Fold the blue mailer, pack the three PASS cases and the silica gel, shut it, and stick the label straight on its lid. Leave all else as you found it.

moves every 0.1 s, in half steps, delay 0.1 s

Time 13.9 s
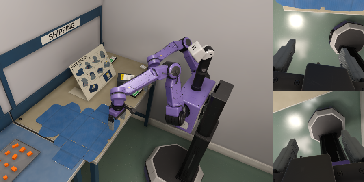C540 R545742551500600500554500584094e606683610 L493736456500600500554500584094e564667500

hold
R500496500 L500496500
R500484500e500484500 L500484500e500484500
R500468500e500468500 L500468500e500468500
R500450500e500452500 L500450500e500452500
R502436501e503444499 L502436501e503444499
R502434501e503440499 L502434501e503442499
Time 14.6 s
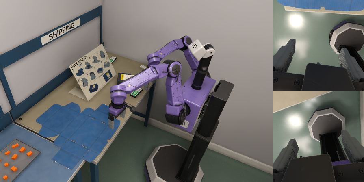C540 R545738551500600500554500584094e606679610 L493732456500600500554500584094e564664500

R500434500e503440499 L500434500e503442499
R500440500e501442498 L500440500e501442498
R500444500e500444500 L500444500e500444500
R500444500e500444500 L500444500e500444500
R500446500e500444500 L500444500e500444500
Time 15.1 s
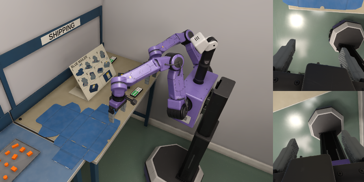C540 R545725552500600500554500584094e606667609 L493719456500600500554500584094e564652499

R500446500e500444500 L500444500e500444500
R500446500e500444500 L500446500e500444500
R500452500e497448501 L500454500e497446501
R500466500e497458503 L500466500e497454503
hold
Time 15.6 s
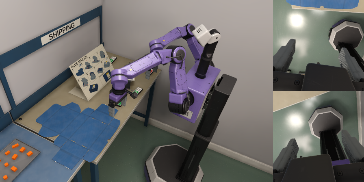C540 R545714551500600500554500584094e606656609 L493709456500600500554500584094e564641499

hold
hold
hold
hold
B500500502
B500500508
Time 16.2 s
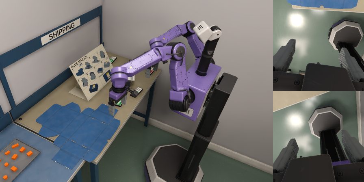C540 R545712552500600500554500584094e606653610 L493706456500600500554500584094e564637500

L500500500 B500500519
B500500530
L501502496 B500500540
B500500549
L501500496 B500500557
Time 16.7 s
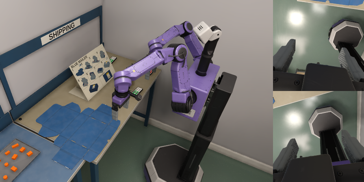C540 R543712545500600500547500588094e598653608 L499706446500600500547500588094e565637495

R501500498 B500500564
B500500570
B500500575
R501498498 L503500499 B500500578
R501498498 B500500581
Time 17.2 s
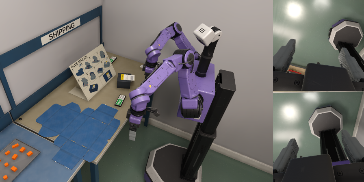C540 R538712523500600500525500597094e577653598 L520707416500600500524500597094e572637480

L503498499 B500500582
B500500581
B500500579
B500500576
B500500571
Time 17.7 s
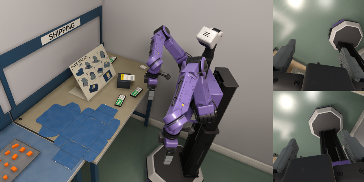C540 R540712496500600500495500600094e555653579 L554706388500600500495500600094e586637465

L499500502 B500500564
B500500557
B500500549
B500500541
R499500502 B500500531
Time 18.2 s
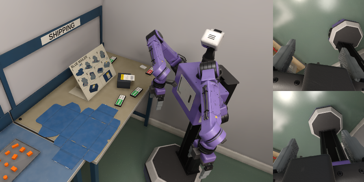C540 R547712477500600500472500596094e542653560 L585707375500600500472500596094e598637457

L497498501 B500500521
R499500504 L497498503 B500500510
B505500502
L497500503 B515500499
B529500499
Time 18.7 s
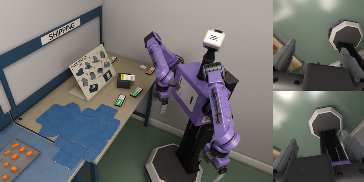C540 R550712471500600500465500594094e539653554 L595706372500600500465500594094e602637455

B542500499
B553500499
B560500499
B562500499
B561500499
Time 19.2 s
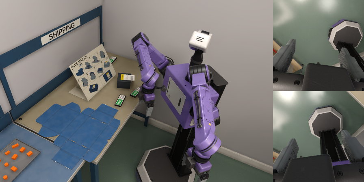C540 R527712463500600500466500594094e517653547 L572707364500600500466500594094e580637447

B557500499
B550500500
B540500500
B527500500
L508496503 B512500499
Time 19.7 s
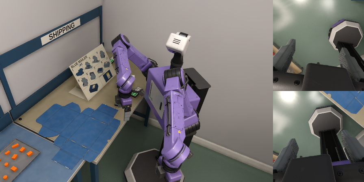C540 R500712453501600500466500594094e490653537 L544707355500600500466500594094e553637437

B502500495
B499500484
B500500470
R493502502 L493500502 B500500456
L489502502 B500500444
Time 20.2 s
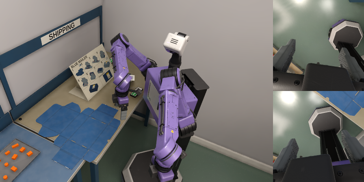C540 R497712456500600500470500595094e489653540 L537706355500600500470500595094e547637437

L492500504 B500500435
R502498505 B500500429
B500500426
B500500424
B500500425
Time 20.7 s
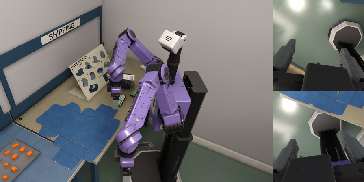C540 R488712477500600500494500600094e502653560 L503706369500600500494500600094e534637446

B500500428
B500500435
B500500444
B500500455
L501500496 B500500468
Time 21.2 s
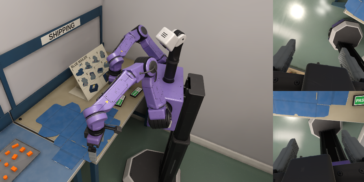C540 R486712500500600500519500598094e520653576 L473706392500600500519500598094e523637458

R499500496 L501500496 B500500482
hold
L503500497
hold
hold
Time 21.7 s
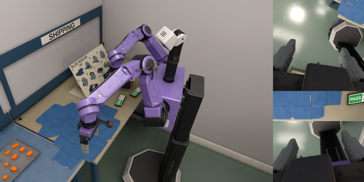C540 R486712505500600500525500597094e526653579 L467706399500600500525500597094e520637462

L500500500
hold
hold
R482518509500504506460 L477524517500502500460
R462538518499510515460 L451548536500504500460
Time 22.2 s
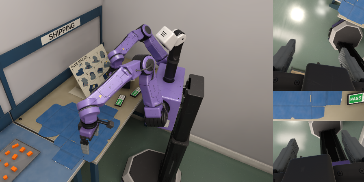C540 R486712505500600500525500597094e525653579 L467706398500600500525500597094e520637461

R433570534498516525460 L431568552498506499460
R410594545495520534460 L422574560497506501460
R397612547489524543460 L421576562497506501460e452530522
R394618544483524549478 L422576560499506502483e449534520
R402612534474524550500 L425578558499506502500e453530507
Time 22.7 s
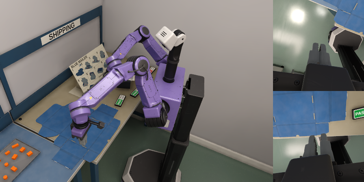C540 R473726511483599499535507594012e523657584 L455718407500600499528501596003e513641464

R409602525467522552500 L424578560499506502500e457524496
R419584514461518550500 L422578560499506502500e456524491
R430566505456514546500 L422578560497506501500e455524484
R439546500453512543500 L422576560499506502500
R446530498452510541500 L422576560499508502500
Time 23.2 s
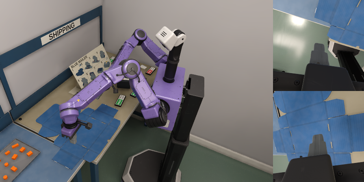C540 R455745516450585484541539583000e520668594 L439734419500600498532502595000e504647464

R452516498451506538500 L422576560499508504500
R456504498449504537500 L422576560
R460492499444498538500 L422576560497506501500
R461482501443494537500 L422576560497506501500
R468478506441484535500 L423578558499508502500e444576508
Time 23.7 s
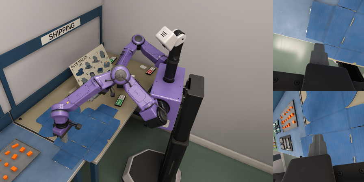C540 R445749516430560462529573562000e520685606 L424749431499600497536503593000e493656463

R475478510445474530500 L421578557499506502500
R489494513457464519500 L421578557499506502500
R502512513472456507500 L423574558499506502500
R514540509491450490500 L434566551499506502500
R523564506507448475500 L446554540
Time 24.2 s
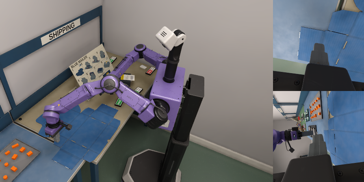C540 R441747517432531434507593536000e528707617 L408765443499600496541504591000e482673464

R528582512524452462500 L464534524499504502500
R526592522538458452500 L481518512499502502500
R524590536553468446500
R518584546561476445500
R513574553568486450500
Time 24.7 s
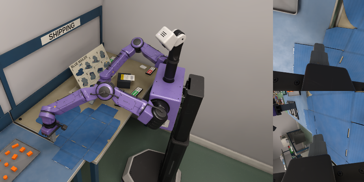C540 R446762519466554423516584552000e519687606 L401772448498600495542505590000e477682463

R509562558573492453500
R504544563578498459500
R497528564580504464500
R492508565582510471500
R487494563581512480500e497488357
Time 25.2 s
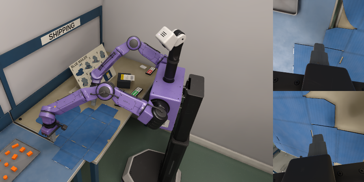C540 R448775530494590457533542584000e511669574 L401772448498600495542505590000e477682463

R485482554572512487500e501498394
R485480543560510493500e502504429
R490484528539508497500
hold
hold
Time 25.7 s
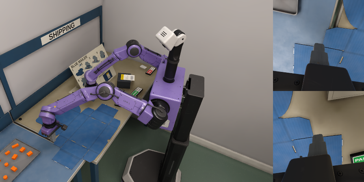C540 R445772541502600501542498591000e511668553 L401772448498600495542505590000e477682463

hold
hold
hold
R498536495e485526512 L498536499
R496570492e474550521 L496572501
R495594490e467568529 L496594501
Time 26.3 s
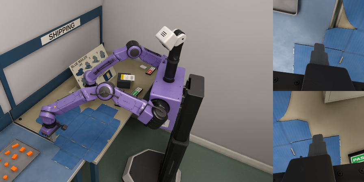C540 R445772541502600505543494590000e511669552 L401773448498600495542505590000e477682463

R493594491e469570529 L494590500
R496574494e476558521 L496570501
R499552497e485542518 L500548500
L502526501
R500512500
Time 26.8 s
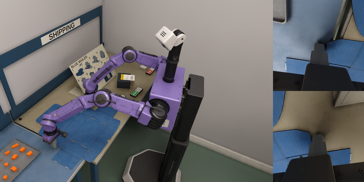C540 R444789540503600505543494590000e505681557 L400789448498600495543505590000e474694461

hold
hold
hold
R497506490 L504504508
R493502483e497510497 L507502515
R492502480e497510501 L509502518
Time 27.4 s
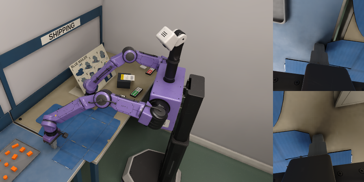C540 R444789540502600505543495590000e505682558 L400789448497600495542505590000e474694461

R493500483e497508503 L507502515
R495490490e500498506
R496478488
R491460482
R490446475
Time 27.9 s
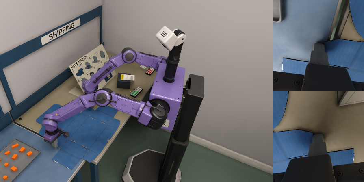C540 R443788538503600506543493590000e504683558 L401789450497600494542506590000e475693463

R482436460 L504502508503502499500
R478436448e505488487
R470448433495500502500e499508485
R466468422492500504500e493528485
R461494412485500507500e486546487
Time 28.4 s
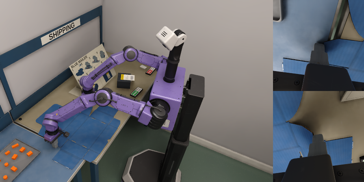C540 R440776533503600507543493590000e506679556 L401789449497600494543507590000e475693463

R458514413480500510500e487552489
R459526418475500512500
R462542426472500514500
R470554439475500512500
R478558454480500510500
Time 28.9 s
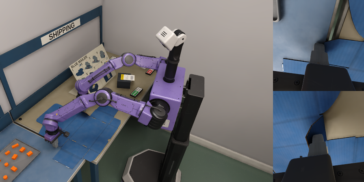C540 R433778516497600494543507590000e503690553 L401789450498600495543505590000e475693463

R485550469487500508500
R491540482
R496526492
L501500504
L500490506
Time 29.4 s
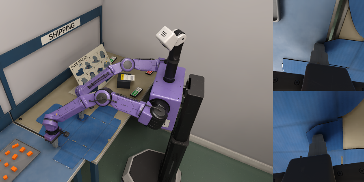C540 R430787510492599485542517589000e502698552 L401789450498600495543505590000e475693463

L502478507
L504460514
L507448522
L515440535
L522440548e530450540
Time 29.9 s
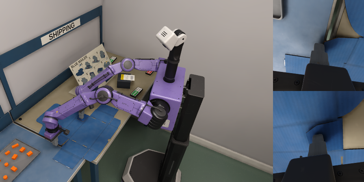C540 R430787510492598485542517589000e502698552 L402784451497600495543506590000e476689464

L527452562e533456545
L534470573503500497500e529462538
L539494583513500494500e517468517
L539514588520500490500
L535526582525500488500
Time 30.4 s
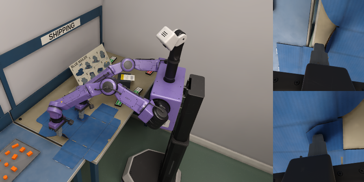C540 R430787510492598484542518589000e502698552 L407775462498600496543504590000e481680471

L533542575526500486500
L529554563524500487500
L522558548520500490500
R500506500 L513550530515500494500
R500502500 L507538515
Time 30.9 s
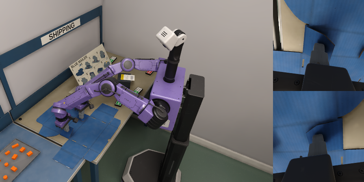C540 R430787510492598484542518589000e502698552 L414782477506599512542487590000e480681470

L502522507
L501512504501500498500
L499504502
hold
hold
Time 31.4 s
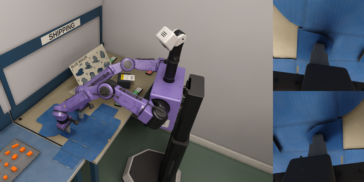C540 R430787510492598484542517589000e502698552 L415787478507599515542483589000e479684469

hold
R516460501 L512460489
R539422503501500498500 L528420476
R577408499503500497500 L558406450497498503500
R615426491508498496500 L586424428492498504500
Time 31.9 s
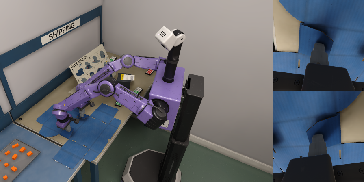C540 R432781510492599485542517589000e503692554 L416781476507599516542483589000e480679468

R643458490510498495500e545376509 L603458405490500505500
R656486497513500494500e549390498 L605486388488500504500
R660508509513500492500e549408492 L595508374485500506500e532440475
R660520520516500491500e549422481 L587520365483500505500e520458467
R662528529516500491500 L582528361483500507500e507470460
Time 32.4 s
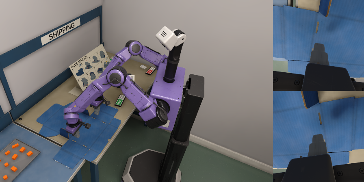C540 R460774509495600492542510590000e511667555 L435774456503600509542491590000e490660467

R662532533517500489500e543446475 L581532359483500507500e501480456
R659536536516500491500e533460480 L578536360483500507500
R649542533516500491500e519480488 L573542369483500505500
R610552524513500494500e496506492 L555552403
R568560513e479528493 L533560442491500501500
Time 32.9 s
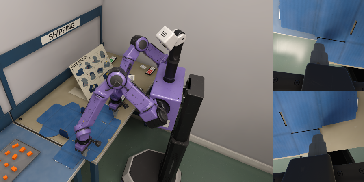C540 R491781515500600503542498591000e519657551 L451781429498600498542502591000e490656457

R530552504503500497500e474534495 L515552476
R509538499e477530498 L506538496
R498520493e484522503 L506520508
R496508486e487518506 L508506513499500502500
R494502485e489514509 L508500513
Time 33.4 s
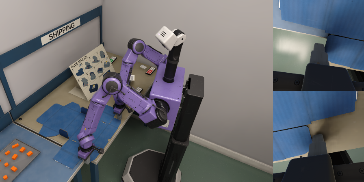C540 R496789516502600505542494590000e516662550 L454789425498600495542505590000e486660452

R494500485e490512509 L505500510
R494492487e496502511
R494478487e504494514
R491460482
R488444475
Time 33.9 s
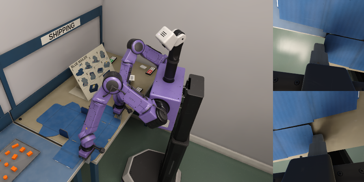C540 R496788514503600506542493590000e514663552 L454789426497600494542507591000e486660452

R482436462
R475436449
R468448434
R463466424492500504500e494510481
R458492413485500507500e484524478
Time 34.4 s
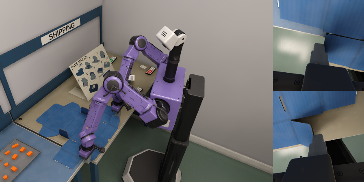C540 R493775508503600507542493590000e517658554 L454789426497600493542508591000e486660453

R458514413480500510500e480534478
R459526416475500512500e474542491
R465540424472500514500e465556498
R471552437475500512500e463562504
R477556452478500509500e466562505
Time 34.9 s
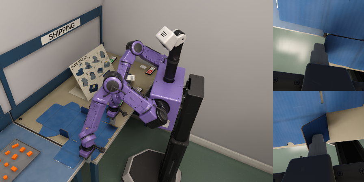C540 R485780491496600492542509590000e513666551 L455789427497600495542506591000e486660452

R485550469e473554505
R493540483492500504500e482540504
R498524493e489524502
L501498503
L501490504
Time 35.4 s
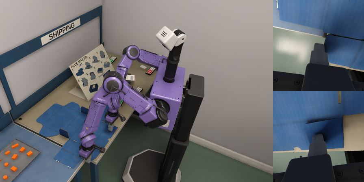C540 R482787486493599485542517589000e508675552 L455789427497600495542506591000e486659452

L502478505
L504462512
L508448520
L514440532
L520440545
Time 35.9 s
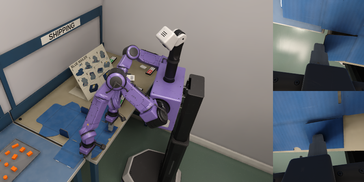C540 R482787486493599485542517589000e507676552 L455783428497600494542506591000e490656455

L526450558
L533468569505502498500
L538492581513502494500e535482523
L539512583521502488500
L538528581526500486500
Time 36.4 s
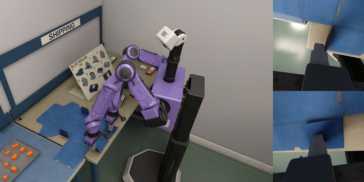C540 R482787486492598484542517589000e507676552 L461775440498600497542503591000e500649463

L535542576528500486500
L529554563525500488500
L522558548520500490500
R501506498 L512550527513500494500
R501504498 L507536515
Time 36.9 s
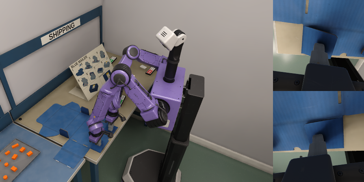C540 R482787486493599484542517589000e508676552 L467784454506599514542485590000e495651456

L504522506
R501502498 L501510503
hold
hold
R500500500
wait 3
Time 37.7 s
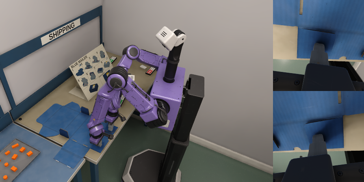C540 R482787486493599485542517589000e508676552 L468787455507599515542483589000e491654454

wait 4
R500500500500500500540 L500494500500502500540
R500500500500500500540 L500452506502508501540
R498502499500500500540 L499410508501518503540
R498500499500500500513 L495392513501524504540
L492402516501530504532
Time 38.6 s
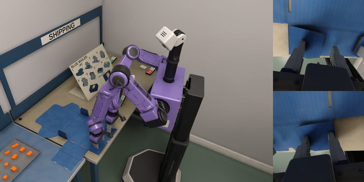C540 R482787486493599485542517589040e508675552 L468781456507598516545482587058e496650455

L481436523498544506500e548474527
R500494500502496501500 L464466530497562508500e519494526
R501460503504476508500 L452490534497574509500e496510524
R504422506508452513500 L447502537496580511500
R514402509511432517500 L448506539496580511500
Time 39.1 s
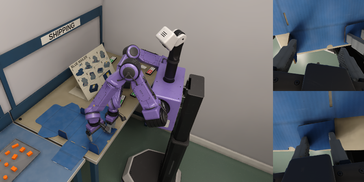C540 R482785486492599485539517591044e508675553 L463769460507599512572486568090e505644460

R525408509517424517500e520458539 L448508539496582511500
R536432506520420515500 L446510540496582511500
R543456504525420513500 L441514541496584511500
R548476502528422512500 L434520545496584511500
R552486501530422512500e508486484 L428528549496584511500
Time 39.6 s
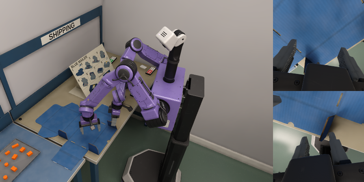C540 R487769488487599491489508599044e512666559 L452770468505600506598494518090e500649462

R556492503530422511500e505492479 L419546557494580511500
R556498505530420511500e503496478 L413564561495574509500
R552506508529422508500e502500475 L429578552495556507500
R548514508530422506500e501504473 L455580533497534503500
R543530511530424504500e494516468 L480566516
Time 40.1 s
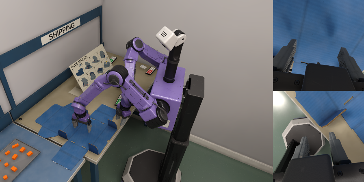C540 R498768488481598502439487578044e513664555 L437780479501600501594499465090e490661466

R536546512530428504500 L494548506
R521562512523448502500e481540470 L497534501
R502566511513468500500e472558488 L500526500501500503500
R487550512e473552505 L500520500
R476528513e481534517
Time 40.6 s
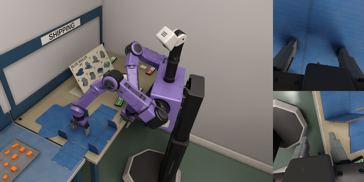C540 R504776490476597511413474542044e511670549 L434789481500600500591500459090e485669468

R465498515e493508527
R458474517e500492538
R443460523e503484547
R433456528e501488551
R423466533e499496551
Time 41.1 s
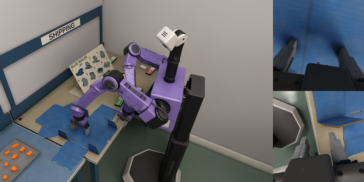C540 R498777494476597510412474539044e509673555 L434789481500600500591500459090e485669468

R418478535e496508547
R415492536e494516542
R415502530e493520532
R427506498498500499500e490526505
R439508457492500497500e485536482
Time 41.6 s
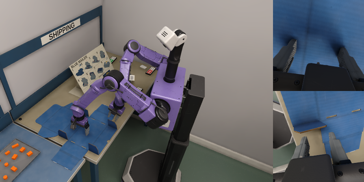C540 R483772500476597510412474539044e508674564 L434789481500600500591500459090e485669468

R445512420474498491500e479554486
R446518399457496483500e477570500
R450522400448494480500
R456520413449494482500
R467514442462496487500
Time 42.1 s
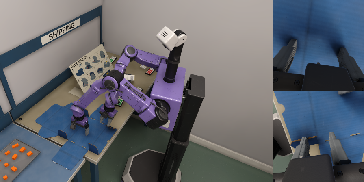C540 R472774487484598493410488541044e504685563 L434789481500600500591500459090e485669468

hold
hold
hold
R497502497
hold
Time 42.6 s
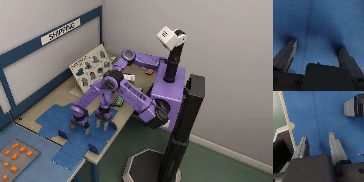C540 R468776480490597477409500541044e502692565 L434789481500600500591500459090e485669468

hold
hold
hold
R496502501500500500460 L494498492501502490500
R496502501500500500460 L486478485502504482500
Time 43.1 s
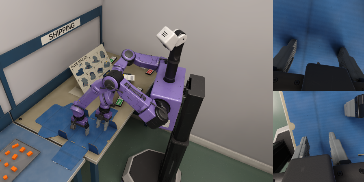C540 R469776479490597476409500541044e502692565 L434789481500600500591500459090e485669468

R496502501500500500461 L474472483503504480500e483510475
L461472484501502485500e483518483
L427478491
L393486492
R500500500 L396492483
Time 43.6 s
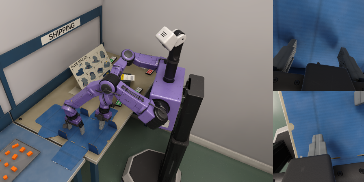C540 R468776479489597476409500541000e502692565 L426784478510600501590491457090e482672464

L419498470
L445500445
L461500429
L482498435
L501494454
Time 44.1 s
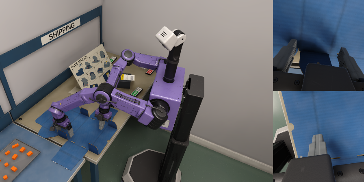C540 R468776479489597476409500541000e502692565 L411784470510599501590491457090e476683458

L516478472
L526456481
L533444484
L540442482
L548446478e534430495
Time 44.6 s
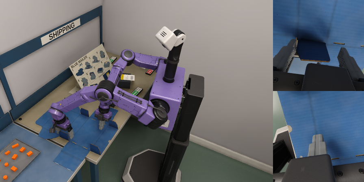C540 R468776479490597476409500541000e502692565 L415777464510600501590492457090e477676455

L556450473e539428492
L564460469e541430491
L571470467e541436487
L573486468e536448487
L568498469e531458490
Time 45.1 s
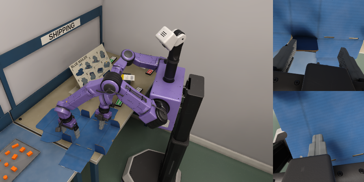C540 R468776479490597476409500541000e502692565 L427769459509600501590492457090e485661453

L557508475497500501500
L546516482494500504500
L537520490494500506500
L528520493494500506500
L525522494497500503500
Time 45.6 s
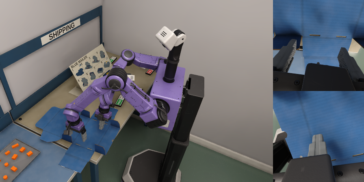C540 R468776479490597476409500541000e502692565 L436770455505600499590495457091e491654452

L519524494
hold
hold
hold
hold
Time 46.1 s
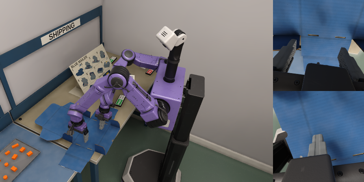C540 R468776479489597476409500541000e502692565 L438771454500600498590499457091e493653453

hold
hold
R496500499
hold
R496502499
R497502497
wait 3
R516468503515496501540 L507500498
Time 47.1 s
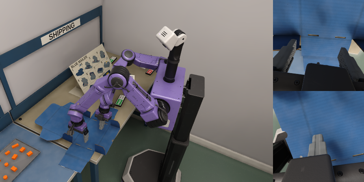C540 R468776479489597476409500541000e502692564 L438771454500600498590499457091e493652453

R540438507528492504540e514436473 L504484499
R569430509533492507540e520416467 L503478503499500491500
R593448511533494509513e524416466 L502478513499498496500
R612468513530496512500e528422463 L499488551501488503500
R619484516526496511500 L498508590502482507500
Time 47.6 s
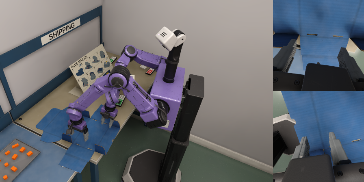C540 R479767480486599492407490536044e505681560 L439768455504600498591496458090e494652453

R622496519523498512500 L500548604504482508500
R620506525521498512500 L504582597502488505500
R613528533518500510500e528456455 L506604568
R599544539514500509500e520474460 L506604542502496501500
R567542532 L504584520
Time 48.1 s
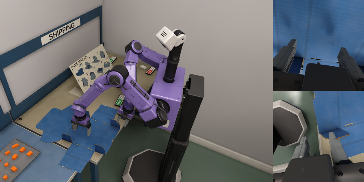C540 R502767485478597506408477533044e512668552 L439780472500600499594500466090e491658463

R538526519503500503500 L501558509
L501538503
L500528500
hold
hold
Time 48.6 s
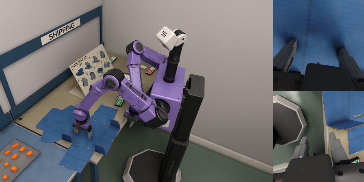C540 R509771488475596509409474532044e513666548 L439789474500600500594500467090e486665466

hold
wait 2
R487534506e485526499
R478562509e472554503
R472562514e470556508
R468536512e478540516
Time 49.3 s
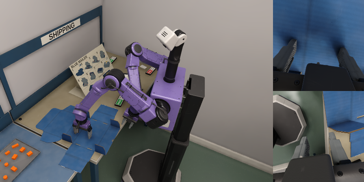C540 R508777489476597509409474532044e511669548 L439789474500600500594500467090e486665466

R464500513
R455474514
R440460519
R426458525
R414468529e497500550
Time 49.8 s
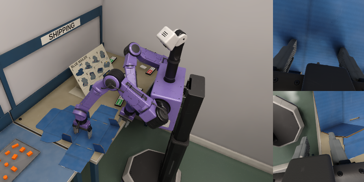C540 R501775491476597508409474532043e509673553 L439789474500600500594500467090e486666466

R407482531e494510549
R404498532e490522541
R409510525e488528530
R424518495495500496500e485538507
R441520456488498492500e482544490
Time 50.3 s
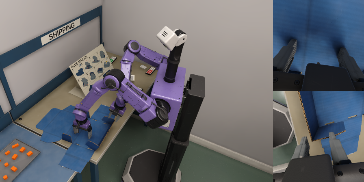C540 R484771497474596509409473532044e508673562 L439789474500600500594500467090e486666466

R452524418472496484500e475568491
R455528398457496477500e473582503
R458526401450496474500e476588515
R462520415453496477500
R473512444467496486500
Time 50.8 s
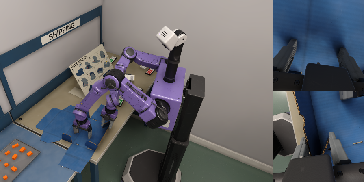C540 R475775481487598487406492534044e504686562 L439789474500600500594500467090e486665466

R482506466481498493500
hold
hold
R496502499498500499500
hold
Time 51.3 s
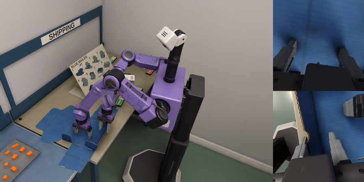C540 R473776476491597476406499533044e502693563 L439789474500600500594500467090e486665465

hold
R496502501
R496502501500500500460 L503516499501500498500
R496502501500500500460 L500498500501500490500
R496502501500500500474 L496480501504500482500e494500487
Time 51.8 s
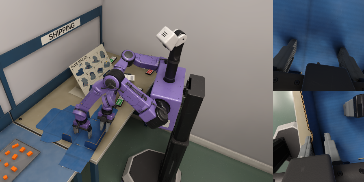C540 R473776476491597475406500533011e502693563 L439789474500600500594500467090e486665465

L487472500505500480500
L473472497503500486500
L437480491
L403488485
L400494482501500498500
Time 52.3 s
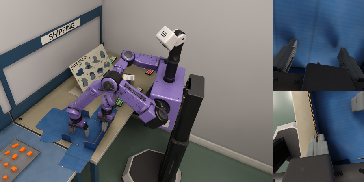C540 R473776476491597476406499533003e502692563 L433784473509600502594492467090e484667463

L421496477
L447498456
L462500438
L474502434
L484502443
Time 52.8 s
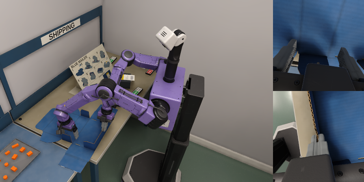C540 R473776476491597476406499533003e502692563 L420783466510599502594491467090e478675457

L497500461
L510494476
L520478484
L527460488e523454502
L534450487
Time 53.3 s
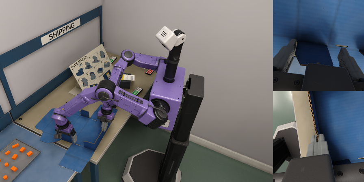C540 R473776476491597476405500532003e502692563 L420782459510600502594492467091e478674453

L541448487
L548448483
L558452480
L567460477
L576470476
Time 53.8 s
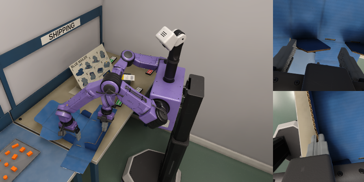C540 R473776475493597475405501530003e502693563 L428771456508600503594493467091e485662452

L579486474
L577498474
L567510477497500497500
L559520482494500498500
L546526489492500499500
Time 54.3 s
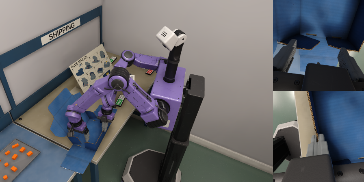C540 R473776475492597475405500530003e502693563 L441768452507600502594494467090e493652449

L539530492491500501500
L527530495
L520530496496502501500e499506516
L511526498e494508511
Le491510507
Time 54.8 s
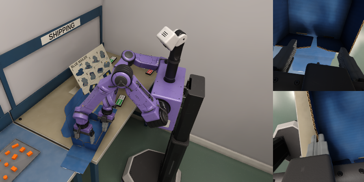C540 R474776475492597475405500530003e502693563 L448770450503600498594497467089e496649451

hold
hold
hold
R492462504524512491510 L496518499501496496487
R495426509544516483500 L495520496502492501500
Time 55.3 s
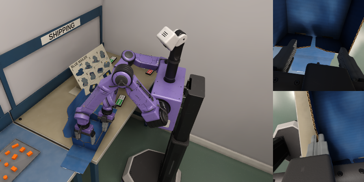C540 R474776475492597476405500531004e502693563 L448771450502600498594498467089e497649452

R500416519547524480500e517438427
R506438536533530484500e514450467
R504470569518548491500e510458525
R500490604508564496500
R499500625503576497500 L503516499
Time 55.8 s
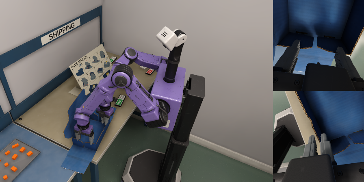C540 R474764483499600499414500550013e505683555 L448771450501600499596499471076e496649452

R500502633501580498500
R501502636501584498500e532450596 L501516496
R503504639501584498500e539454596
R504512641501586498500e541460590
R503522643503586499500e541466582
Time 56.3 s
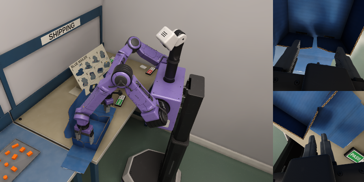C540 R474764510499600500454500589013e510673574 L448771450501600499596499471076e496649451

R503536643504586499500e539474571 L501516498
R504550641507586498500e533484558
R504566635509582499500e522496546
R504580622507574498500
R501594587506552500500
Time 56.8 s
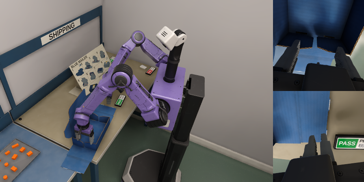C540 R475773538500600503511497599013e517668588 L448771450501600499596498471076e496649451

R501602551504530499500
R499582521
R497554503
R494526492
R493510485e492512493
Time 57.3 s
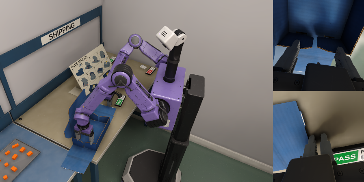C540 R476789547502600505529495596013e514673588 L448771450501600499596499471076e496649451

R493502483500500500500
R493500483
R493488485
R492472480
R490450473
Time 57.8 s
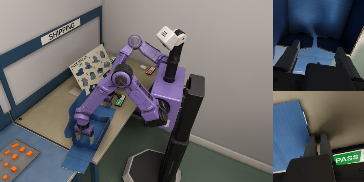C540 R475789546502600506529494596011e513675587 L448771450501600499596498471076e496649452

R488436466
R487436459496500501500
R483442452493500502500e510480497
R481458440483500505500e506494506
R477474433474502508500e502510518
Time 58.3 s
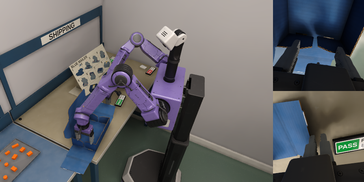C540 R474777541502600505529495596011e515669586 L448771450501600499596498471076e496649452

R476492430466502512500
R476504430462500512500
R478488435448500516500
R481472440437500518500
R485472457448500516500e529542580
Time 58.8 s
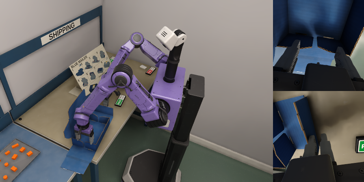C540 R470774528494598479528522593012e516672591 L448771450502600499596498471076e496649452

R490480475
hold
hold
hold
hold
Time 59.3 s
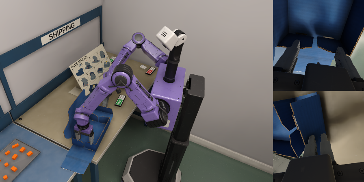C540 R469771524488592462526540588012e520677601 L448771449501600499596498471076e496649452

R496502499498502499540
R496502499498502499540
R496502499500500500537
R497502497500500500500
hold
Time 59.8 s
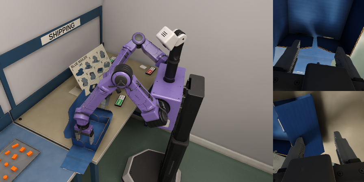C540 R469771524488591461526541587064e520678601 L448771450501600499596498471076e496649452

hold
Re501512509
Re501536522
Re505558535
Re508574543
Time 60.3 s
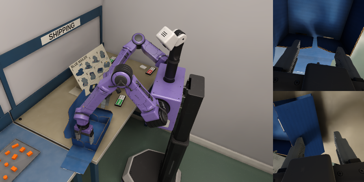C540 R469771524488591461526541587064e520679602 L448771450501600499596498471076e496649452

R498502499e508582539
Re508584532
R494500492499500502500e508580526
R486494468493498502500e494562504
R478490442489498502500e482540485
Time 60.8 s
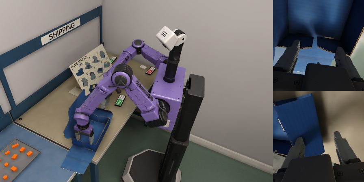C540 R469771523488591461526541587064e521695610 L448771450501600499596498471076e496649452

R474490423e462520457
R471496418500500500500
R471504418510500497500
R473512421521500495500
R472520427535500491500e436474372
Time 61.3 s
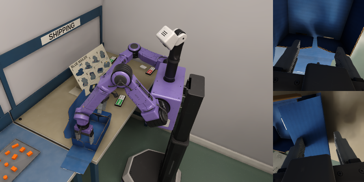C540 R464770509488591459525542587064e514699602 L448771450501600499596498471076e496649452

R476528436550500490500e442470351
R477538456563502494500e453468337
R482546479570504505500e468472343
R483548500563506520500e484474376
R486548516551506535500e492486413
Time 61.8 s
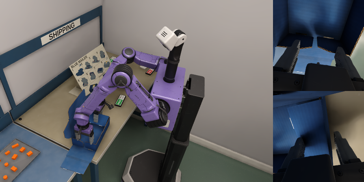C540 R460776500491600495527507596064e503693573 L448771450501600499596498471076e496649452

R488548530541506548500e501478443
R490544535530504553500e502482458
R493530525518502540500e504480472
R495516515509500522500e503488486
Re500498494
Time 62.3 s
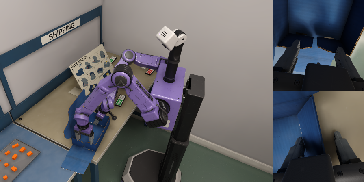C540 R458784505463591519531493595064e503689560 L448771450501600499596498471076e496649452

hold
hold
R499502504501500498494
R500502506
R500502506501500498494
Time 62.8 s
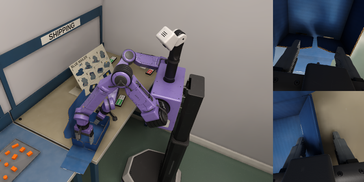C540 R458785505461590520531493595059e503689560 L448771449501600499596498471076e496649452

R500502506
R500502506501500498494
hold
R497500508502500501494
hold
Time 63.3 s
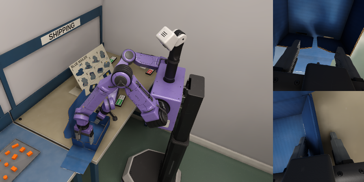C540 R458785505462591519531493595044e503689560 L448771449501600499596498471076e496649452

R497500508502500501494
hold
R497500508500502500494
hold
R497500508502500501494
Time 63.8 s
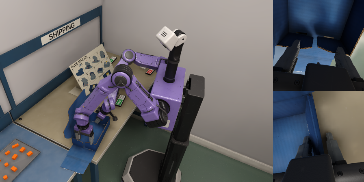C540 R458785505462590519531493595034e503689560 L448771449502600499596498471076e496649452

hold
R497500508502500501494
R498500506503500499471
hold
hold
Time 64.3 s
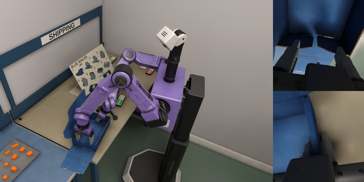C540 R459784506461590518530494595014e503688561 L448771449501600499596498471076e496649452

R495506502
hold
hold
hold
R497506503508506496508
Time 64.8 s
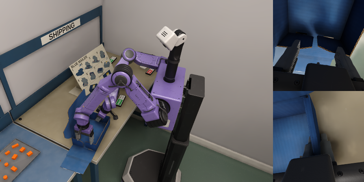C540 R459784505460590516529496596013e503688562 L448771450501600499596498470076e496649452

R497512503
R497520503
R496526501505502498508
R496530501
R496532499505502498508
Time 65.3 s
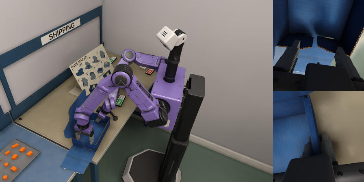C540 R459786506461590518530494595015e503689561 L448771450501600499596498471076e496649452

R496536499
R494534500
R494532500504502501508
hold
hold
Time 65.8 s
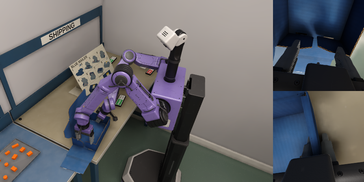C540 R459787506463591518531494595016e503690560 L448771450501600499596499471076e496649452

hold
R494518500506500502505 L499486496503496499496
R496508501e499504496 L498460489503490499500
R496506501 L491450478502474501496
L489458464500458500500
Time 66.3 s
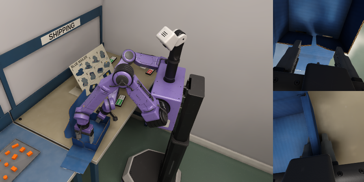C540 R459787506463591518531494595016e503690561 L448768449502600500596498474068e498648451

L487478453500440500496e507496505
L482492441499428502500e495504507
L480500436499422502496
L481504434499420502500
L479508431499418502496
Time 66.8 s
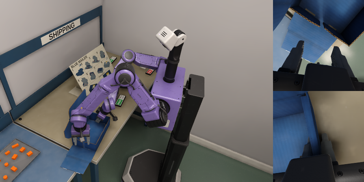C540 R459787506462591518531494595016e503690561 L445764439501600500599499517060e500646451

L478512429499418502500
L477518426497418501496
R497506501 L472526422497416503500
L469536417497418503496e455544495
L466546414494418504500e448554490
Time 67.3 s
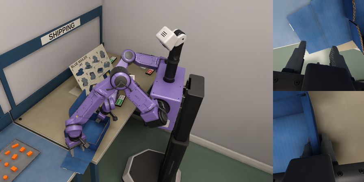C540 R459787506462591518531494595016e503690561 L441767424500600499573501568048e494650450

L464560414494420504496e441566486
L465574418494426504500
R497506501506502502500 L475592438495444502496
L485600463497466503500
L493584485497484501496
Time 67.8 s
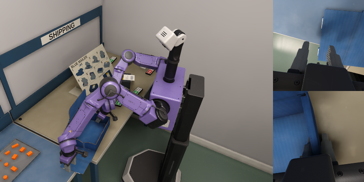C540 R459787506463591518531494595016e503690561 L434780409499600496532505595040e483663446

L497556497
L502528507499500502496
L504510514
L505508517500500500496
L506504519
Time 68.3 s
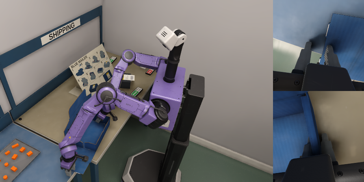C540 R459787506462591518531494595016e503690561 L434788409498600495528506596027e479670444

L505492517501500498496
L505478517
L503454516501502498496
L505440521
L508438530503500499496e531456532
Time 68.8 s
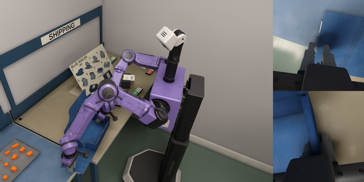C540 R459787506463591518531494595016e503690561 L435784412498600495528506596019e480667447

L512446540505500498500
L513460549514500496496
L514474558523500493500
L516488558533500490497
L514496556538500488500
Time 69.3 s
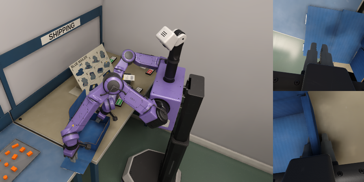C540 R459787506462591518531494595016e503690561 L438775421501600503528497596005e486659450

L514484556552500484497
L515470554562500481500e503500399
L512468540551500486500e504502417
L505478521532502492500
hold
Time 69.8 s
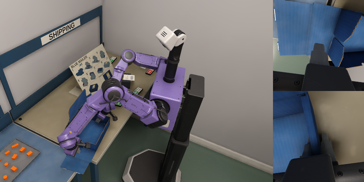C540 R459787506462591518531494595016e503690562 L441771431510593535526463589000e487658435

hold
L500502500503500499500
hold
hold
L488516462479500505500
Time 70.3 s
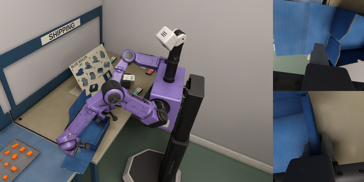C540 R459787506463591518531494595016e503690561 L441770431511591539526459588000e487658432

L476528424458500511500
L466538391442500516500
L464540384438500519500e477528566
L468544398445500517500
L474550421457500513500
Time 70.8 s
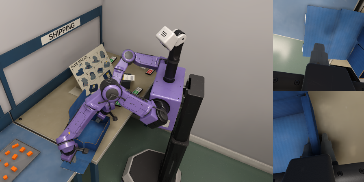C540 R459787506463591518531494595016e503690561 L436776416504599511528488595000e485661439

L484562450471500509500
L491572471
L497564490
L500546500
L503524510
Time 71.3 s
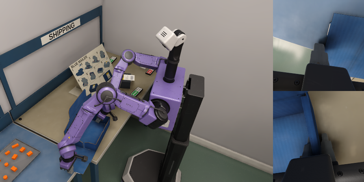C540 R459787506463591518531494595016e503690562 L434788408499600496528505596000e479669443

L505512517
L504506518
L504506518
L505506517
hold
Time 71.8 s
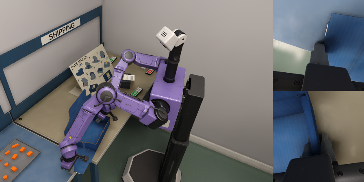C540 R459787506462591518531494595016e503690562 L434789409498600494528506596000e479670445

hold
hold
L505498517
L505490517
L504476518
L505464521
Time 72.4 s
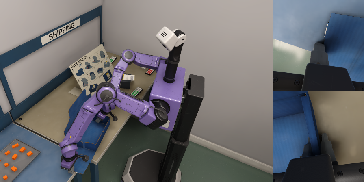C540 R459787506462591517530494595016e503690562 L434789409498600493528507596000e479670446

L507454528
L509448535e527462526
L513448543
L514456551510500497500
L516470563521502495500
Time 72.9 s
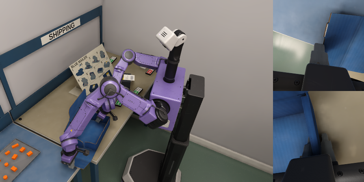C540 R459787506462591517530494595015e503690562 L435779412498600493528507596000e483664450

L520486570531502490500
L520502570538502488500
L515504560540500488500
L513484555552500484500
L514468551562500481500
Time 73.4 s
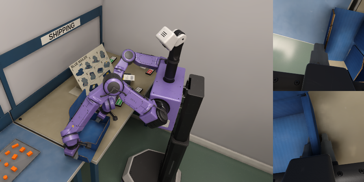C540 R459787506462591517530494595015e503690562 L439775424503599510528489595000e486659446

L510470537552500484500
L505480521
L501492509516500497500
hold
hold
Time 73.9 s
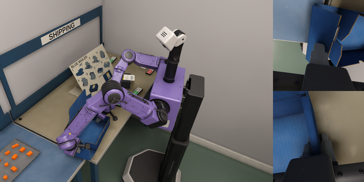C540 R458787506462591517530494595015e503690562 L441771431511592538526460588000e487658432

hold
hold
L498502499500500500540
L498502499500500500540e497500509
L500502500500500500540e497500509
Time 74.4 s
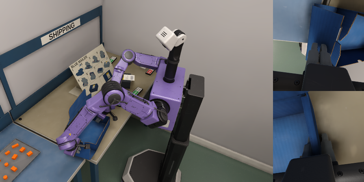C540 R459787506462591517530494595015e503690562 L441770431511591539526459588022e487658431

L500502500500500500527e497500508
Le499500502
hold
L504500512503500497500
L510494537510500497500
L516492558510500495500
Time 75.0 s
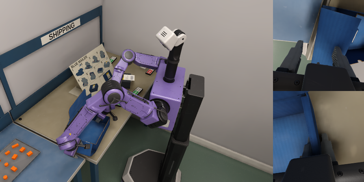C540 R459787506462591517530494595015e503690562 L441770432511591539526459588064e487658432

L519494572505500498500
L521502575496500501500
L521510573486500504500
L518516570474500508500e520478596
L516522563460500512500
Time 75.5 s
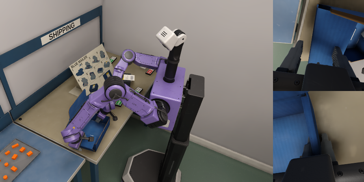C540 R459787506462591517530494595015e503690562 L445770445512591540525458587064e489655437

L512532551450500521500
L503542533444498533500
L493548514451496544500
L484550497463494551500
L478546484480496552500
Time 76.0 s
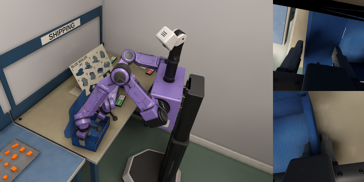C540 R459787506462591518530494595015e503690562 L447776455495599510528491596064e495653462

L479540476491496550500
L482536473501498547500
L482526473503496539500e464538280
L484516478503496527500e481538354
Le494522432
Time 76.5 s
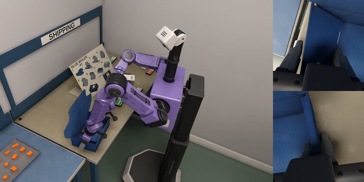C540 R458787505462591517530494595016e503690561 L444784452463593503526507596065e490655435

hold
L494496498
hold
L498500495502498501494
L496500492
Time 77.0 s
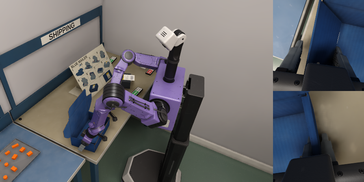C540 R458787505462591518531494595016e503690561 L442785451458591503525508596065e489657427

L497500490501498503494
L498498489
L497498490499498502494
hold
L494498492500498500494
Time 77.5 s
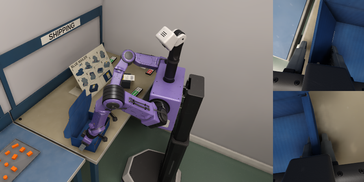C540 R458787505462591518531494595016e503690561 L443785450457590504525508596049e489658425

hold
L494498492500498500494
hold
L494498492499498502494
hold
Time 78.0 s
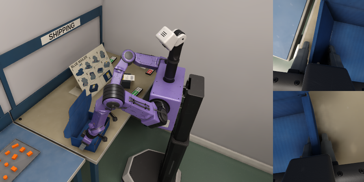C540 R458787505462591518531494595016e503690561 L443785450458591504525508596040e489658426

L496498494499498502494
hold
L495498496499498502494
L495498496499498502490
L496500499499498504490
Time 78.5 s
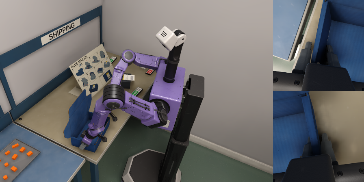C540 R458787505462591518531494595016e503690561 L442785450458591505526507596029e489658425

L498500499497496503490
L499500502497496503490
L499500504495496502491
L501500504495496502492
L499500504492496504492
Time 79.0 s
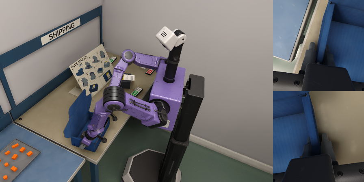C540 R458787505462591517530494595016e503690562 L442785449459591507526505596015e490658423

L499500504492496504493
L499500504492494504493
hold
hold
L499502504
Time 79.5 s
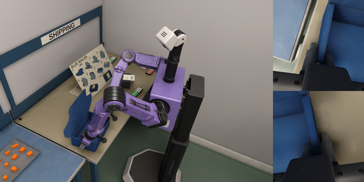C540 R458787505462591517530495595016e503690562 L442785449459591508527504596013e490658423

hold
hold
hold
L499508504492494504508
L499516504
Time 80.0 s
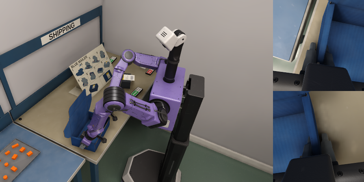C540 R458787506462591517530495595016e503690562 L442785449459591508527504596013e490658423

L499524504492496504508
L501526504495496502508
L501532504
L501534504497496503508
L498534506
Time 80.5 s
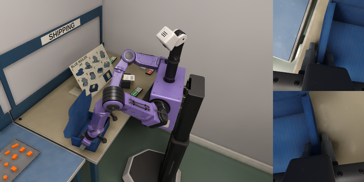C540 R458787506462591518531494595016e503690561 L442786449459591505526507596016e488659424

L498530506
hold
hold
L498518506
L498508506
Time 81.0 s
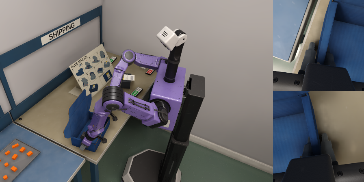C540 R458787506462591518531494595016e503690561 L442787449459591504525507597017e488660425

hold
L498506506
hold
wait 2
R499504504506502502533 L498504506499500504523
R501496503504502499500 L500498506
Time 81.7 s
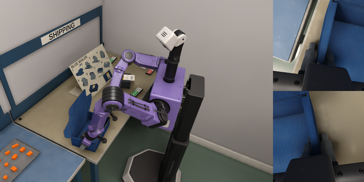C540 R459787506462591518531494595015e503690561 L442787449458591504525507597017e488659424

R508464501500500494500 L505476504499500497500
R518428496493498485500e510460531 L511452500497500490500
R532386492484498473500e518446559 L519418494496500480500
R548366496479498463500e522448576 L530392492499502472500
R553378512478504465500e526452579 L537378490500502462500
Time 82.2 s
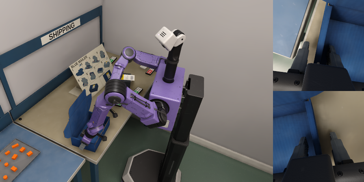C540 R460778505469594516530494595049e504685565 L444781449463593504526506596040e493652433

R551406537480514472500e529458580 L541380487500502458500
R550442577489532483500e537458587 L532412486499500466500
R553464616495548490500e551452596
R556476642501560496500e566448603 L509482493500500489500
R559480658503566499500e578448605
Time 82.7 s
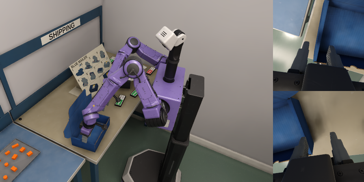C540 R471760515486599507542499591049e511675582 L450761447484599504528500596040e510643464

R562482663504568499500e585456602
R561484665504568499500e594464601
R562486663504566499500e602474597
R562488661504564499500e608484592
R564490658504560499500e615496591
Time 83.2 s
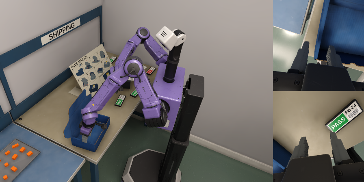C540 R482756547490598515577498563049e528667603 L451761446487599504528500596040e510643465

R566492658504558499500e620510586
R566496656504554499500e628524583
R568498657504550499500e636542579
R569500655504546499500e642562573
R570502651504544499500e645584565
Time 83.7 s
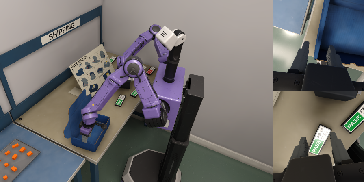C540 R494755578496598520596498529049e553669621 L451761446487599504528500596040e510643465

R568506640504538499500e637600552
R562508625504534499500e623628541
R556508613503528499500e609678527
R552508605503526499500e593712507 L500500500
R551510604503526499500e575696486
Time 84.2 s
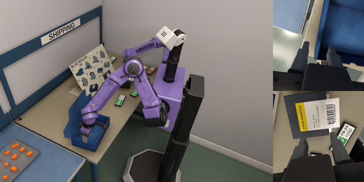C540 R507755606501598522600498503049e581692632 L451761446487599504528500596040e510643465

R554512614504528499500e569646471
R562512632505532498500e575590467
R572510646505536498500e575550467
R578508658505538498500e567522470
R581508664505540498500e555514475
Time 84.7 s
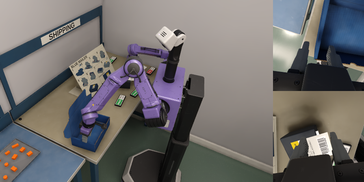C540 R517756629505597522599499484049e596721628 L451761446487599504528500596040e510643465

R579508663504540499500e539518478
R580508661504540499500e523522483
R578508660504538499500e510522489
R578510658504538499500e498518495
R575522651504536499500e489514500
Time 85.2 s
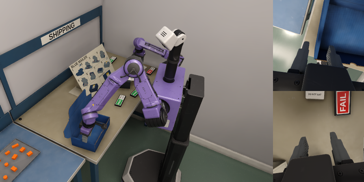C540 R532758661511597522591499459049e604725624 L451761446487599504528500596040e510643465

R566540633504532499500e484512503
R548572593503524499500e488520498
R530588555
R515572524
hold
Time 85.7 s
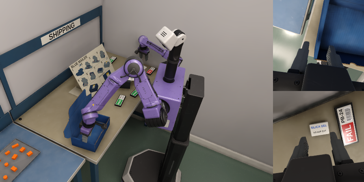C540 R543767684515597520581499441049e601728624 L451761447486599504528500596040e510643465

R503516503
R502506501502500501500
hold
R500500500
hold
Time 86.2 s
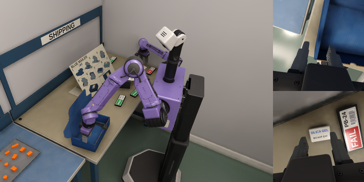C540 R544772686515597521581500441049e601729623 L451761446486599504528500596040e510643465

hold
hold
R502498501
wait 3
R499524496500502500530
R497548490
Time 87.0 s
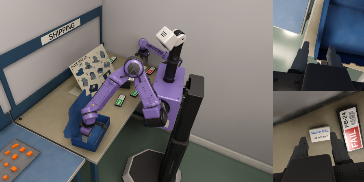C540 R544772686515597521581500441049e602729623 L451761446487599504528500596040e510643465

R496564488e501518492
R497566490500502500500e499520491
R498562495e496520492
R499556497
R501538498
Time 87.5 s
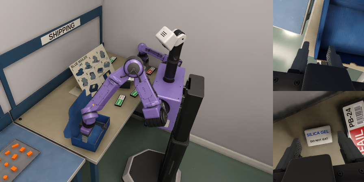C540 R544784684516597521580500440079e602732622 L451761447486599504528500596040e510643465

R500520500
hold
hold
hold
R500500500500500500478 L514488522497524497500e518490496
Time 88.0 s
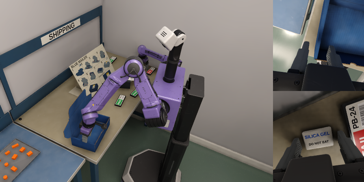C540 R544788684516597521580500440079e601733621 L451761446487599504528500596040e510643465

L527478545496548494500e534480495
L537468564494566494500e548476496
R500494500 L541464569492574493500e550474490
R500468500 L541462569492576493500e550476490
R499434497500500500496 L541462569493578491500e546476482
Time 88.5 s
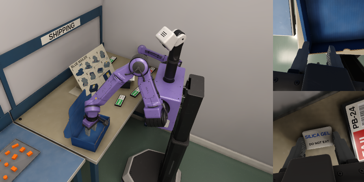C540 R544787684516597521580500440060e601733621 L456756456491600504560502580040e516640464

R499392496 L540464569493578491500e541478478
R497364490500494500500 L540464567493576491500e539482480
R485354469500478500500 L538466562494570494500e530484474
R472360446500456500500 L532470554494560494500e522486474
R460384420501436498500 L521480537497542497500
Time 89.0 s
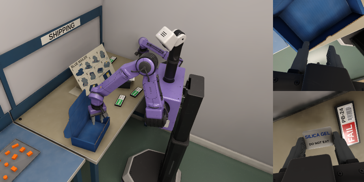C540 R542765682514597522583501444059e602729623 L464749470498600501592501540040e525636461

R453410403501424498500 L511490518499522497500
R448432395499418497500e510502495
R446444392499416497500e506504496
R446448392498414499500e504494499
R447448391498414499500e505484504
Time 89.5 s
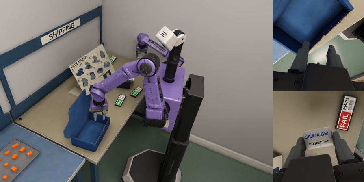C540 R533748663502596527600500493059e605728622 L466747473500600500596500527040e526635458

R446450388498414499500
R446448386498414499500
R446450386500414500500
R446450386498414499500 L500500500
R446448386500414500500
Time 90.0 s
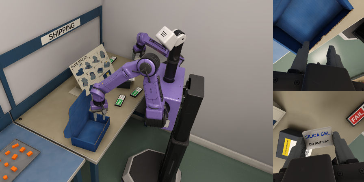C540 R522738641487596523587500550059e604724624 L466747473500600500596500527040e526635458

R446448386498414499500e459468526
R449448385498414499500
R449448385498414499500
R449448385498414499500
R451448386500414500500
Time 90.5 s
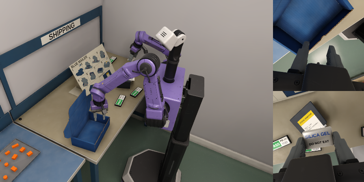C540 R512728619477597512545499589059e596717629 L466747473500600500596500527040e526635458

R452448384500416500500
R452448384499416502500
R452448384497414501500
R452448384497414501500
R452448384497414501500
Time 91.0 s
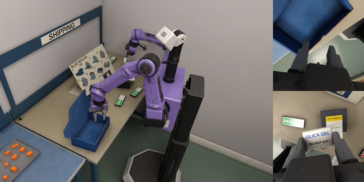C540 R502717596475597498488499599059e586699632 L466747473500600500596500527040e526635458

R453448384497414501500e427400483
R453448384497414501500e419408476
R456450389497418501500e418420474
R468464417497440501500
hold
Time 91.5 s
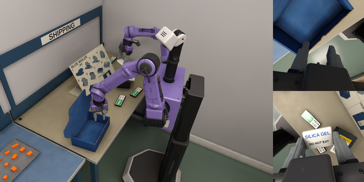C540 R493707574480597484436500577059e572679629 L466747473500600500596500527040e526635458

hold
hold
R500500500500498500500
hold
hold
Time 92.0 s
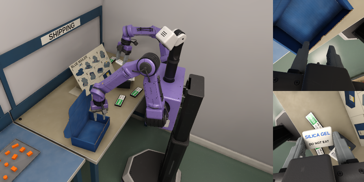C540 R492706570482597481429500570059e567675627 L467747473500600500596500527040e526635458

R499496497 L500496500
R500484500e500486500 L500484500e502488501
R502468501e500468500 L502468501e502470501
R502450501e500452500 L500450500e502454501
R501436498e501440498 L501436498e505444498
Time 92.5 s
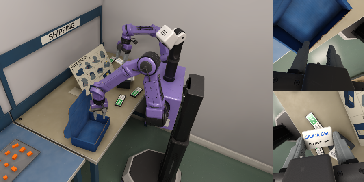C540 R491703570482597481429500570059e567673627 L466744473500600500596500527040e526633458

R501432498e499438497 L501434498e505442498
R500436500e501440498 L501438498e503442499
R500440500e500442500 L500440500e500442500
R500442500e500442500 L500442500e500442500
R500442500e500442500 L499442502e500442500
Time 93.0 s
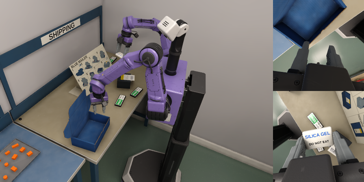C540 R491690570482597482429500570059e567662627 L466731473500600500596500527040e527622458

R500444500e500444500 L500444500e497444501
R500448500e500446500 L500448500e497444501
R500456500e501450503 L500456500e490448503
R500472500e501466503 L500472500e492462504
Le495480502
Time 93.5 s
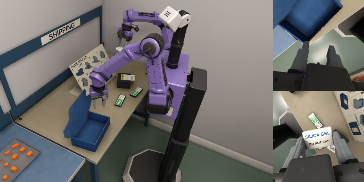C540 R491679570482597482429500570059e567650627 L466721473500600500596500527040e527610458

hold
hold
hold
B500500499
B501500495
B502500489
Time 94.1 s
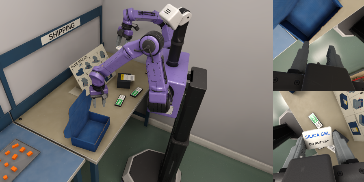C540 R491679570482597482429500570059e567648627 L466720473500600500596500527040e526608458

B504500481
B505500474
B506500468
R501500503 B507500462
B508500456
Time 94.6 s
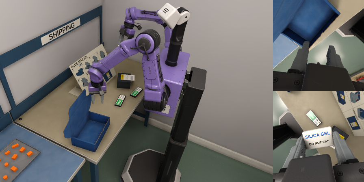C540 R495679577481597483434500575059e575648628 L463720482500600500598500520040e521608463

L501500503 B509500450
B510499444
B512499439
B513499435
B513499431
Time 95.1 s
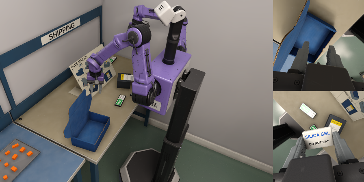C540 R507679592478597487450500586059e596648628 L458720506500600500600500500040e511608475

L500500500500502500500 B513499427
R503498499500502500500 B514499424
B515499421
R502500501 B516499418
B516499416
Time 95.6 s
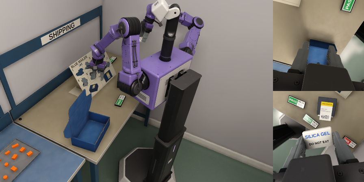C540 R529678610475597494476500597059e624648620 L458720541500600500596500472040e501608497

B516499415
B516499414
B516498414
B516498414
B516498415
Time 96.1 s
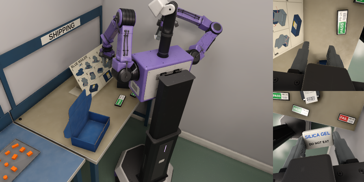C540 R559679623474597502508500600059e652648602 L470720579500600500583500444040e497608524

B516498418
B515499420
B515499422
B514499424
B514499427
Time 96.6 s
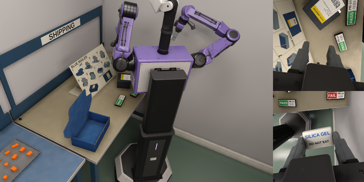C540 R591679625476597510537500593059e673648577 L492720611500600500562500421040e501608550

B513499432
B512499436
B511499441
B510499446
B509499452
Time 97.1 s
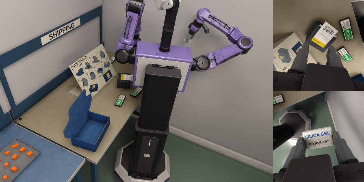C540 R616679620479597515559500580059e684648553 L517720631500600500540500408040e510608569

B508499458
B507499464
R497500501 B505499470
B504499477
L496498499 B503499483
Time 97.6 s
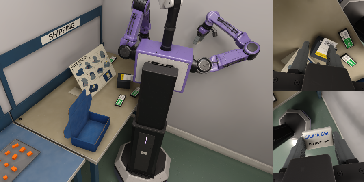C540 R630679614482597518571500571059e687648538 L534720639500600500526500403040e518608580

R496498501500498500500 L496498499500498500500 B502499490
hold
hold
hold
hold
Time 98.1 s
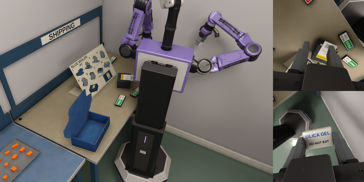C540 R633679612482597519573500569059e687648535 L537720641500600500523500403040e520608581

L500500500
hold
hold
R500500500
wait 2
L500552500500500500536 B500500500
L497604503
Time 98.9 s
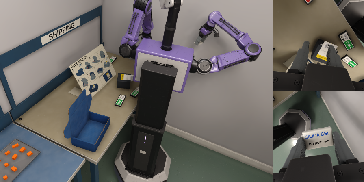C540 R633679612482597519573500569059e687648535 L537720641500600500523500403040e520608581

L481640517500494500500
L460642535500484500500
L430620560500472500500
L404590581502462501500
L386562596502456501500e463558593
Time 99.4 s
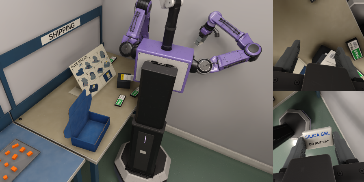C540 R633679612482597519573500569059e687648535 L531744647500600499532499405076e523617601

L377542603502454501500
L376530607502452501500
L376524607502452501500
L373522608501450503500
L373522608501450503500
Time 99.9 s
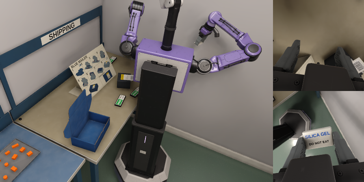C540 R633679612482597519573500569059e687648535 L508752667501600499560499420076e513628618

L373522608502450501500
L374522607502452501500
L373520608502452501500e444590551
L376524607502452501500
L382536603502454501500
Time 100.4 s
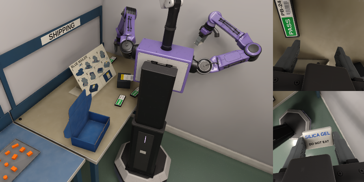C540 R633679612482597519573500569059e687648535 L483757689500600499583499445076e502642629

L394552592502458501500
L423574564502470501500
L453588537502482501500
L478570516
L492542506
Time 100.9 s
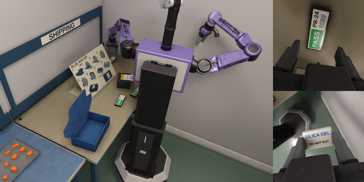C540 R633679612482597519573500569059e687648535 L467770703500600499594499465076e491667636

hold
hold
hold
hold
L503538503500502500500
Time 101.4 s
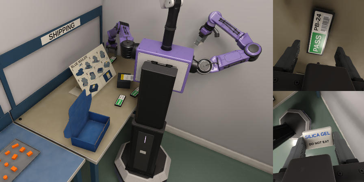C540 R633679612482597519573500569059e687648535 L466773703500600500594500465076e490673637

L506572506500504500500
L504592506
L502584505
L499558502
L500530500
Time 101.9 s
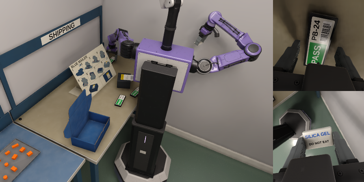C540 R633679612482597519573500569059e687648535 L467786704500600499593500464076e489687636

hold
hold
hold
hold
L500500500500500500470
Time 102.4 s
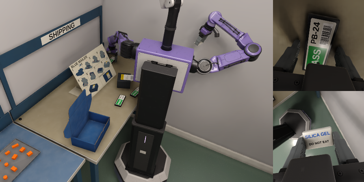C540 R633679612482597519573500569059e687648535 L467789704500600500593500464076e488692635

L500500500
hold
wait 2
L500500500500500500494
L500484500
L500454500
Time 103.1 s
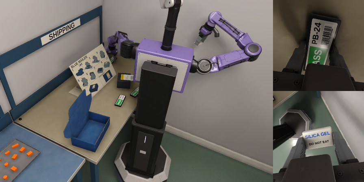C540 R633679612482597519573500569059e687648535 L467789704500600500593500464051e488692635

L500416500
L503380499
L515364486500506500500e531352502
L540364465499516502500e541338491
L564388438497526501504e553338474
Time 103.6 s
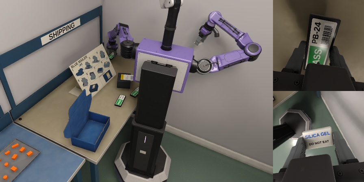C540 R633679612482597519573500569059e687648535 L467773704500600501593500463052e491673637

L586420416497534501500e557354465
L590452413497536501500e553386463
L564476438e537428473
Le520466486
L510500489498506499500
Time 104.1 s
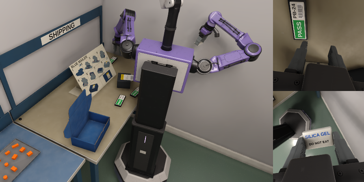C540 R633679612482597519573500569059e687648535 L482757691500600501584501446046e501646631

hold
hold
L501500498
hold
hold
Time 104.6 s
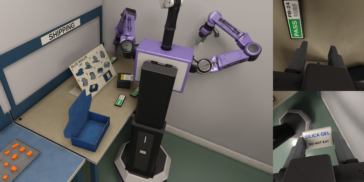C540 R633679612482597519573500569059e687648535 L483757690500600500583500444046e501645631

hold
L494504504500498500530
L472522524500490500500
L447544549500480500500
L428566566500472500500
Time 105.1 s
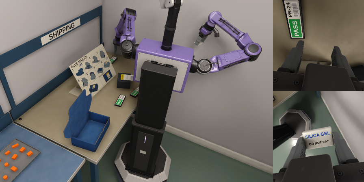C540 R633679612482597519573500569059e687648535 L482758690500600500583500445075e501646631

L424578573500470500500
L435588560500474500500
L454594541502482501500
L474592521502490501500
L489588509
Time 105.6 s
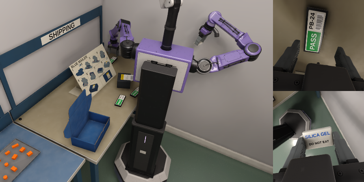C540 R633679613482597519573500569059e687648535 L469773703500600499592500460076e492671637

L497578503
L499566502
L499544502
hold
L500508500
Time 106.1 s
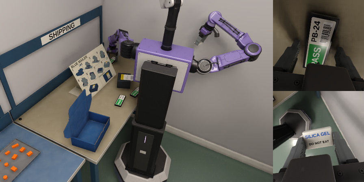C540 R633679612482597519573500569059e687648535 L468788704500600499592500462076e490689635

hold
hold
hold
L500500500500500500469
hold
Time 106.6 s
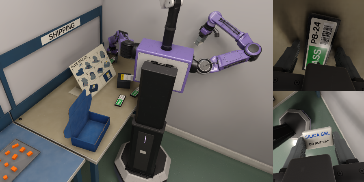C540 R633679612482597519573500569059e687648535 L468789704500600500592500462076e489690635

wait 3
L500500500500500500492
hold
hold
L502490501
L502472501
L503438503500502500500
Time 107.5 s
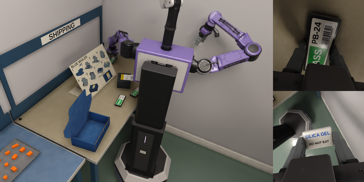C540 R633679612482597519573500569059e687648535 L468789704500600500592500462051e489690635

L502400501
L509372493500504500500
L522360478500508500500e528348497
L545376456498518499500
L570404431498528499500
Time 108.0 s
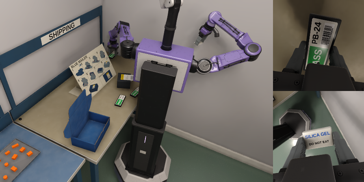C540 R633679612482597519573500569059e687648535 L469770704500600501592500460051e492669637

L592434411497536501500
L608456398498542499500
L614468391498546499500
L618474386498546499500
L620478387498548499500
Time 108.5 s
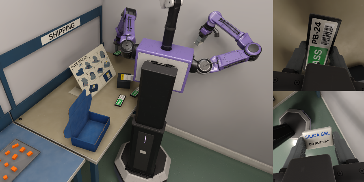C540 R633679612482597518573500569059e687648535 L487756688500600501580500440051e502642629

L620478385497548501500
L620478387500548500500e561436439
L620478387500548500500
L620478387498546499500
L620478387498548499500
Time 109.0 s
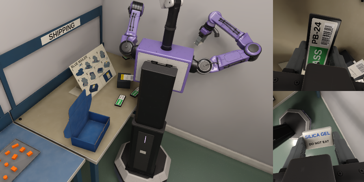C540 R633679612482597518573500569059e687648535 L511752666500600501556501417051e514627618

L617478388498546499500
L615480390498546499500
L593484409498538499500
L561490441
L529496472498512499500
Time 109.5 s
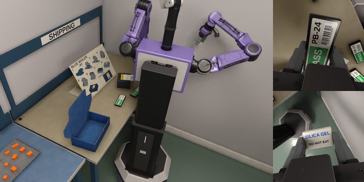C540 R633679612482597519573500569059e687648535 L534747644500600501528501404051e525619604

hold
hold
hold
hold
B500500505
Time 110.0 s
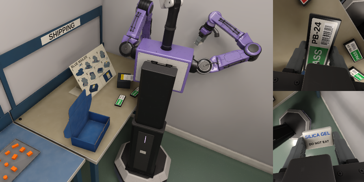C540 R633679612482597519573500569059e687648535 L537747641500600500523500403051e526618602

B500500515
B500500527
B500500537
R495500502 L496500501 B500500546
B500500555
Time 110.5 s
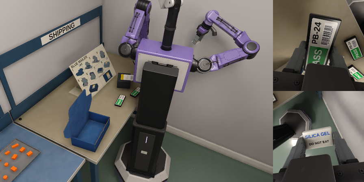C540 R627679617481597517568500574059e687648544 L530747639500600500530500405051e521618600

B500500563
B500500569
R497498501 L498500499 B500500574
B500500578
B500500580
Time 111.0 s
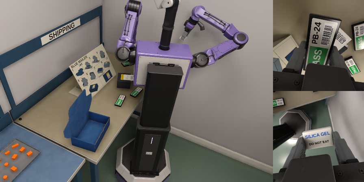C540 R605679632477597512548500588059e680648574 L505747630500600500552500414051e505618589

R498500499 L499500497 B500500581
B500500581
B500500579
B500500575
B500500569
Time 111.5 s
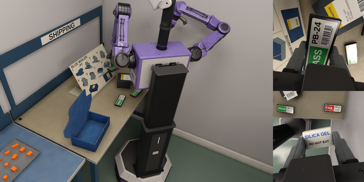C540 R572679641475597505520500598059e661648609 L477747610500600500575500433051e490618572

B500500563
B500500556
B500500547
R503498499 L502498501 B500500537
B500500527
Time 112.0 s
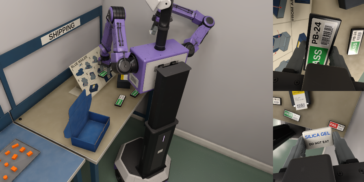C540 R547679642474597499498500600059e641648630 L462747590500600500588500452051e483618556

R504500499 B500500517
L501500503
R504500501 L501500503 B493500501
B482500500
B469500501
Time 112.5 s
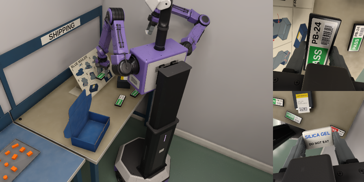C540 R541679641474597498492500600059e636648634 L459747584501600500590499457051e482618551

B458500501
B448500502
B441500503
B436500503
B434500503
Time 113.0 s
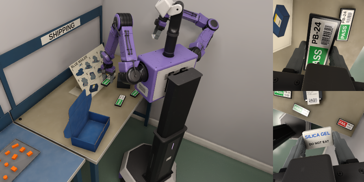C540 R554679621474597498492500600059e649648615 L472747564500600500590500457051e495618531

B435500503
B438500504
B443500503
B450500503
B459500502
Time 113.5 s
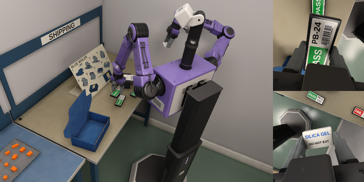C540 R573678593474597498490500600059e667648588 L491747535500600500591500458051e514618503

B471500502
B483500501
hold
hold
hold
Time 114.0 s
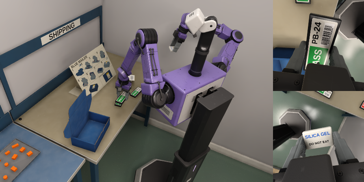C540 R580678581474597498490500599059e674648578 L499747523500600500591500459051e522618491

hold
hold
hold
hold
hold
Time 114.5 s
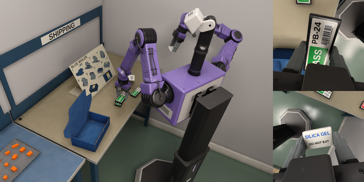C540 R580678582474597497490500599059e674648578 L499747524500600500591500459051e522618491

L466482465500496500500
L434462428500494500500
L409450396500492500500
L399454382500492500500
L394478378500490500500
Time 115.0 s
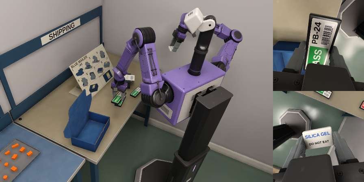C540 R580679583474597497490500599059e674648578 L491742516500600500592500461051e518615484

L396506379498490499500
L398538384497490501500
L400564387497490501500
L403584390497490501500
L409596396497492501500
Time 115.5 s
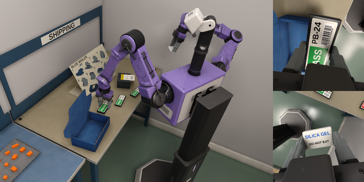C540 R580679582474597497490500599059e674648578 L470744493501600501595499467051e504615471

L430604416499494502500
L452600443
L474574470
L490540486
hold
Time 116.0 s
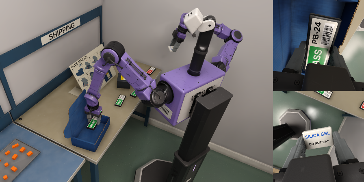C540 R579678582474597497490500599059e674648578 L457763478501600500596499471051e484629466

hold
hold
hold
L500538500
L500574500
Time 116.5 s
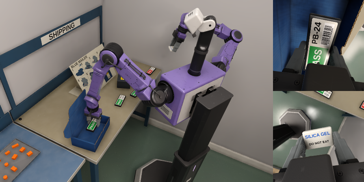C540 R580679582474597497490500599059e674648578 L457765477500600500596500471051e483631467

L500604500
L500610500
L500596500
L501572498
L501542498
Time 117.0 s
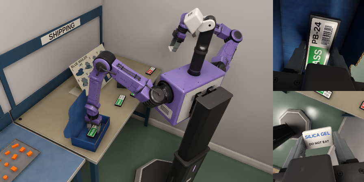C540 R579679582474597497490500599059e674648578 L457782477501600500596499471051e474645470

L503520499
hold
hold
hold
L500500500500500500517
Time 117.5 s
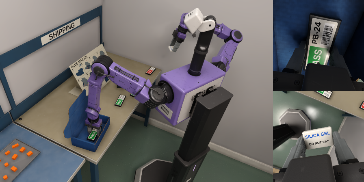C540 R580679582474597497490500599059e674648578 L457788477500600500596500471051e472650471

hold
hold
hold
L500494500
L500464500
L499426502
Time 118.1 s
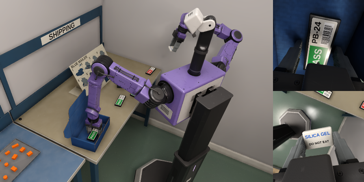C540 R579679582474597497490500599059e674648578 L457787477500600500596500471068e472650471

L500388500e551402492
L501366503e567386489
L507372511e572396493
L514394526e569416503
L530432561498498499500e560448534
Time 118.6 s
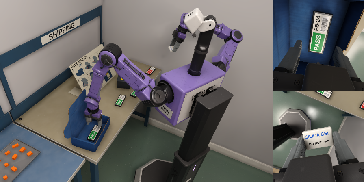C540 R580679582474597497490500599059e674648578 L457765478500600501596500471068e482633469

L546462599
L559486629
L567496642
L571500648
L573502648
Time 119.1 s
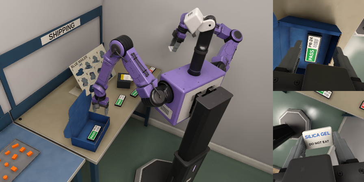C540 R579679582474597497490500599059e674648578 L466759500500600499596500472068e494626481

L571502648
L571504648
L571504648
L573504648e572534572
L573502648
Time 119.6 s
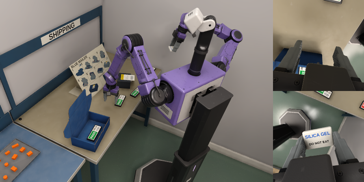C540 R579679582474597497490500599059e674648578 L480759529500600499596500472068e507630498

L571504648e554544557
L570516641e528554548
L564532628e502566543
L544562594e479578537
L525584557e474582533
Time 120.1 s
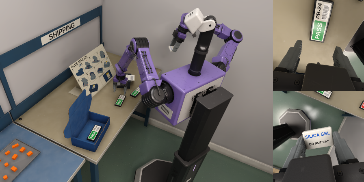C540 R580679582474597497490500599059e674648578 L494762557500600499596500472068e517640510

L509572524
L502544507
L498518499
hold
hold
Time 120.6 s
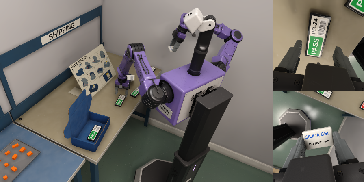C540 R579679582474597497490500599059e674648578 L497773562500600500596500472068e513651514

hold
hold
hold
L498498499
hold
hold
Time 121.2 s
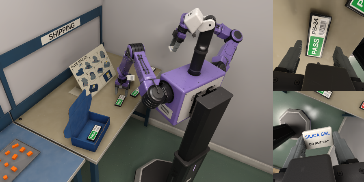C540 R580679582474597497490500599059e674648578 L496773562500600500596500472068e513651514

hold
L496538494500500500508
L494572492
L495592490
L496584494
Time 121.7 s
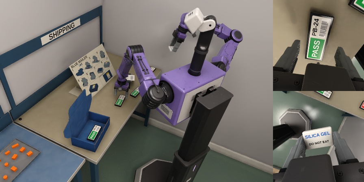C540 R580679582474597497490500599059e674648578 L496779561500600500596500472076e512654515

L499558496
hold
hold
hold
hold
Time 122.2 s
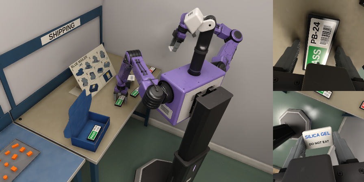C540 R580679582474597497490500599059e674648578 L495789560500600500596500472076e511663517

hold
L500500500500500500470
hold
hold
L500500500
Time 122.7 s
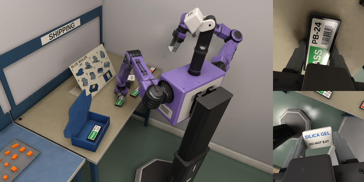C540 R580679582474597497490500599059e674648578 L495789560500600500596500472051e511664517

hold
L500500500500500500493
L500500500500500500504
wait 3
L500482500
L500454500
L497414501
L498378499
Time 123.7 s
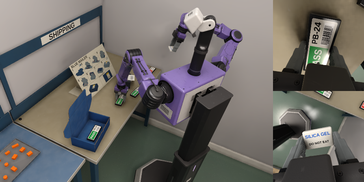C540 R579679582474597497490500599059e674648578 L495785561500600500596500472051e511662517

L494356492
L491346478
L482348460
L475356443
L468364427
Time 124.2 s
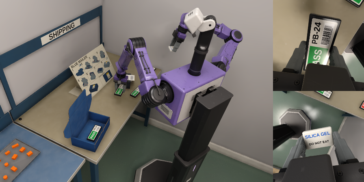C540 R580679582474597497490500599059e674648578 L493757557500600500596500472051e513640508

L465368418
L463368413
L461370412e513416390
L459372410
L459374410
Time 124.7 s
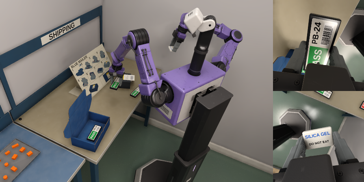C540 R579679582474597497490500599059e674648578 L486730541500600501596500472051e513619488

L456384402
L450402389
L443440377
L440490369
L441540371e480496447
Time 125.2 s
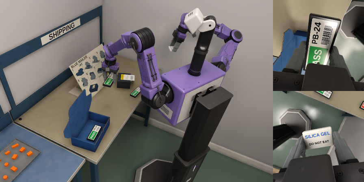C540 R580679582474597497490500599059e674648578 L476711520500600501596500472051e516609465

L448580382e464508475
L452606394e449518495
L456620402
L457626405
L456628406
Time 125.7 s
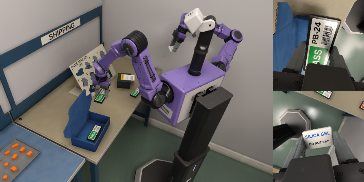C540 R580679582474597497490500599059e674648578 L466728498501600500596499472051e508610458

L459630405
L459632405
L463630417
L473628438
L482604460
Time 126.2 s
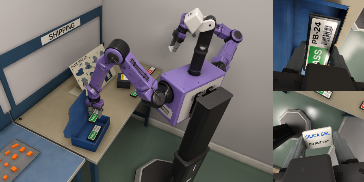C540 R579679582474597497490500599059e674648578 L458754481501600500596499472051e490622459

L491566478
hold
L499510496
hold
hold
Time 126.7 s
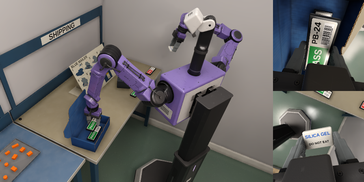C540 R580679582474597497490500599059e674648578 L457764477500600500596500472051e481631461

L501534498
L501566498
L501590498
L500594500
L501580498
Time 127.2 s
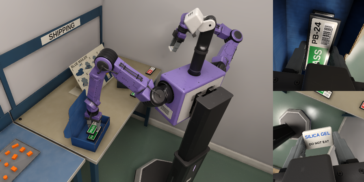C540 R580679582474597497490500599059e674648578 L457774477500600499596499472051e477637464

L503562499
L503536499
hold
hold
hold
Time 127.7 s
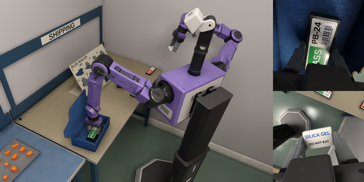C540 R580679582474597497490500599059e674648578 L457784477500600500596500472051e473647468

L500500500
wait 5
L502500501500500500517
hold
hold
hold
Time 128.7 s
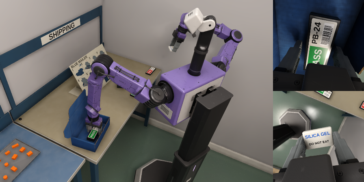C540 R580679582474597497490500599059e674648578 L457784477500600500596500472068e473647468

L500478500
L500442500
L501400503
L504366508
L514368522500502500500
L528400541500504500500
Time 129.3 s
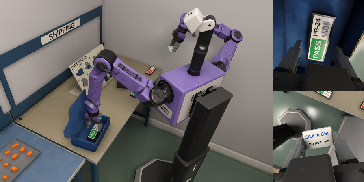C540 R579679582474597497490500599059e674648578 L457772478500600500596500472068e478637464

L547440571500506500500
L567474606498508499500
L580492629498508499500
L591500642499510497500
L596500645501510498500
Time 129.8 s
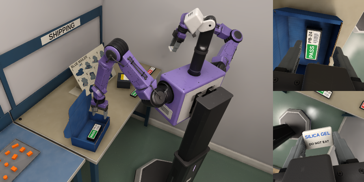C540 R579678582474597497490500599059e674648578 L466759493499600500595500468068e489626472

L597500648503510499500
L597502648503510499500
L597504648501510498500
L596504650501510498500
L596502650501510498500
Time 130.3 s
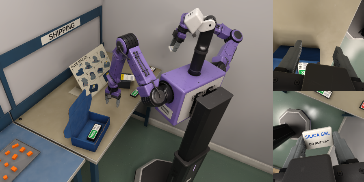C540 R580678582474597497490500599059e674648578 L485759522500600499593500462068e502628491

L596502650503510499500e572534574
L597500648503510499500e571540569
L597500648502510501500e564548565
L597502648500510500500e540558556
L597502648501510498500e516570550
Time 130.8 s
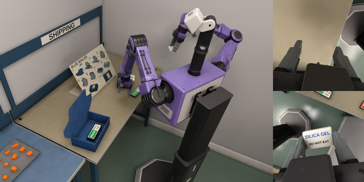C540 R580679582474597497490500599059e674648578 L503759551500600499590500456068e516635506

L595502647503510499500e499584546
L590508643503510499500e494602547
L582524636502510501500e498628548
L564548609e503636541
L539576571e498634529
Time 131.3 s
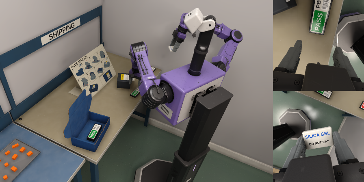C540 R580679582474597497490500599059e674648578 L523761580501600499586499449068e517653516

L517580536e497604514
L502558513e494564504
hold
hold
L498502499502500501500
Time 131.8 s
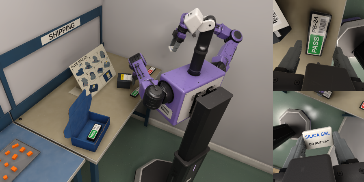C540 R579679582474597497490500599059e674648578 L528773589500600499585499448068e517672520

hold
hold
L496538499
L494574498
L495594496
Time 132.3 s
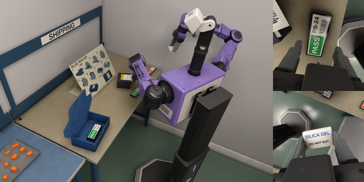C540 R580679582474597497490500599059e674648578 L527774590500600500585500448068e517673520

L496584499
L498556499
hold
hold
hold
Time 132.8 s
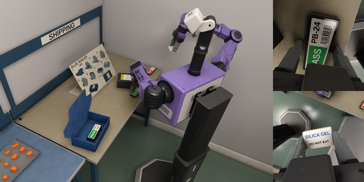C540 R580679583474597497490500599059e674648578 L527788589500600500585500448068e520686520

hold
hold
L500500500500500500478
hold
hold
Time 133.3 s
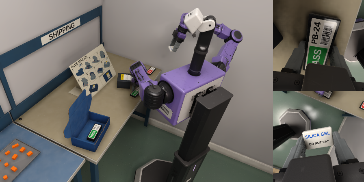C540 R580679582474597497490500599059e674648578 L527789589500600500585500448051e520686520

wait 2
L500500500500500500493
L500500500500500500504
hold
L500482500
L502450501
L500408500
L498372495
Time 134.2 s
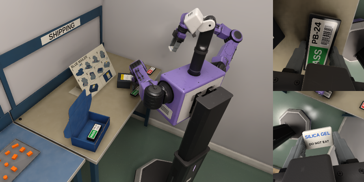C540 R579679582474597497490500599059e674648578 L527785589500600500585500448051e520684520

L487362476e460370480
L470374447498498499500
L447406414498496499500
L430444385498492499500
L418472365498490499500
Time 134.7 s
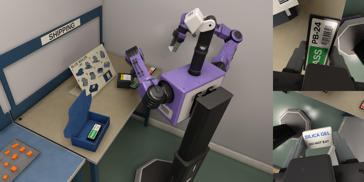C540 R580679582474597497490500599059e674648578 L522762581500600500586501449051e511659516

L411488355498490499500
L410492350498490499500
L409496348498490499500e433438411
L409496348498490499500
L409498348498490499500
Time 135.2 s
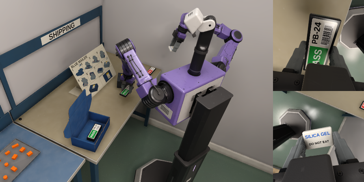C540 R580679582474597497490500599059e674648578 L504759553499600500589501455051e499641501

L408498350498490499500
L408498350498490499500
L408496350498490499500
L409496348500490500500
L411498348500490500500e459484380
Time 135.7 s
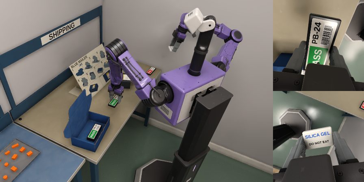C540 R580679582474597497490500599059e674648578 L485758524500600500592500461051e488632481

L411498348500490500500
L409498348498490499500
L408498350498490499500
L413504355497490501500
L419512366497490501500
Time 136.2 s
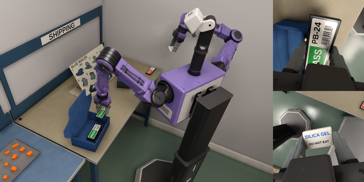C540 R579679582474597497490500599059e674648578 L467757494500600501595500468051e481630455

L437526394e488524426
L459542431
L479544463
L491532484
hold
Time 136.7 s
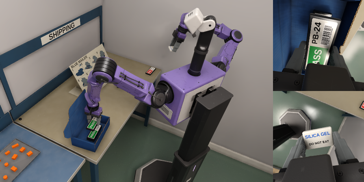C540 R579678582474597497490500599059e674648578 L457763478500600500596500471051e478635442

hold
hold
hold
L500528500
L500554500
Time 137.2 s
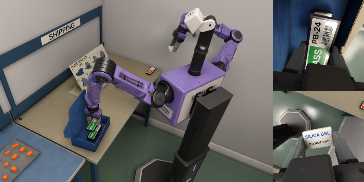C540 R580679582474597497490500599059e674648578 L457765477500600500596500471051e477636443

L500574500
L500576500
L500566500
L501552498
L500532500
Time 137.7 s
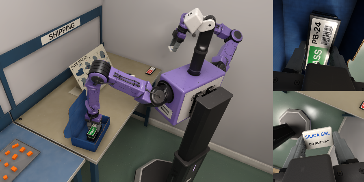C540 R579679582474597497490500599059e674648578 L457778477500600500596500471051e472644450

L500514500
hold
hold
L500500500500498500517
L500500500
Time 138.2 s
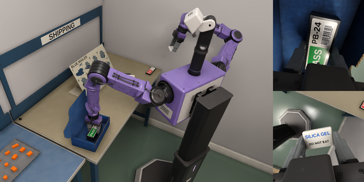C540 R580679582474597497490500599059e674648578 L457781477500600500596500471052e471647452

hold
hold
L500494500
L500466500e510478472
L502430501
L507392505500502500500
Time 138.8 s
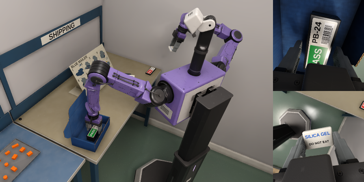C540 R579679582474597497490500599059e674648578 L456780477500600500596500472068e471646451

L516374514
L539388541500504500500
L565416569499506497500
L585442595499508497500e536454555
L597458610498510499500e533464577
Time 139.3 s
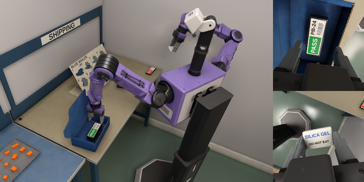C540 R580678582474597497490500599059e674648578 L461759482499600500595501470068e480631445

L605466617500510500500
L609470618500510500500
L611472619501510498500
L611472619501510498500
L608472616501510498500
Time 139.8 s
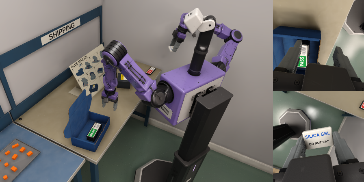C540 R580679582474597497490500599059e674648578 L481751505499600499593501464068e488624463

L599474606501510498500
L571482576
hold
hold
L505500504
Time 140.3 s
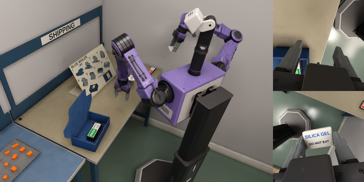C540 R580679583474597497490500599059e674648578 L498747523499600499591500459068e495623476

hold
hold
B500500503
B500500511
B500500523
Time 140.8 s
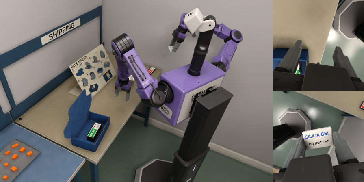C540 R579679582474597497490500599059e674648578 L499747524500600499591500459068e495623476

B500500535
B500500546
R494500498 L497500497 B500500555
B500500563
L499500497 B500500570
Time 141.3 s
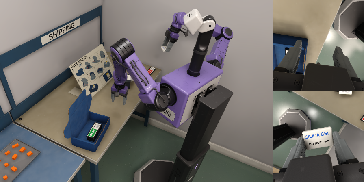C540 R564679579475597494476500597059e659648588 L492747510500600500596500472068e496623462

B500500575
R499498497 L499500497 B500500578
B500500579
B500500578
B500500575
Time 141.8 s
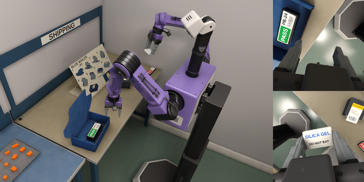C540 R536679565478597487450500587059e624648600 L486747479500600500600500499068e502623434

B500500571
R502500501 B500500565
B500500557
B500500547
L501500503 B500500537
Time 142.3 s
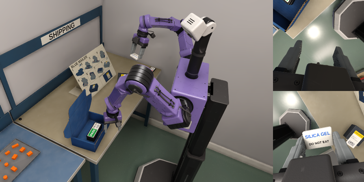C540 R514679547482597482430500572059e591648602 L488747450500600500597500525068e515623411

R503500503 B500500526
B500500514
L499498504
hold
R501500503
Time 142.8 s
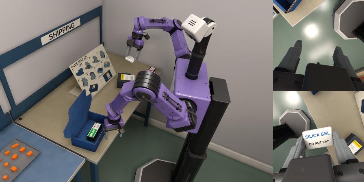C540 R508679539483597480424500565059e580648602 L490747441500600500594500533068e520623405

L500500500
hold
hold
R474536470500494500500
R449574440500488500500
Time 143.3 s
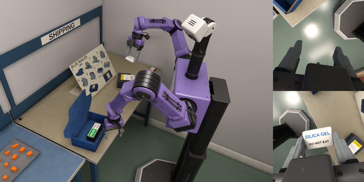C540 R509679540483597480424500565059e581648602 L490747442500600500595500533068e520623405

R428604414500484500500
R420616402499482502500
R417618399499482502500e384504451
R418620400499480502500e378516443
R420620400499480502500e378528436
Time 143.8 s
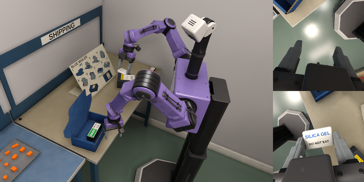C540 R496697525486597480419501558059e564645595 L490747442500600500595500533068e520623405

R420620400499480504500
R419620398499482504500
R419620398497482501500
R419620398497482501500e397566405
R418622400499480502500e406580399
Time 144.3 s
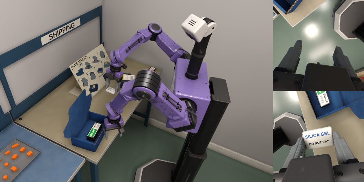C540 R480720506489597478412501547059e540652580 L490747442500600500595500533068e520623405

R420620400499480504500
R420620400499482504500
R420620400499482504500
R425620406499484502500
R441618427499486502500e472602386
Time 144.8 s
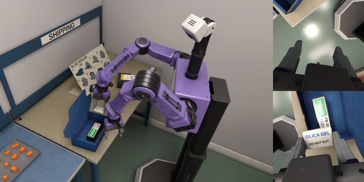C540 R464744486492597476406501535059e523668558 L490747442500600500595500533068e520623405

R460608450e489586416
R481578474e496560450
Re501532479
hold
hold
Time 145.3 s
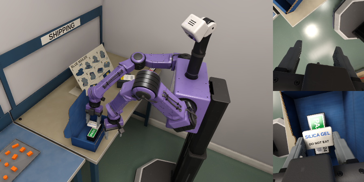C540 R456763476493597475404501529059e520683542 L490747442500600500595500533068e520623405

hold
R498500499
hold
hold
hold
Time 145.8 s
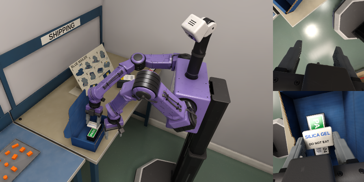C540 R455764476493597475404500529059e520684542 L490747442500600500595500533068e520623405

R500536500
R500570500
R502582501
R500568500
R499542502
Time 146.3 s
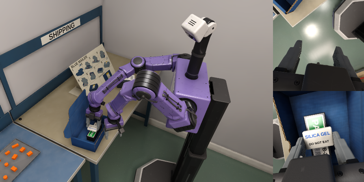C540 R456773476493597475404501529059e520689539 L490747442500600500595500533068e520623405

hold
hold
hold
hold
Le495508483
Le487524451
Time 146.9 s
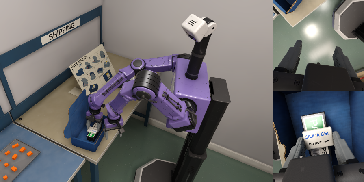C540 R455777476493597475404500529059e521692537 L490747442500600500595500533068e520623405

Le481542421
Le477560401
Le479574395
L498500499e481586396
Le485596402
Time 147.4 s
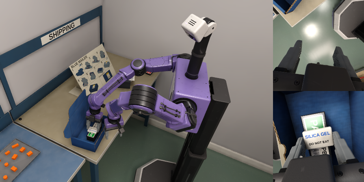C540 R455777476493597475404500529059e521692537 L490747442501600500595499532068e517631391

Le489604409
Le492610419
Le497608429
Le501606441
Le504604451
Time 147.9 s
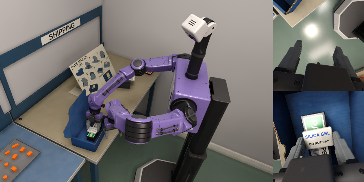C540 R455777476493597475404500529059e521692537 L490747442501600500595500532068e514651373

Le507596460
hold
hold
hold
hold
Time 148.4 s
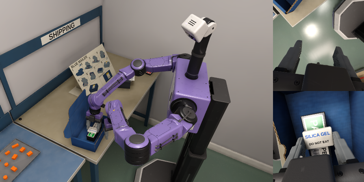C540 R455777476493597475404500529059e521692537 L490747442500600500594500533068e515667366

hold
hold
R500500500500498500517 L478458520503490503472e496486505
R500494500 L456416540508482507500e489474519
R502466501 L439380559512474508500
R501430503e495458528 L435370566514472509500
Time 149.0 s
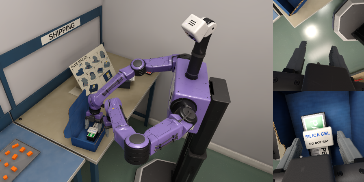C540 R455777476493597475404500528076e521692537 L487742444499600501593501536040e515666367

R506398508e495434545 L432368567514470509500
R512382519e499424559 L430368569513468511500
R529382546502500501500e507418585 L424372573513466511500e486458535
R544390575e519418608 L417382581514464513500e477448566
R556400600503500499500e535422624 L407404591518460515500
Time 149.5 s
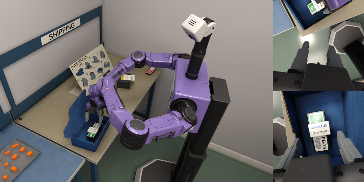C540 R457759479492597475404500528076e520680546 L473716457491599509583503555040e511655376

R562404613e546426624 L397428602520456515500
R564408620501500496500e559434622 L389468607521452518500
R561408623e568440615 L384502608521450518500
R541410624503500497500e568452598 L383532605521450518500
R512416625504500495500e558468575 L389544599521452518500
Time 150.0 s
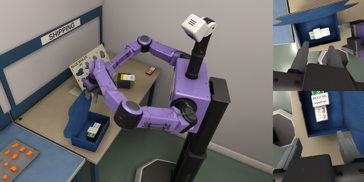C540 R468739500492597476404499529076e529665571 L453703477477596516562501578040e504649393

R458442604 L419538574516466514500
R406470575504500495500 L454524541
R368498545
R357510520505498498500
R394514508
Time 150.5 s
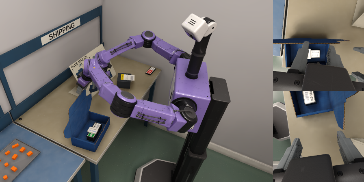C540 R459728519495597478404501529076e532662575 L438709491466592519544498590040e500653408

R440510502 L499502497
hold
R494500504
hold
R498500499
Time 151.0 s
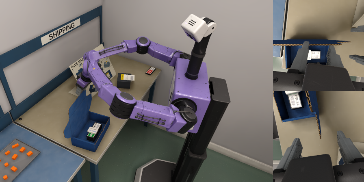C540 R446730520496598480404501528076e525666563 L438709490465592519544498590040e500653408

hold
hold
hold
R502500501
hold
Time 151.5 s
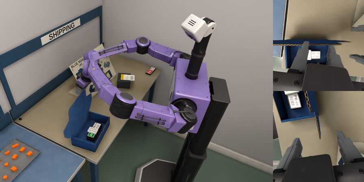C540 R446730520495598480404501528076e525666563 L437709490465592520544498590040e500653408

hold
hold
Re499516504
R500500500e499534508
Re500548511
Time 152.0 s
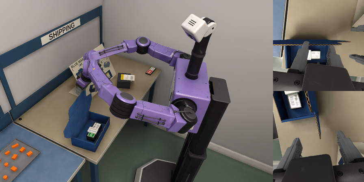C540 R446730520495598480404501528076e525667563 L438709490465592520544498590040e500653408

Re499554508
Re499558504 Le499500502
Re500560500
Re498558495
Re501560492
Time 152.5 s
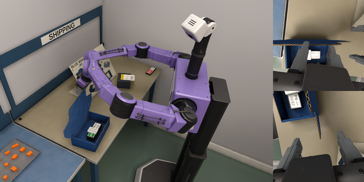C540 R446730520495598480404501528076e525677565 L438709490465592519544498590040e500653408

Re500550489
hold
hold
hold
hold
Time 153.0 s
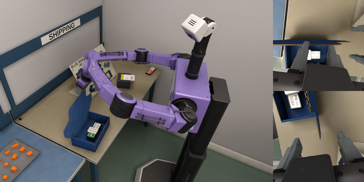C540 R446730520495598480404501528076e525686563 L438709490465592519544498590040e500653408

hold
R502518501500502500468 L473502510501498503500
R502534501 L449508518
R503550503 L440522521
R501554504 L449534518501500503500
R503552503 L470546513
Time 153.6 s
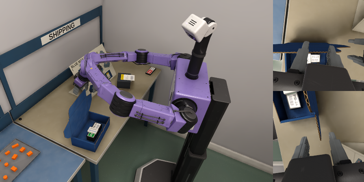C540 R446734520495598480404501529044e526687564 L432710492465591520543497590040e499655413

R504544501e506526502 L488548504e490528509
R504530499 L498536499
hold
R500506500 L500508500
hold
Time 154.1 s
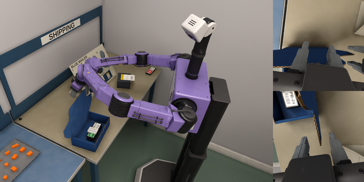C540 R446742521495598480404501529044e527691564 L428718493464591520544498590040e498660415

hold
hold
R500500500500500500460 L500500500500500500522
R500500500500500500460
R500500500500500500464
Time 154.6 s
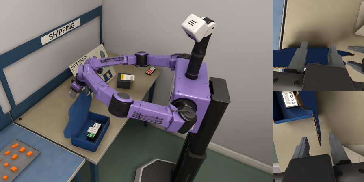C540 R446743521495598480404501529036e527692564 L428719494464591520544498590061e498660415

hold
L507500498
L519498494
L531500490499500497500
L543502487496500492500
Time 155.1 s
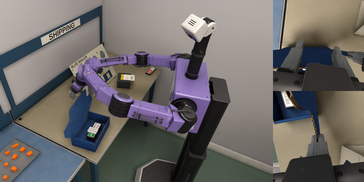C540 R446743521495598480404501529002e527692564 L429719493464591520544498590062e498659415

L552508484494500481500
R500498500500500500500 L561516483490500467500
R500498500 L566526481487500457500e497512508
L568538481486500455500
L565552484488502456500
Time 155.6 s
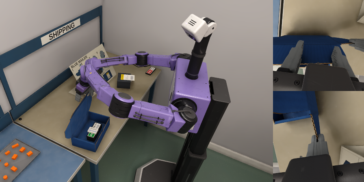C540 R446743520494598480404500528002e527692564 L439721490476596516542495591062e498658413

L556564486488502460500
L544572488492502470500
L535574491494502481500
L533546490496500488500e496522492
L536492489
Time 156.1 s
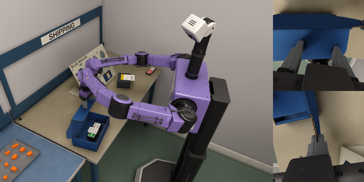C540 R446743521494598480404500528002e527692564 L449732488500600509542492591062e497663415

L541454485499500496500
L541434480501502498500
L531438460503514499500
L514452431504532501500e512488424
L491468399505552504500e515510403
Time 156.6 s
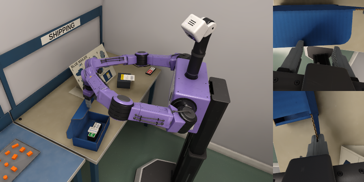C540 R446743521494598480404500529002e527692564 L456726484502600509543491590062e498658409

L472478374507568505500e520522393
R499500497 L461486364508578507500e523530396
L452492365508582507500e523538410
L443500383507582509500
L435510407509582510500
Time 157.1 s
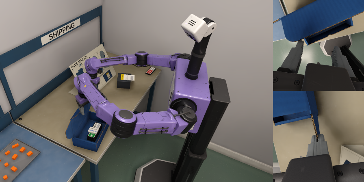C540 R446743521495598480404501529002e527692564 L451721461503599513578490562062e502662389

L427518430509582511500
L421526447509582511500
L415534458509582511500
L413542463511582512500e478548550
L423552473511574512500e476550557
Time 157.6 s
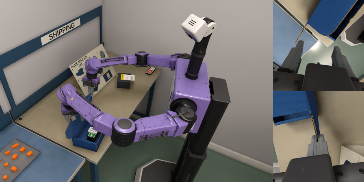C540 R446743521495598480404501529002e527692564 L436724446505598517599493510062e502669387

L444568485507556509500e484548552
L467578497504536508500e486546540
L485584506
L497572509
hold
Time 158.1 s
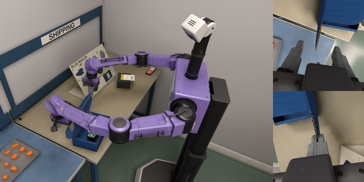C540 R446743521495598480404501529002e527692564 L426737443507598520596499473062e498679397

L501520504
L501506503
hold
hold
hold
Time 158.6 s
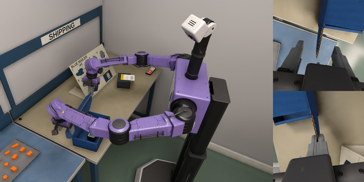C540 R446743521495598480404501529002e527692564 L426743444506598520596500472062e498681397

hold
hold
R502498501
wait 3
L500500500500500500460
L500500500500500500460
L500500500500500500460
L502500501500500500478
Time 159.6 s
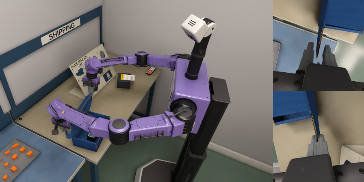C540 R446743521495598480404501529002e527692564 L426743444506598520596500472011e498681397

hold
L502500501
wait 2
R506498496500512500500 L506500500500490500500
R514498490499534502500 L513500498502468501500
R522498484499554502500 L522500497501448503500
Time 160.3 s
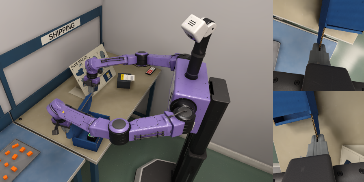C540 R447743521494598480405500532002e527692565 L426743444505598520597500475002e498681397

R526498479499564502500e518502534 L528500499501434503500e524490438
R528498476499570502500 L529500502502430501500
R526498473499572502500 L530500504502428501500
R524500472497572501500 L531500509502428501500
R522500472497572501500e502492507 L534500512502428501500
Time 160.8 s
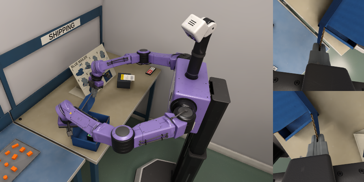C540 R451743517484598486428498570002e530691571 L431743444494598521598502519002e502679385

R521500469497572501500e498492499 L533500516502428501500
R519500469497570501500e494492494 L532502517504428501500e510486476
R518500466499570504500e491488489 L531502519504430501500e510488484
R516502465498570506500e488488485 L531504521506430502500e505488485
R514502465497572508500e488488481 L530502523505430504500e507484492
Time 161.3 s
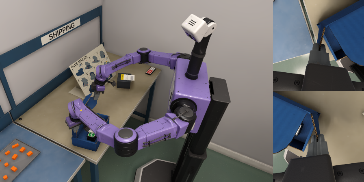C540 R455743512477597495470498596002e530689572 L437743446483597517576502564002e505675379

R512504464497572509500e486488478 L529504525506430506500e503484497
R512506464495570513500e484488473 L529506525508430507500e501486503
R511508463497570516500e485492471 L529508527511428510500e499488502
R516512467498558525500 L529512521512436515500
R527520471501540534500 L531518513514452520500
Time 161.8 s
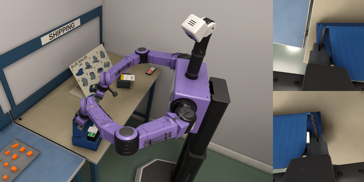C540 R458744505470595507520499598002e527687567 L443744451470595511537501593002e506672378

R534530480508522545500 L532524505514468528500
R537536485513508549500e509518511 L535530497513486534500
R537540490515498550500e511530510 L537536492512496540500
R537542492517492548500 L536540487511502542500
R534542495516490546500 L534544487508506543500
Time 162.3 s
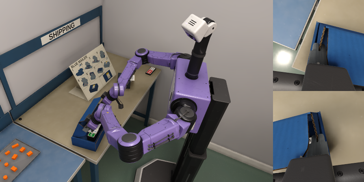C540 R464750501445582517531502595002e528689567 L449749451445583513521498598002e509674373

R527540497515492541500 L532546486508508545500
R520530496512494532500 L529540491508506539500
R511518498 L519528494504504525500
hold
hold
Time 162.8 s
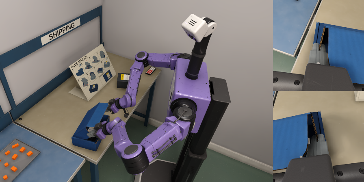C540 R469756501426564521527500596002e529695567 L454756449426564520525500597002e515683366

hold
hold
L500500500500500500500
hold
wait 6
L500500500500500500512
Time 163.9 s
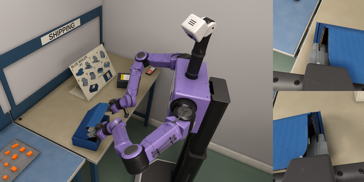C540 R469757501426564520526500596002e529695567 L454756449426564520525500597002e515683366

hold
hold
L513496494500502500500
L536492487498502499500
L545486480497504497500
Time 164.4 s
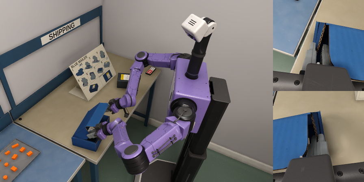C540 R469757501427565520526500596002e529695567 L455756449426564520525500597014e515683366

L539482473493504495500
L521470457485510488500
L506456439475520481500
L495442441464534475500
L487432464457546470500
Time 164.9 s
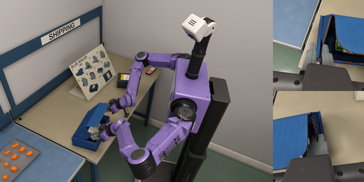C540 R469757501427565520526500596002e529695567 L461752442430569519531505595014e522679359

L482428492454556469500
L475426510452562467500
L472430524452566467500e451444549
L471436534454568467500e443446561
L469456553458570468500e429456581
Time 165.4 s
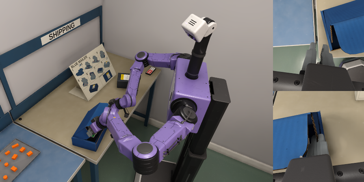C540 R469757501427565520526500596002e529695567 L457739439453587515565522573014e522668360

L466482575464574470500e420468601
L460510598470576471500e412488626
L456530616474578470500e412512645
L454538626476580471500
L453544628478580471500
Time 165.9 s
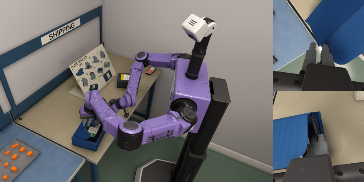C540 R469757501427565520526500596002e529695567 L449735454479597508595518526014e506663380

L462544614481572474500
L475544591486558480500
L494546559492540487500
L511554529496524494500
L516548510e499528508
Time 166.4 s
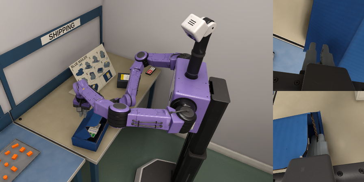C540 R469757501427565520526500597002e529695567 L443744475499600501598501479014e496671411

L513532500
L504514499500502500500
hold
hold
hold
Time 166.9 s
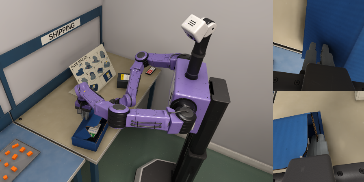C540 R469757501427565520526500596002e529695567 L444750476500600500597500474014e496674412

R500498500499500502512
hold
hold
hold
R505498498
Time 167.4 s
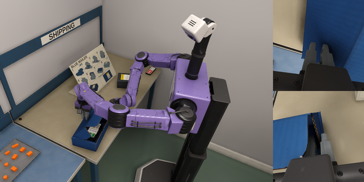C540 R469757501426565520526500596014e529695567 L444750476500600500597500474014e496674413

R525492494
R550484490
R580470500499500496500
R597458508 L501506498
R593450501500500494500e513496524 L501514498
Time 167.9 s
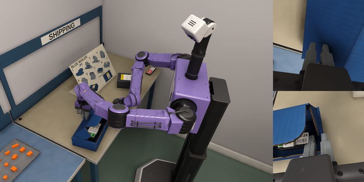C540 R477754500427565520526500596014e529695568 L444750476500600500597500474014e496674413

R581450480500502494500 L498524499
R567448443 L496534499
R550448411499502496500 L494538498
R519456390e458506401 L494538498
R485468385e463506394 L494534498
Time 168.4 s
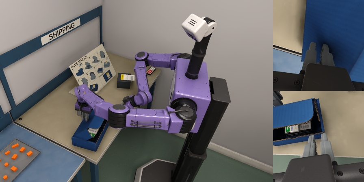C540 R492743492429568520527500596014e528694566 L444754476500600500596500474014e496676414

R452482388e470506390 L496526499
R435496401e480506404
R435514431 L498510499
R445530462
R462546489 L498508499
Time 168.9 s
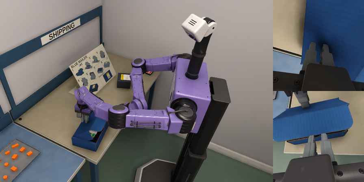C540 R483741472430568521528499596014e523696546 L444757476500600500596500474014e496678415

R472558501e505520498
R477566505e506522500 L498510499
R474568508e507524498 L500512500
R467568510500498500500e506520500 L501514498
R463566510 L503518499
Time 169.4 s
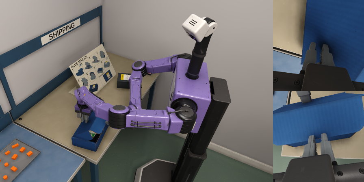C540 R478753472430568520527500596014e523699543 L444757476500600500597500474014e496678415

R462560512 L503520499
R464552513 L503522499
R466540512 L503520499
R471532511 L503520497
R483526507 L505520498
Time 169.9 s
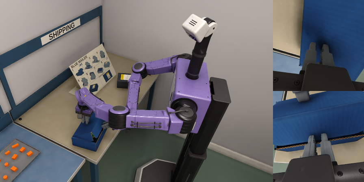C540 R472763473430568519526500596014e524701542 L445759476500600500596500474014e496679415

R494526504 L505520498
R506520500 L508522496
R513508498 L510522495
R530486498e504506508 L512520496
R544464501499500497500e502502518 L512518496e500510487
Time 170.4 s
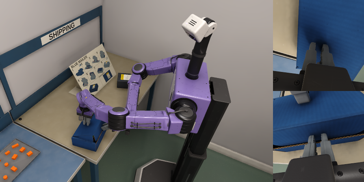C540 R472766473430568519526500596014e524702541 L446763475500600500596500474014e496680414

R557446511497500490500e502494537 L517518495
R567432527495500483500e502482556 L521520495
R575416547493500472500e505470578 L523524493
R577412559491500465500e508462585 L523528493
R559432548493500472500 L522532493
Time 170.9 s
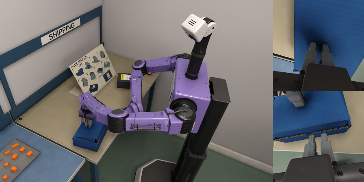C540 R484754478437576517526501597014e525701549 L449766475500600500596500474013e496681411

L519532494
R514484513 L515530494
L508526496
hold
R500500500 L503514497
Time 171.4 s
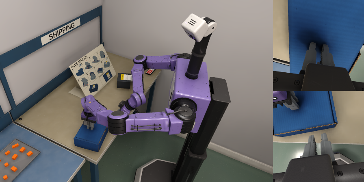C540 R490748483445582515526501597014e526696558 L452770474499600501597501474014e496682410

hold
hold
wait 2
R496502501
hold
hold
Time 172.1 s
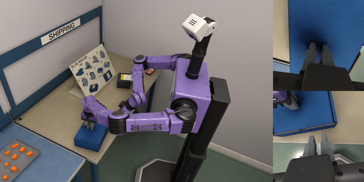C540 R490748483445582515526500597014e526696558 L452770474499600501596501474014e496682410

hold
R500500506501498496540 L503510497
R508500537505480487540 L503492497
R521500573506460477540e541494595 L503470497
R530500602509444467516e565490630 L503442497
R540498618511436463500e583488639 L502416501e500460481
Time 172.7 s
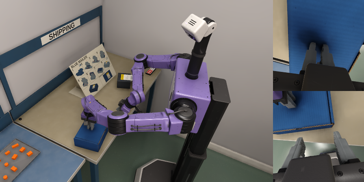C540 R491748487448585512518497598062e528696564 L452770474500600500596500474014e496682410

R542498623511434463500e593480630 L504400501e501452479
R544498623511432463500e599476617 L500396500e502450482
R541500624511432462500e602474603 L499422497
R542498629513430462500e603472589 L499456497
R544498636514430465500e605474577
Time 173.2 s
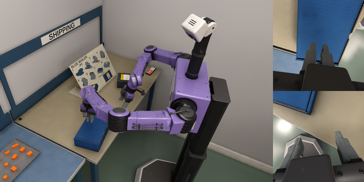C540 R499748511469595499471491595069e546692590 L452752474499600500597501474014e496673406

R546498643514430471500
R544498649514434479500
R543498650514438490500
R538498653512442502500
R536500652512448515500
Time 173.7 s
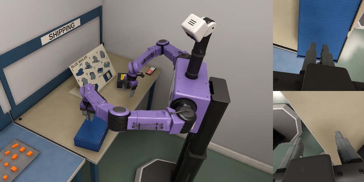C540 R508747539487599498430492571069e569686604 L452750474500600500597500474014e496672406

R533500653510452527500
R531500655508454537500
R529498654506456542500
R531498655506456544500e667436463
R531496655505458546500e645444453
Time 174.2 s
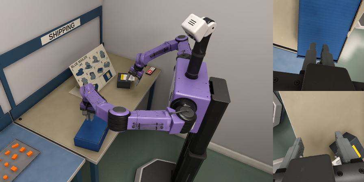C540 R514747570470595497414475543069e604677607 L452750474500600500597500474014e496672406

R529494654506458549500 L500500500
R529492654506460549500e601494453
R530494652506460549500e580528460
R530494652504460548500e557558469 Le500500500
R530496646505460546500
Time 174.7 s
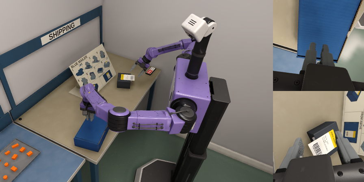C540 R520747600445582486417447518069e628671599 L452749474500600500597500474014e496672406

R520496607504468537500
R511496559
hold
hold
R500498500
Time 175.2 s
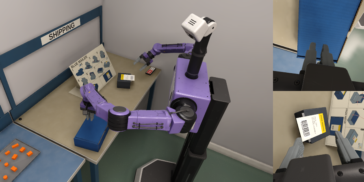C540 R524746620431568476429430502069e632681596 L452749474500600500597500474014e496672406

hold
hold
R503546497
R506586494
R501604490
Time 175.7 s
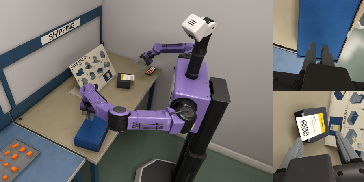C540 R524747620431568476429429502069e632681596 L452749474500600500597500474014e496672406

R493594491
R479570488
R467552486
R458532487
R458522487
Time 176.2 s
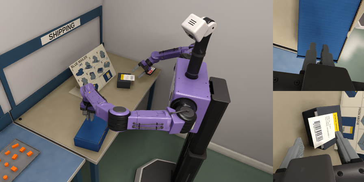C540 R522764617431568475429429502069e625685600 L452749474500600500597500474014e496672406

R468510493
hold
hold
R498500499
hold
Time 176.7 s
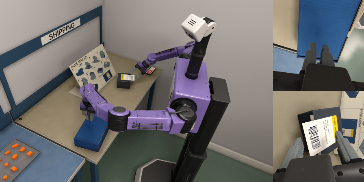C540 R516767616431568476429429502069e620685602 L452750474500600500597500474014e496672406

hold
R500500500500500500460 L478506471500488500486
R500500500500500500460 L456512444500478500500
R501500498500500500460 L440518424500470500500
R499498497500500500465 L438520421500470500500e505516474
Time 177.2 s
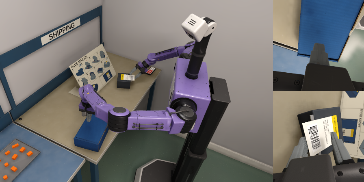C540 R516767616431568476429430502035e620685602 L450750471500600500598500478000e497672405

L455514442500478500500
R503500499
R500490500 L491502489
R498476499 L499500497
R492454499
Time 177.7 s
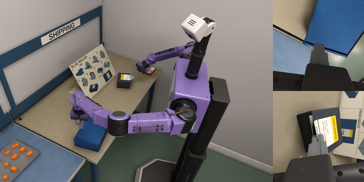C540 R516767616431568476429429502000e620685602 L441753460500600500600500492000e497674402

R487438500
R487424500
R490412499
R494408494
R492408480
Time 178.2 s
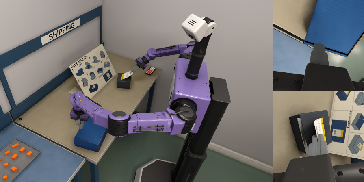C540 R514755616431568476429430502000e623683601 L441753460500600500600500492000e497674402

R477428439500502500500
R460452397500504500500
R444476364500506500500
R437490347500506500500
R433496339499506502500
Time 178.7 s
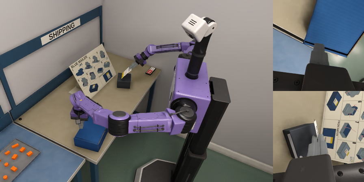C540 R508742603431569478429430503000e625679600 L441753460500600500600500492000e497674402

R434500337499508502500
R434498337499508502500
R434498337499508502500
R433498339499508502500
R433498339499510502500
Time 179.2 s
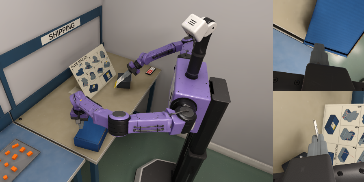C540 R495742571431569481429430506000e609678606 L441753460500600500600500492000e497674402

R432496341499510502500e332520501
R432498341499510502500e324522488
R433498339497510501500
R433498339497508503500
R434498337497508501500
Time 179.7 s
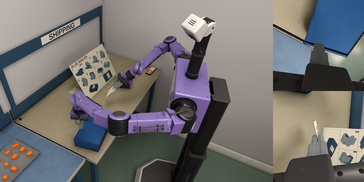C540 R482742539429569485429430510000e576682606 L441753460500600500600500492000e497674402

R436498338499508502500e332528406
R436498338500508500500e343530386
R436500338500508500500
R436500338500508500500
R437500340500508500500e392520354
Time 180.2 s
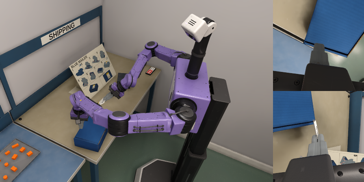C540 R468742507428569489430430514000e543687588 L441753460500600500600500492000e497674402

R442500351500508500500e414518358
R450500368498506499500e437520370
R466500410e462512408
hold
hold
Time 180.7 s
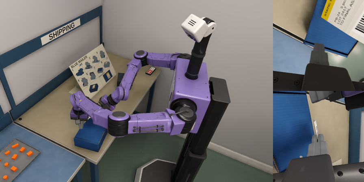C540 R457742479428569492431430518000e525690561 L441753460500600500600500492000e497674402

R498500499
hold
hold
hold
hold
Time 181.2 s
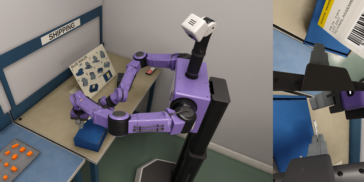C540 R456742477428569492431430518000e525691559 L441753460500600500600500492000e497674402

hold
hold
R501524503
R503546503
R505556504
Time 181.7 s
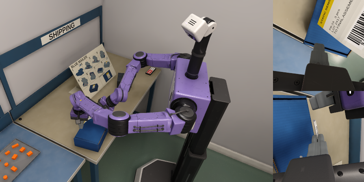C540 R456743477428569492431430518000e525691559 L441753460500600500600500492000e497674402

R508550501
R518542498
R528540493e506526496
R532542492e508530496
R532544492 L502502505
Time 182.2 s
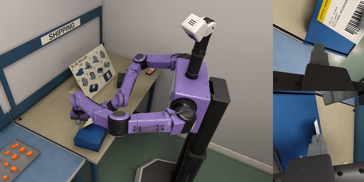C540 R458752477428569492431430518000e525695558 L441753460500600500600500492000e497674402

R528544493 L508518530
R523544495 L515536560
R517542495 L520550583
R511540498 L523556593e496536573
R507528498 L520558581e497542569
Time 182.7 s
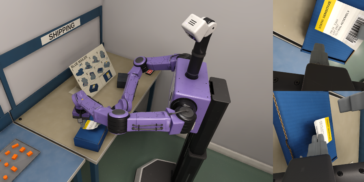C540 R464761476428569492431430518000e527700557 L443757467500600500600500492000e496676408

R504516499 L519558562
L514556539
L509550522
L504536512
hold
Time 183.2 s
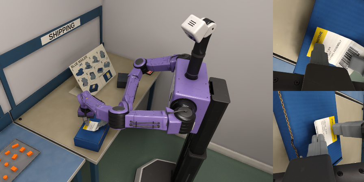C540 R465765476428569492431430518000e527702557 L447769479500600500600500492000e496683419

L501508503
hold
R500500500500500500500
hold
R500500500500500500510
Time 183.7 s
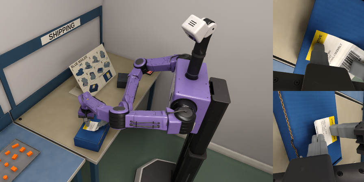C540 R465765476428569492431430518000e527702557 L447770480499600500600501492000e496684419

hold
hold
hold
R506500500
R520498496
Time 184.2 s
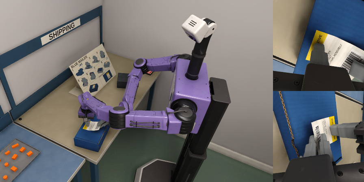C540 R465765475428569492431430518010e527702557 L447770480499600500600501492000e496684419

R535494491
R544490488
R556476486e507506505 L501504503
R572454483e506504506 L501494503
R584432478e504500506 L518488498
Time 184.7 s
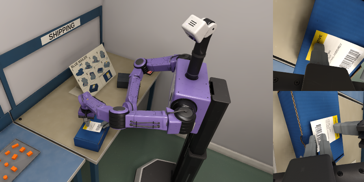C540 R472763474428569492431429518010e527702557 L447770480499600500600501492000e496684419

R591420476e500498500 L546482490e496476456
R577430480 L560486485e498476444
R551454486 L557500484
L538514488
L518522496
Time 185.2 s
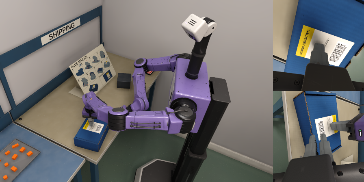C540 R487750470428569492431430518010e528702558 L454768478499600500600501492000e496680413

L506520500
L502514501
L501504498
L501494498
L517484495
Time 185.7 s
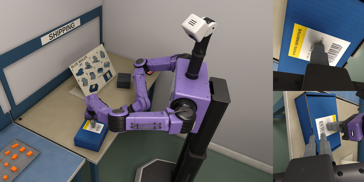C540 R488749470428569492431430518010e528702557 L456770477499600500600501492000e496681412

L542478489
L558484486
L553502487e502488471
L537516490e502506482
L518526496
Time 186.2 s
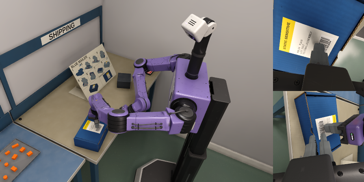C540 R488749469428569492431430518010e528702557 L463768476499600500600501492000e496677407

R497500501 L507522498
hold
L502498501
L502478501
L502466501
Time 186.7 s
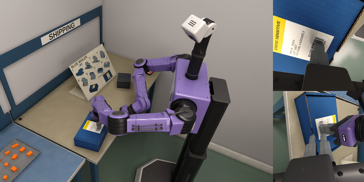C540 R488749470428569492431430518010e527703557 L465771475499600500600501492000e496678406

L500468500
hold
hold
hold
hold
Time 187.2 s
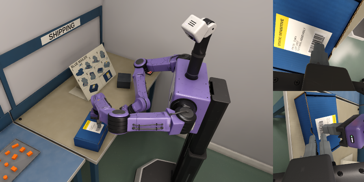C540 R488749470428569492431430518010e527703557 L466766475500600500600500492000e496675405

R512486532500500500540 L500470494500500500540
R527470562500500500540 L500438481500500500540e506466470
R539458590500500500540 L502418446500498500540e514458435
R541456595500500500524e539470594 L502416408500500500539
R531468570 L505424375
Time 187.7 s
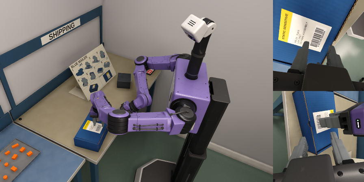C540 R491746477428569492431430518056e530700565 L465759472500600500600500492040e497671401

R517482538 L505428358
L505432351
L505438358e570480385
L506456398e554492419
L505474443
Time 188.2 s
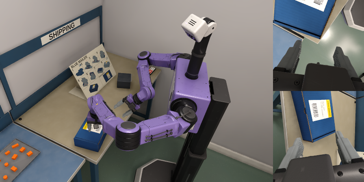C540 R495742486428569492431430518070e534697574 L466744446499600501600501492070e508664377

hold
hold
hold
hold
hold
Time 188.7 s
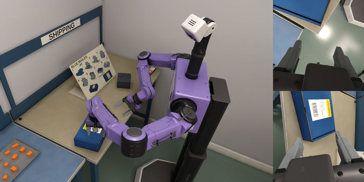C540 R495742486428569492431430518070e534698574 L467741439500600500600500492070e512664371

hold
R502500501
hold
hold
hold
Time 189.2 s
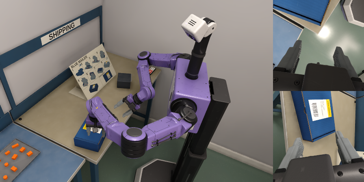C540 R495742486428569492431430518070e534698574 L467741439500600500600500492070e512664371

hold
hold
hold
hold
hold
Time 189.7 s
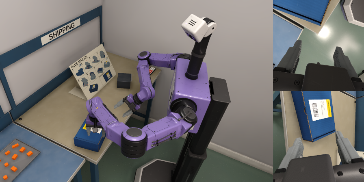C540 R495742486428569492431430518070e534698574 L467741439500600500600500492070e512664371

done
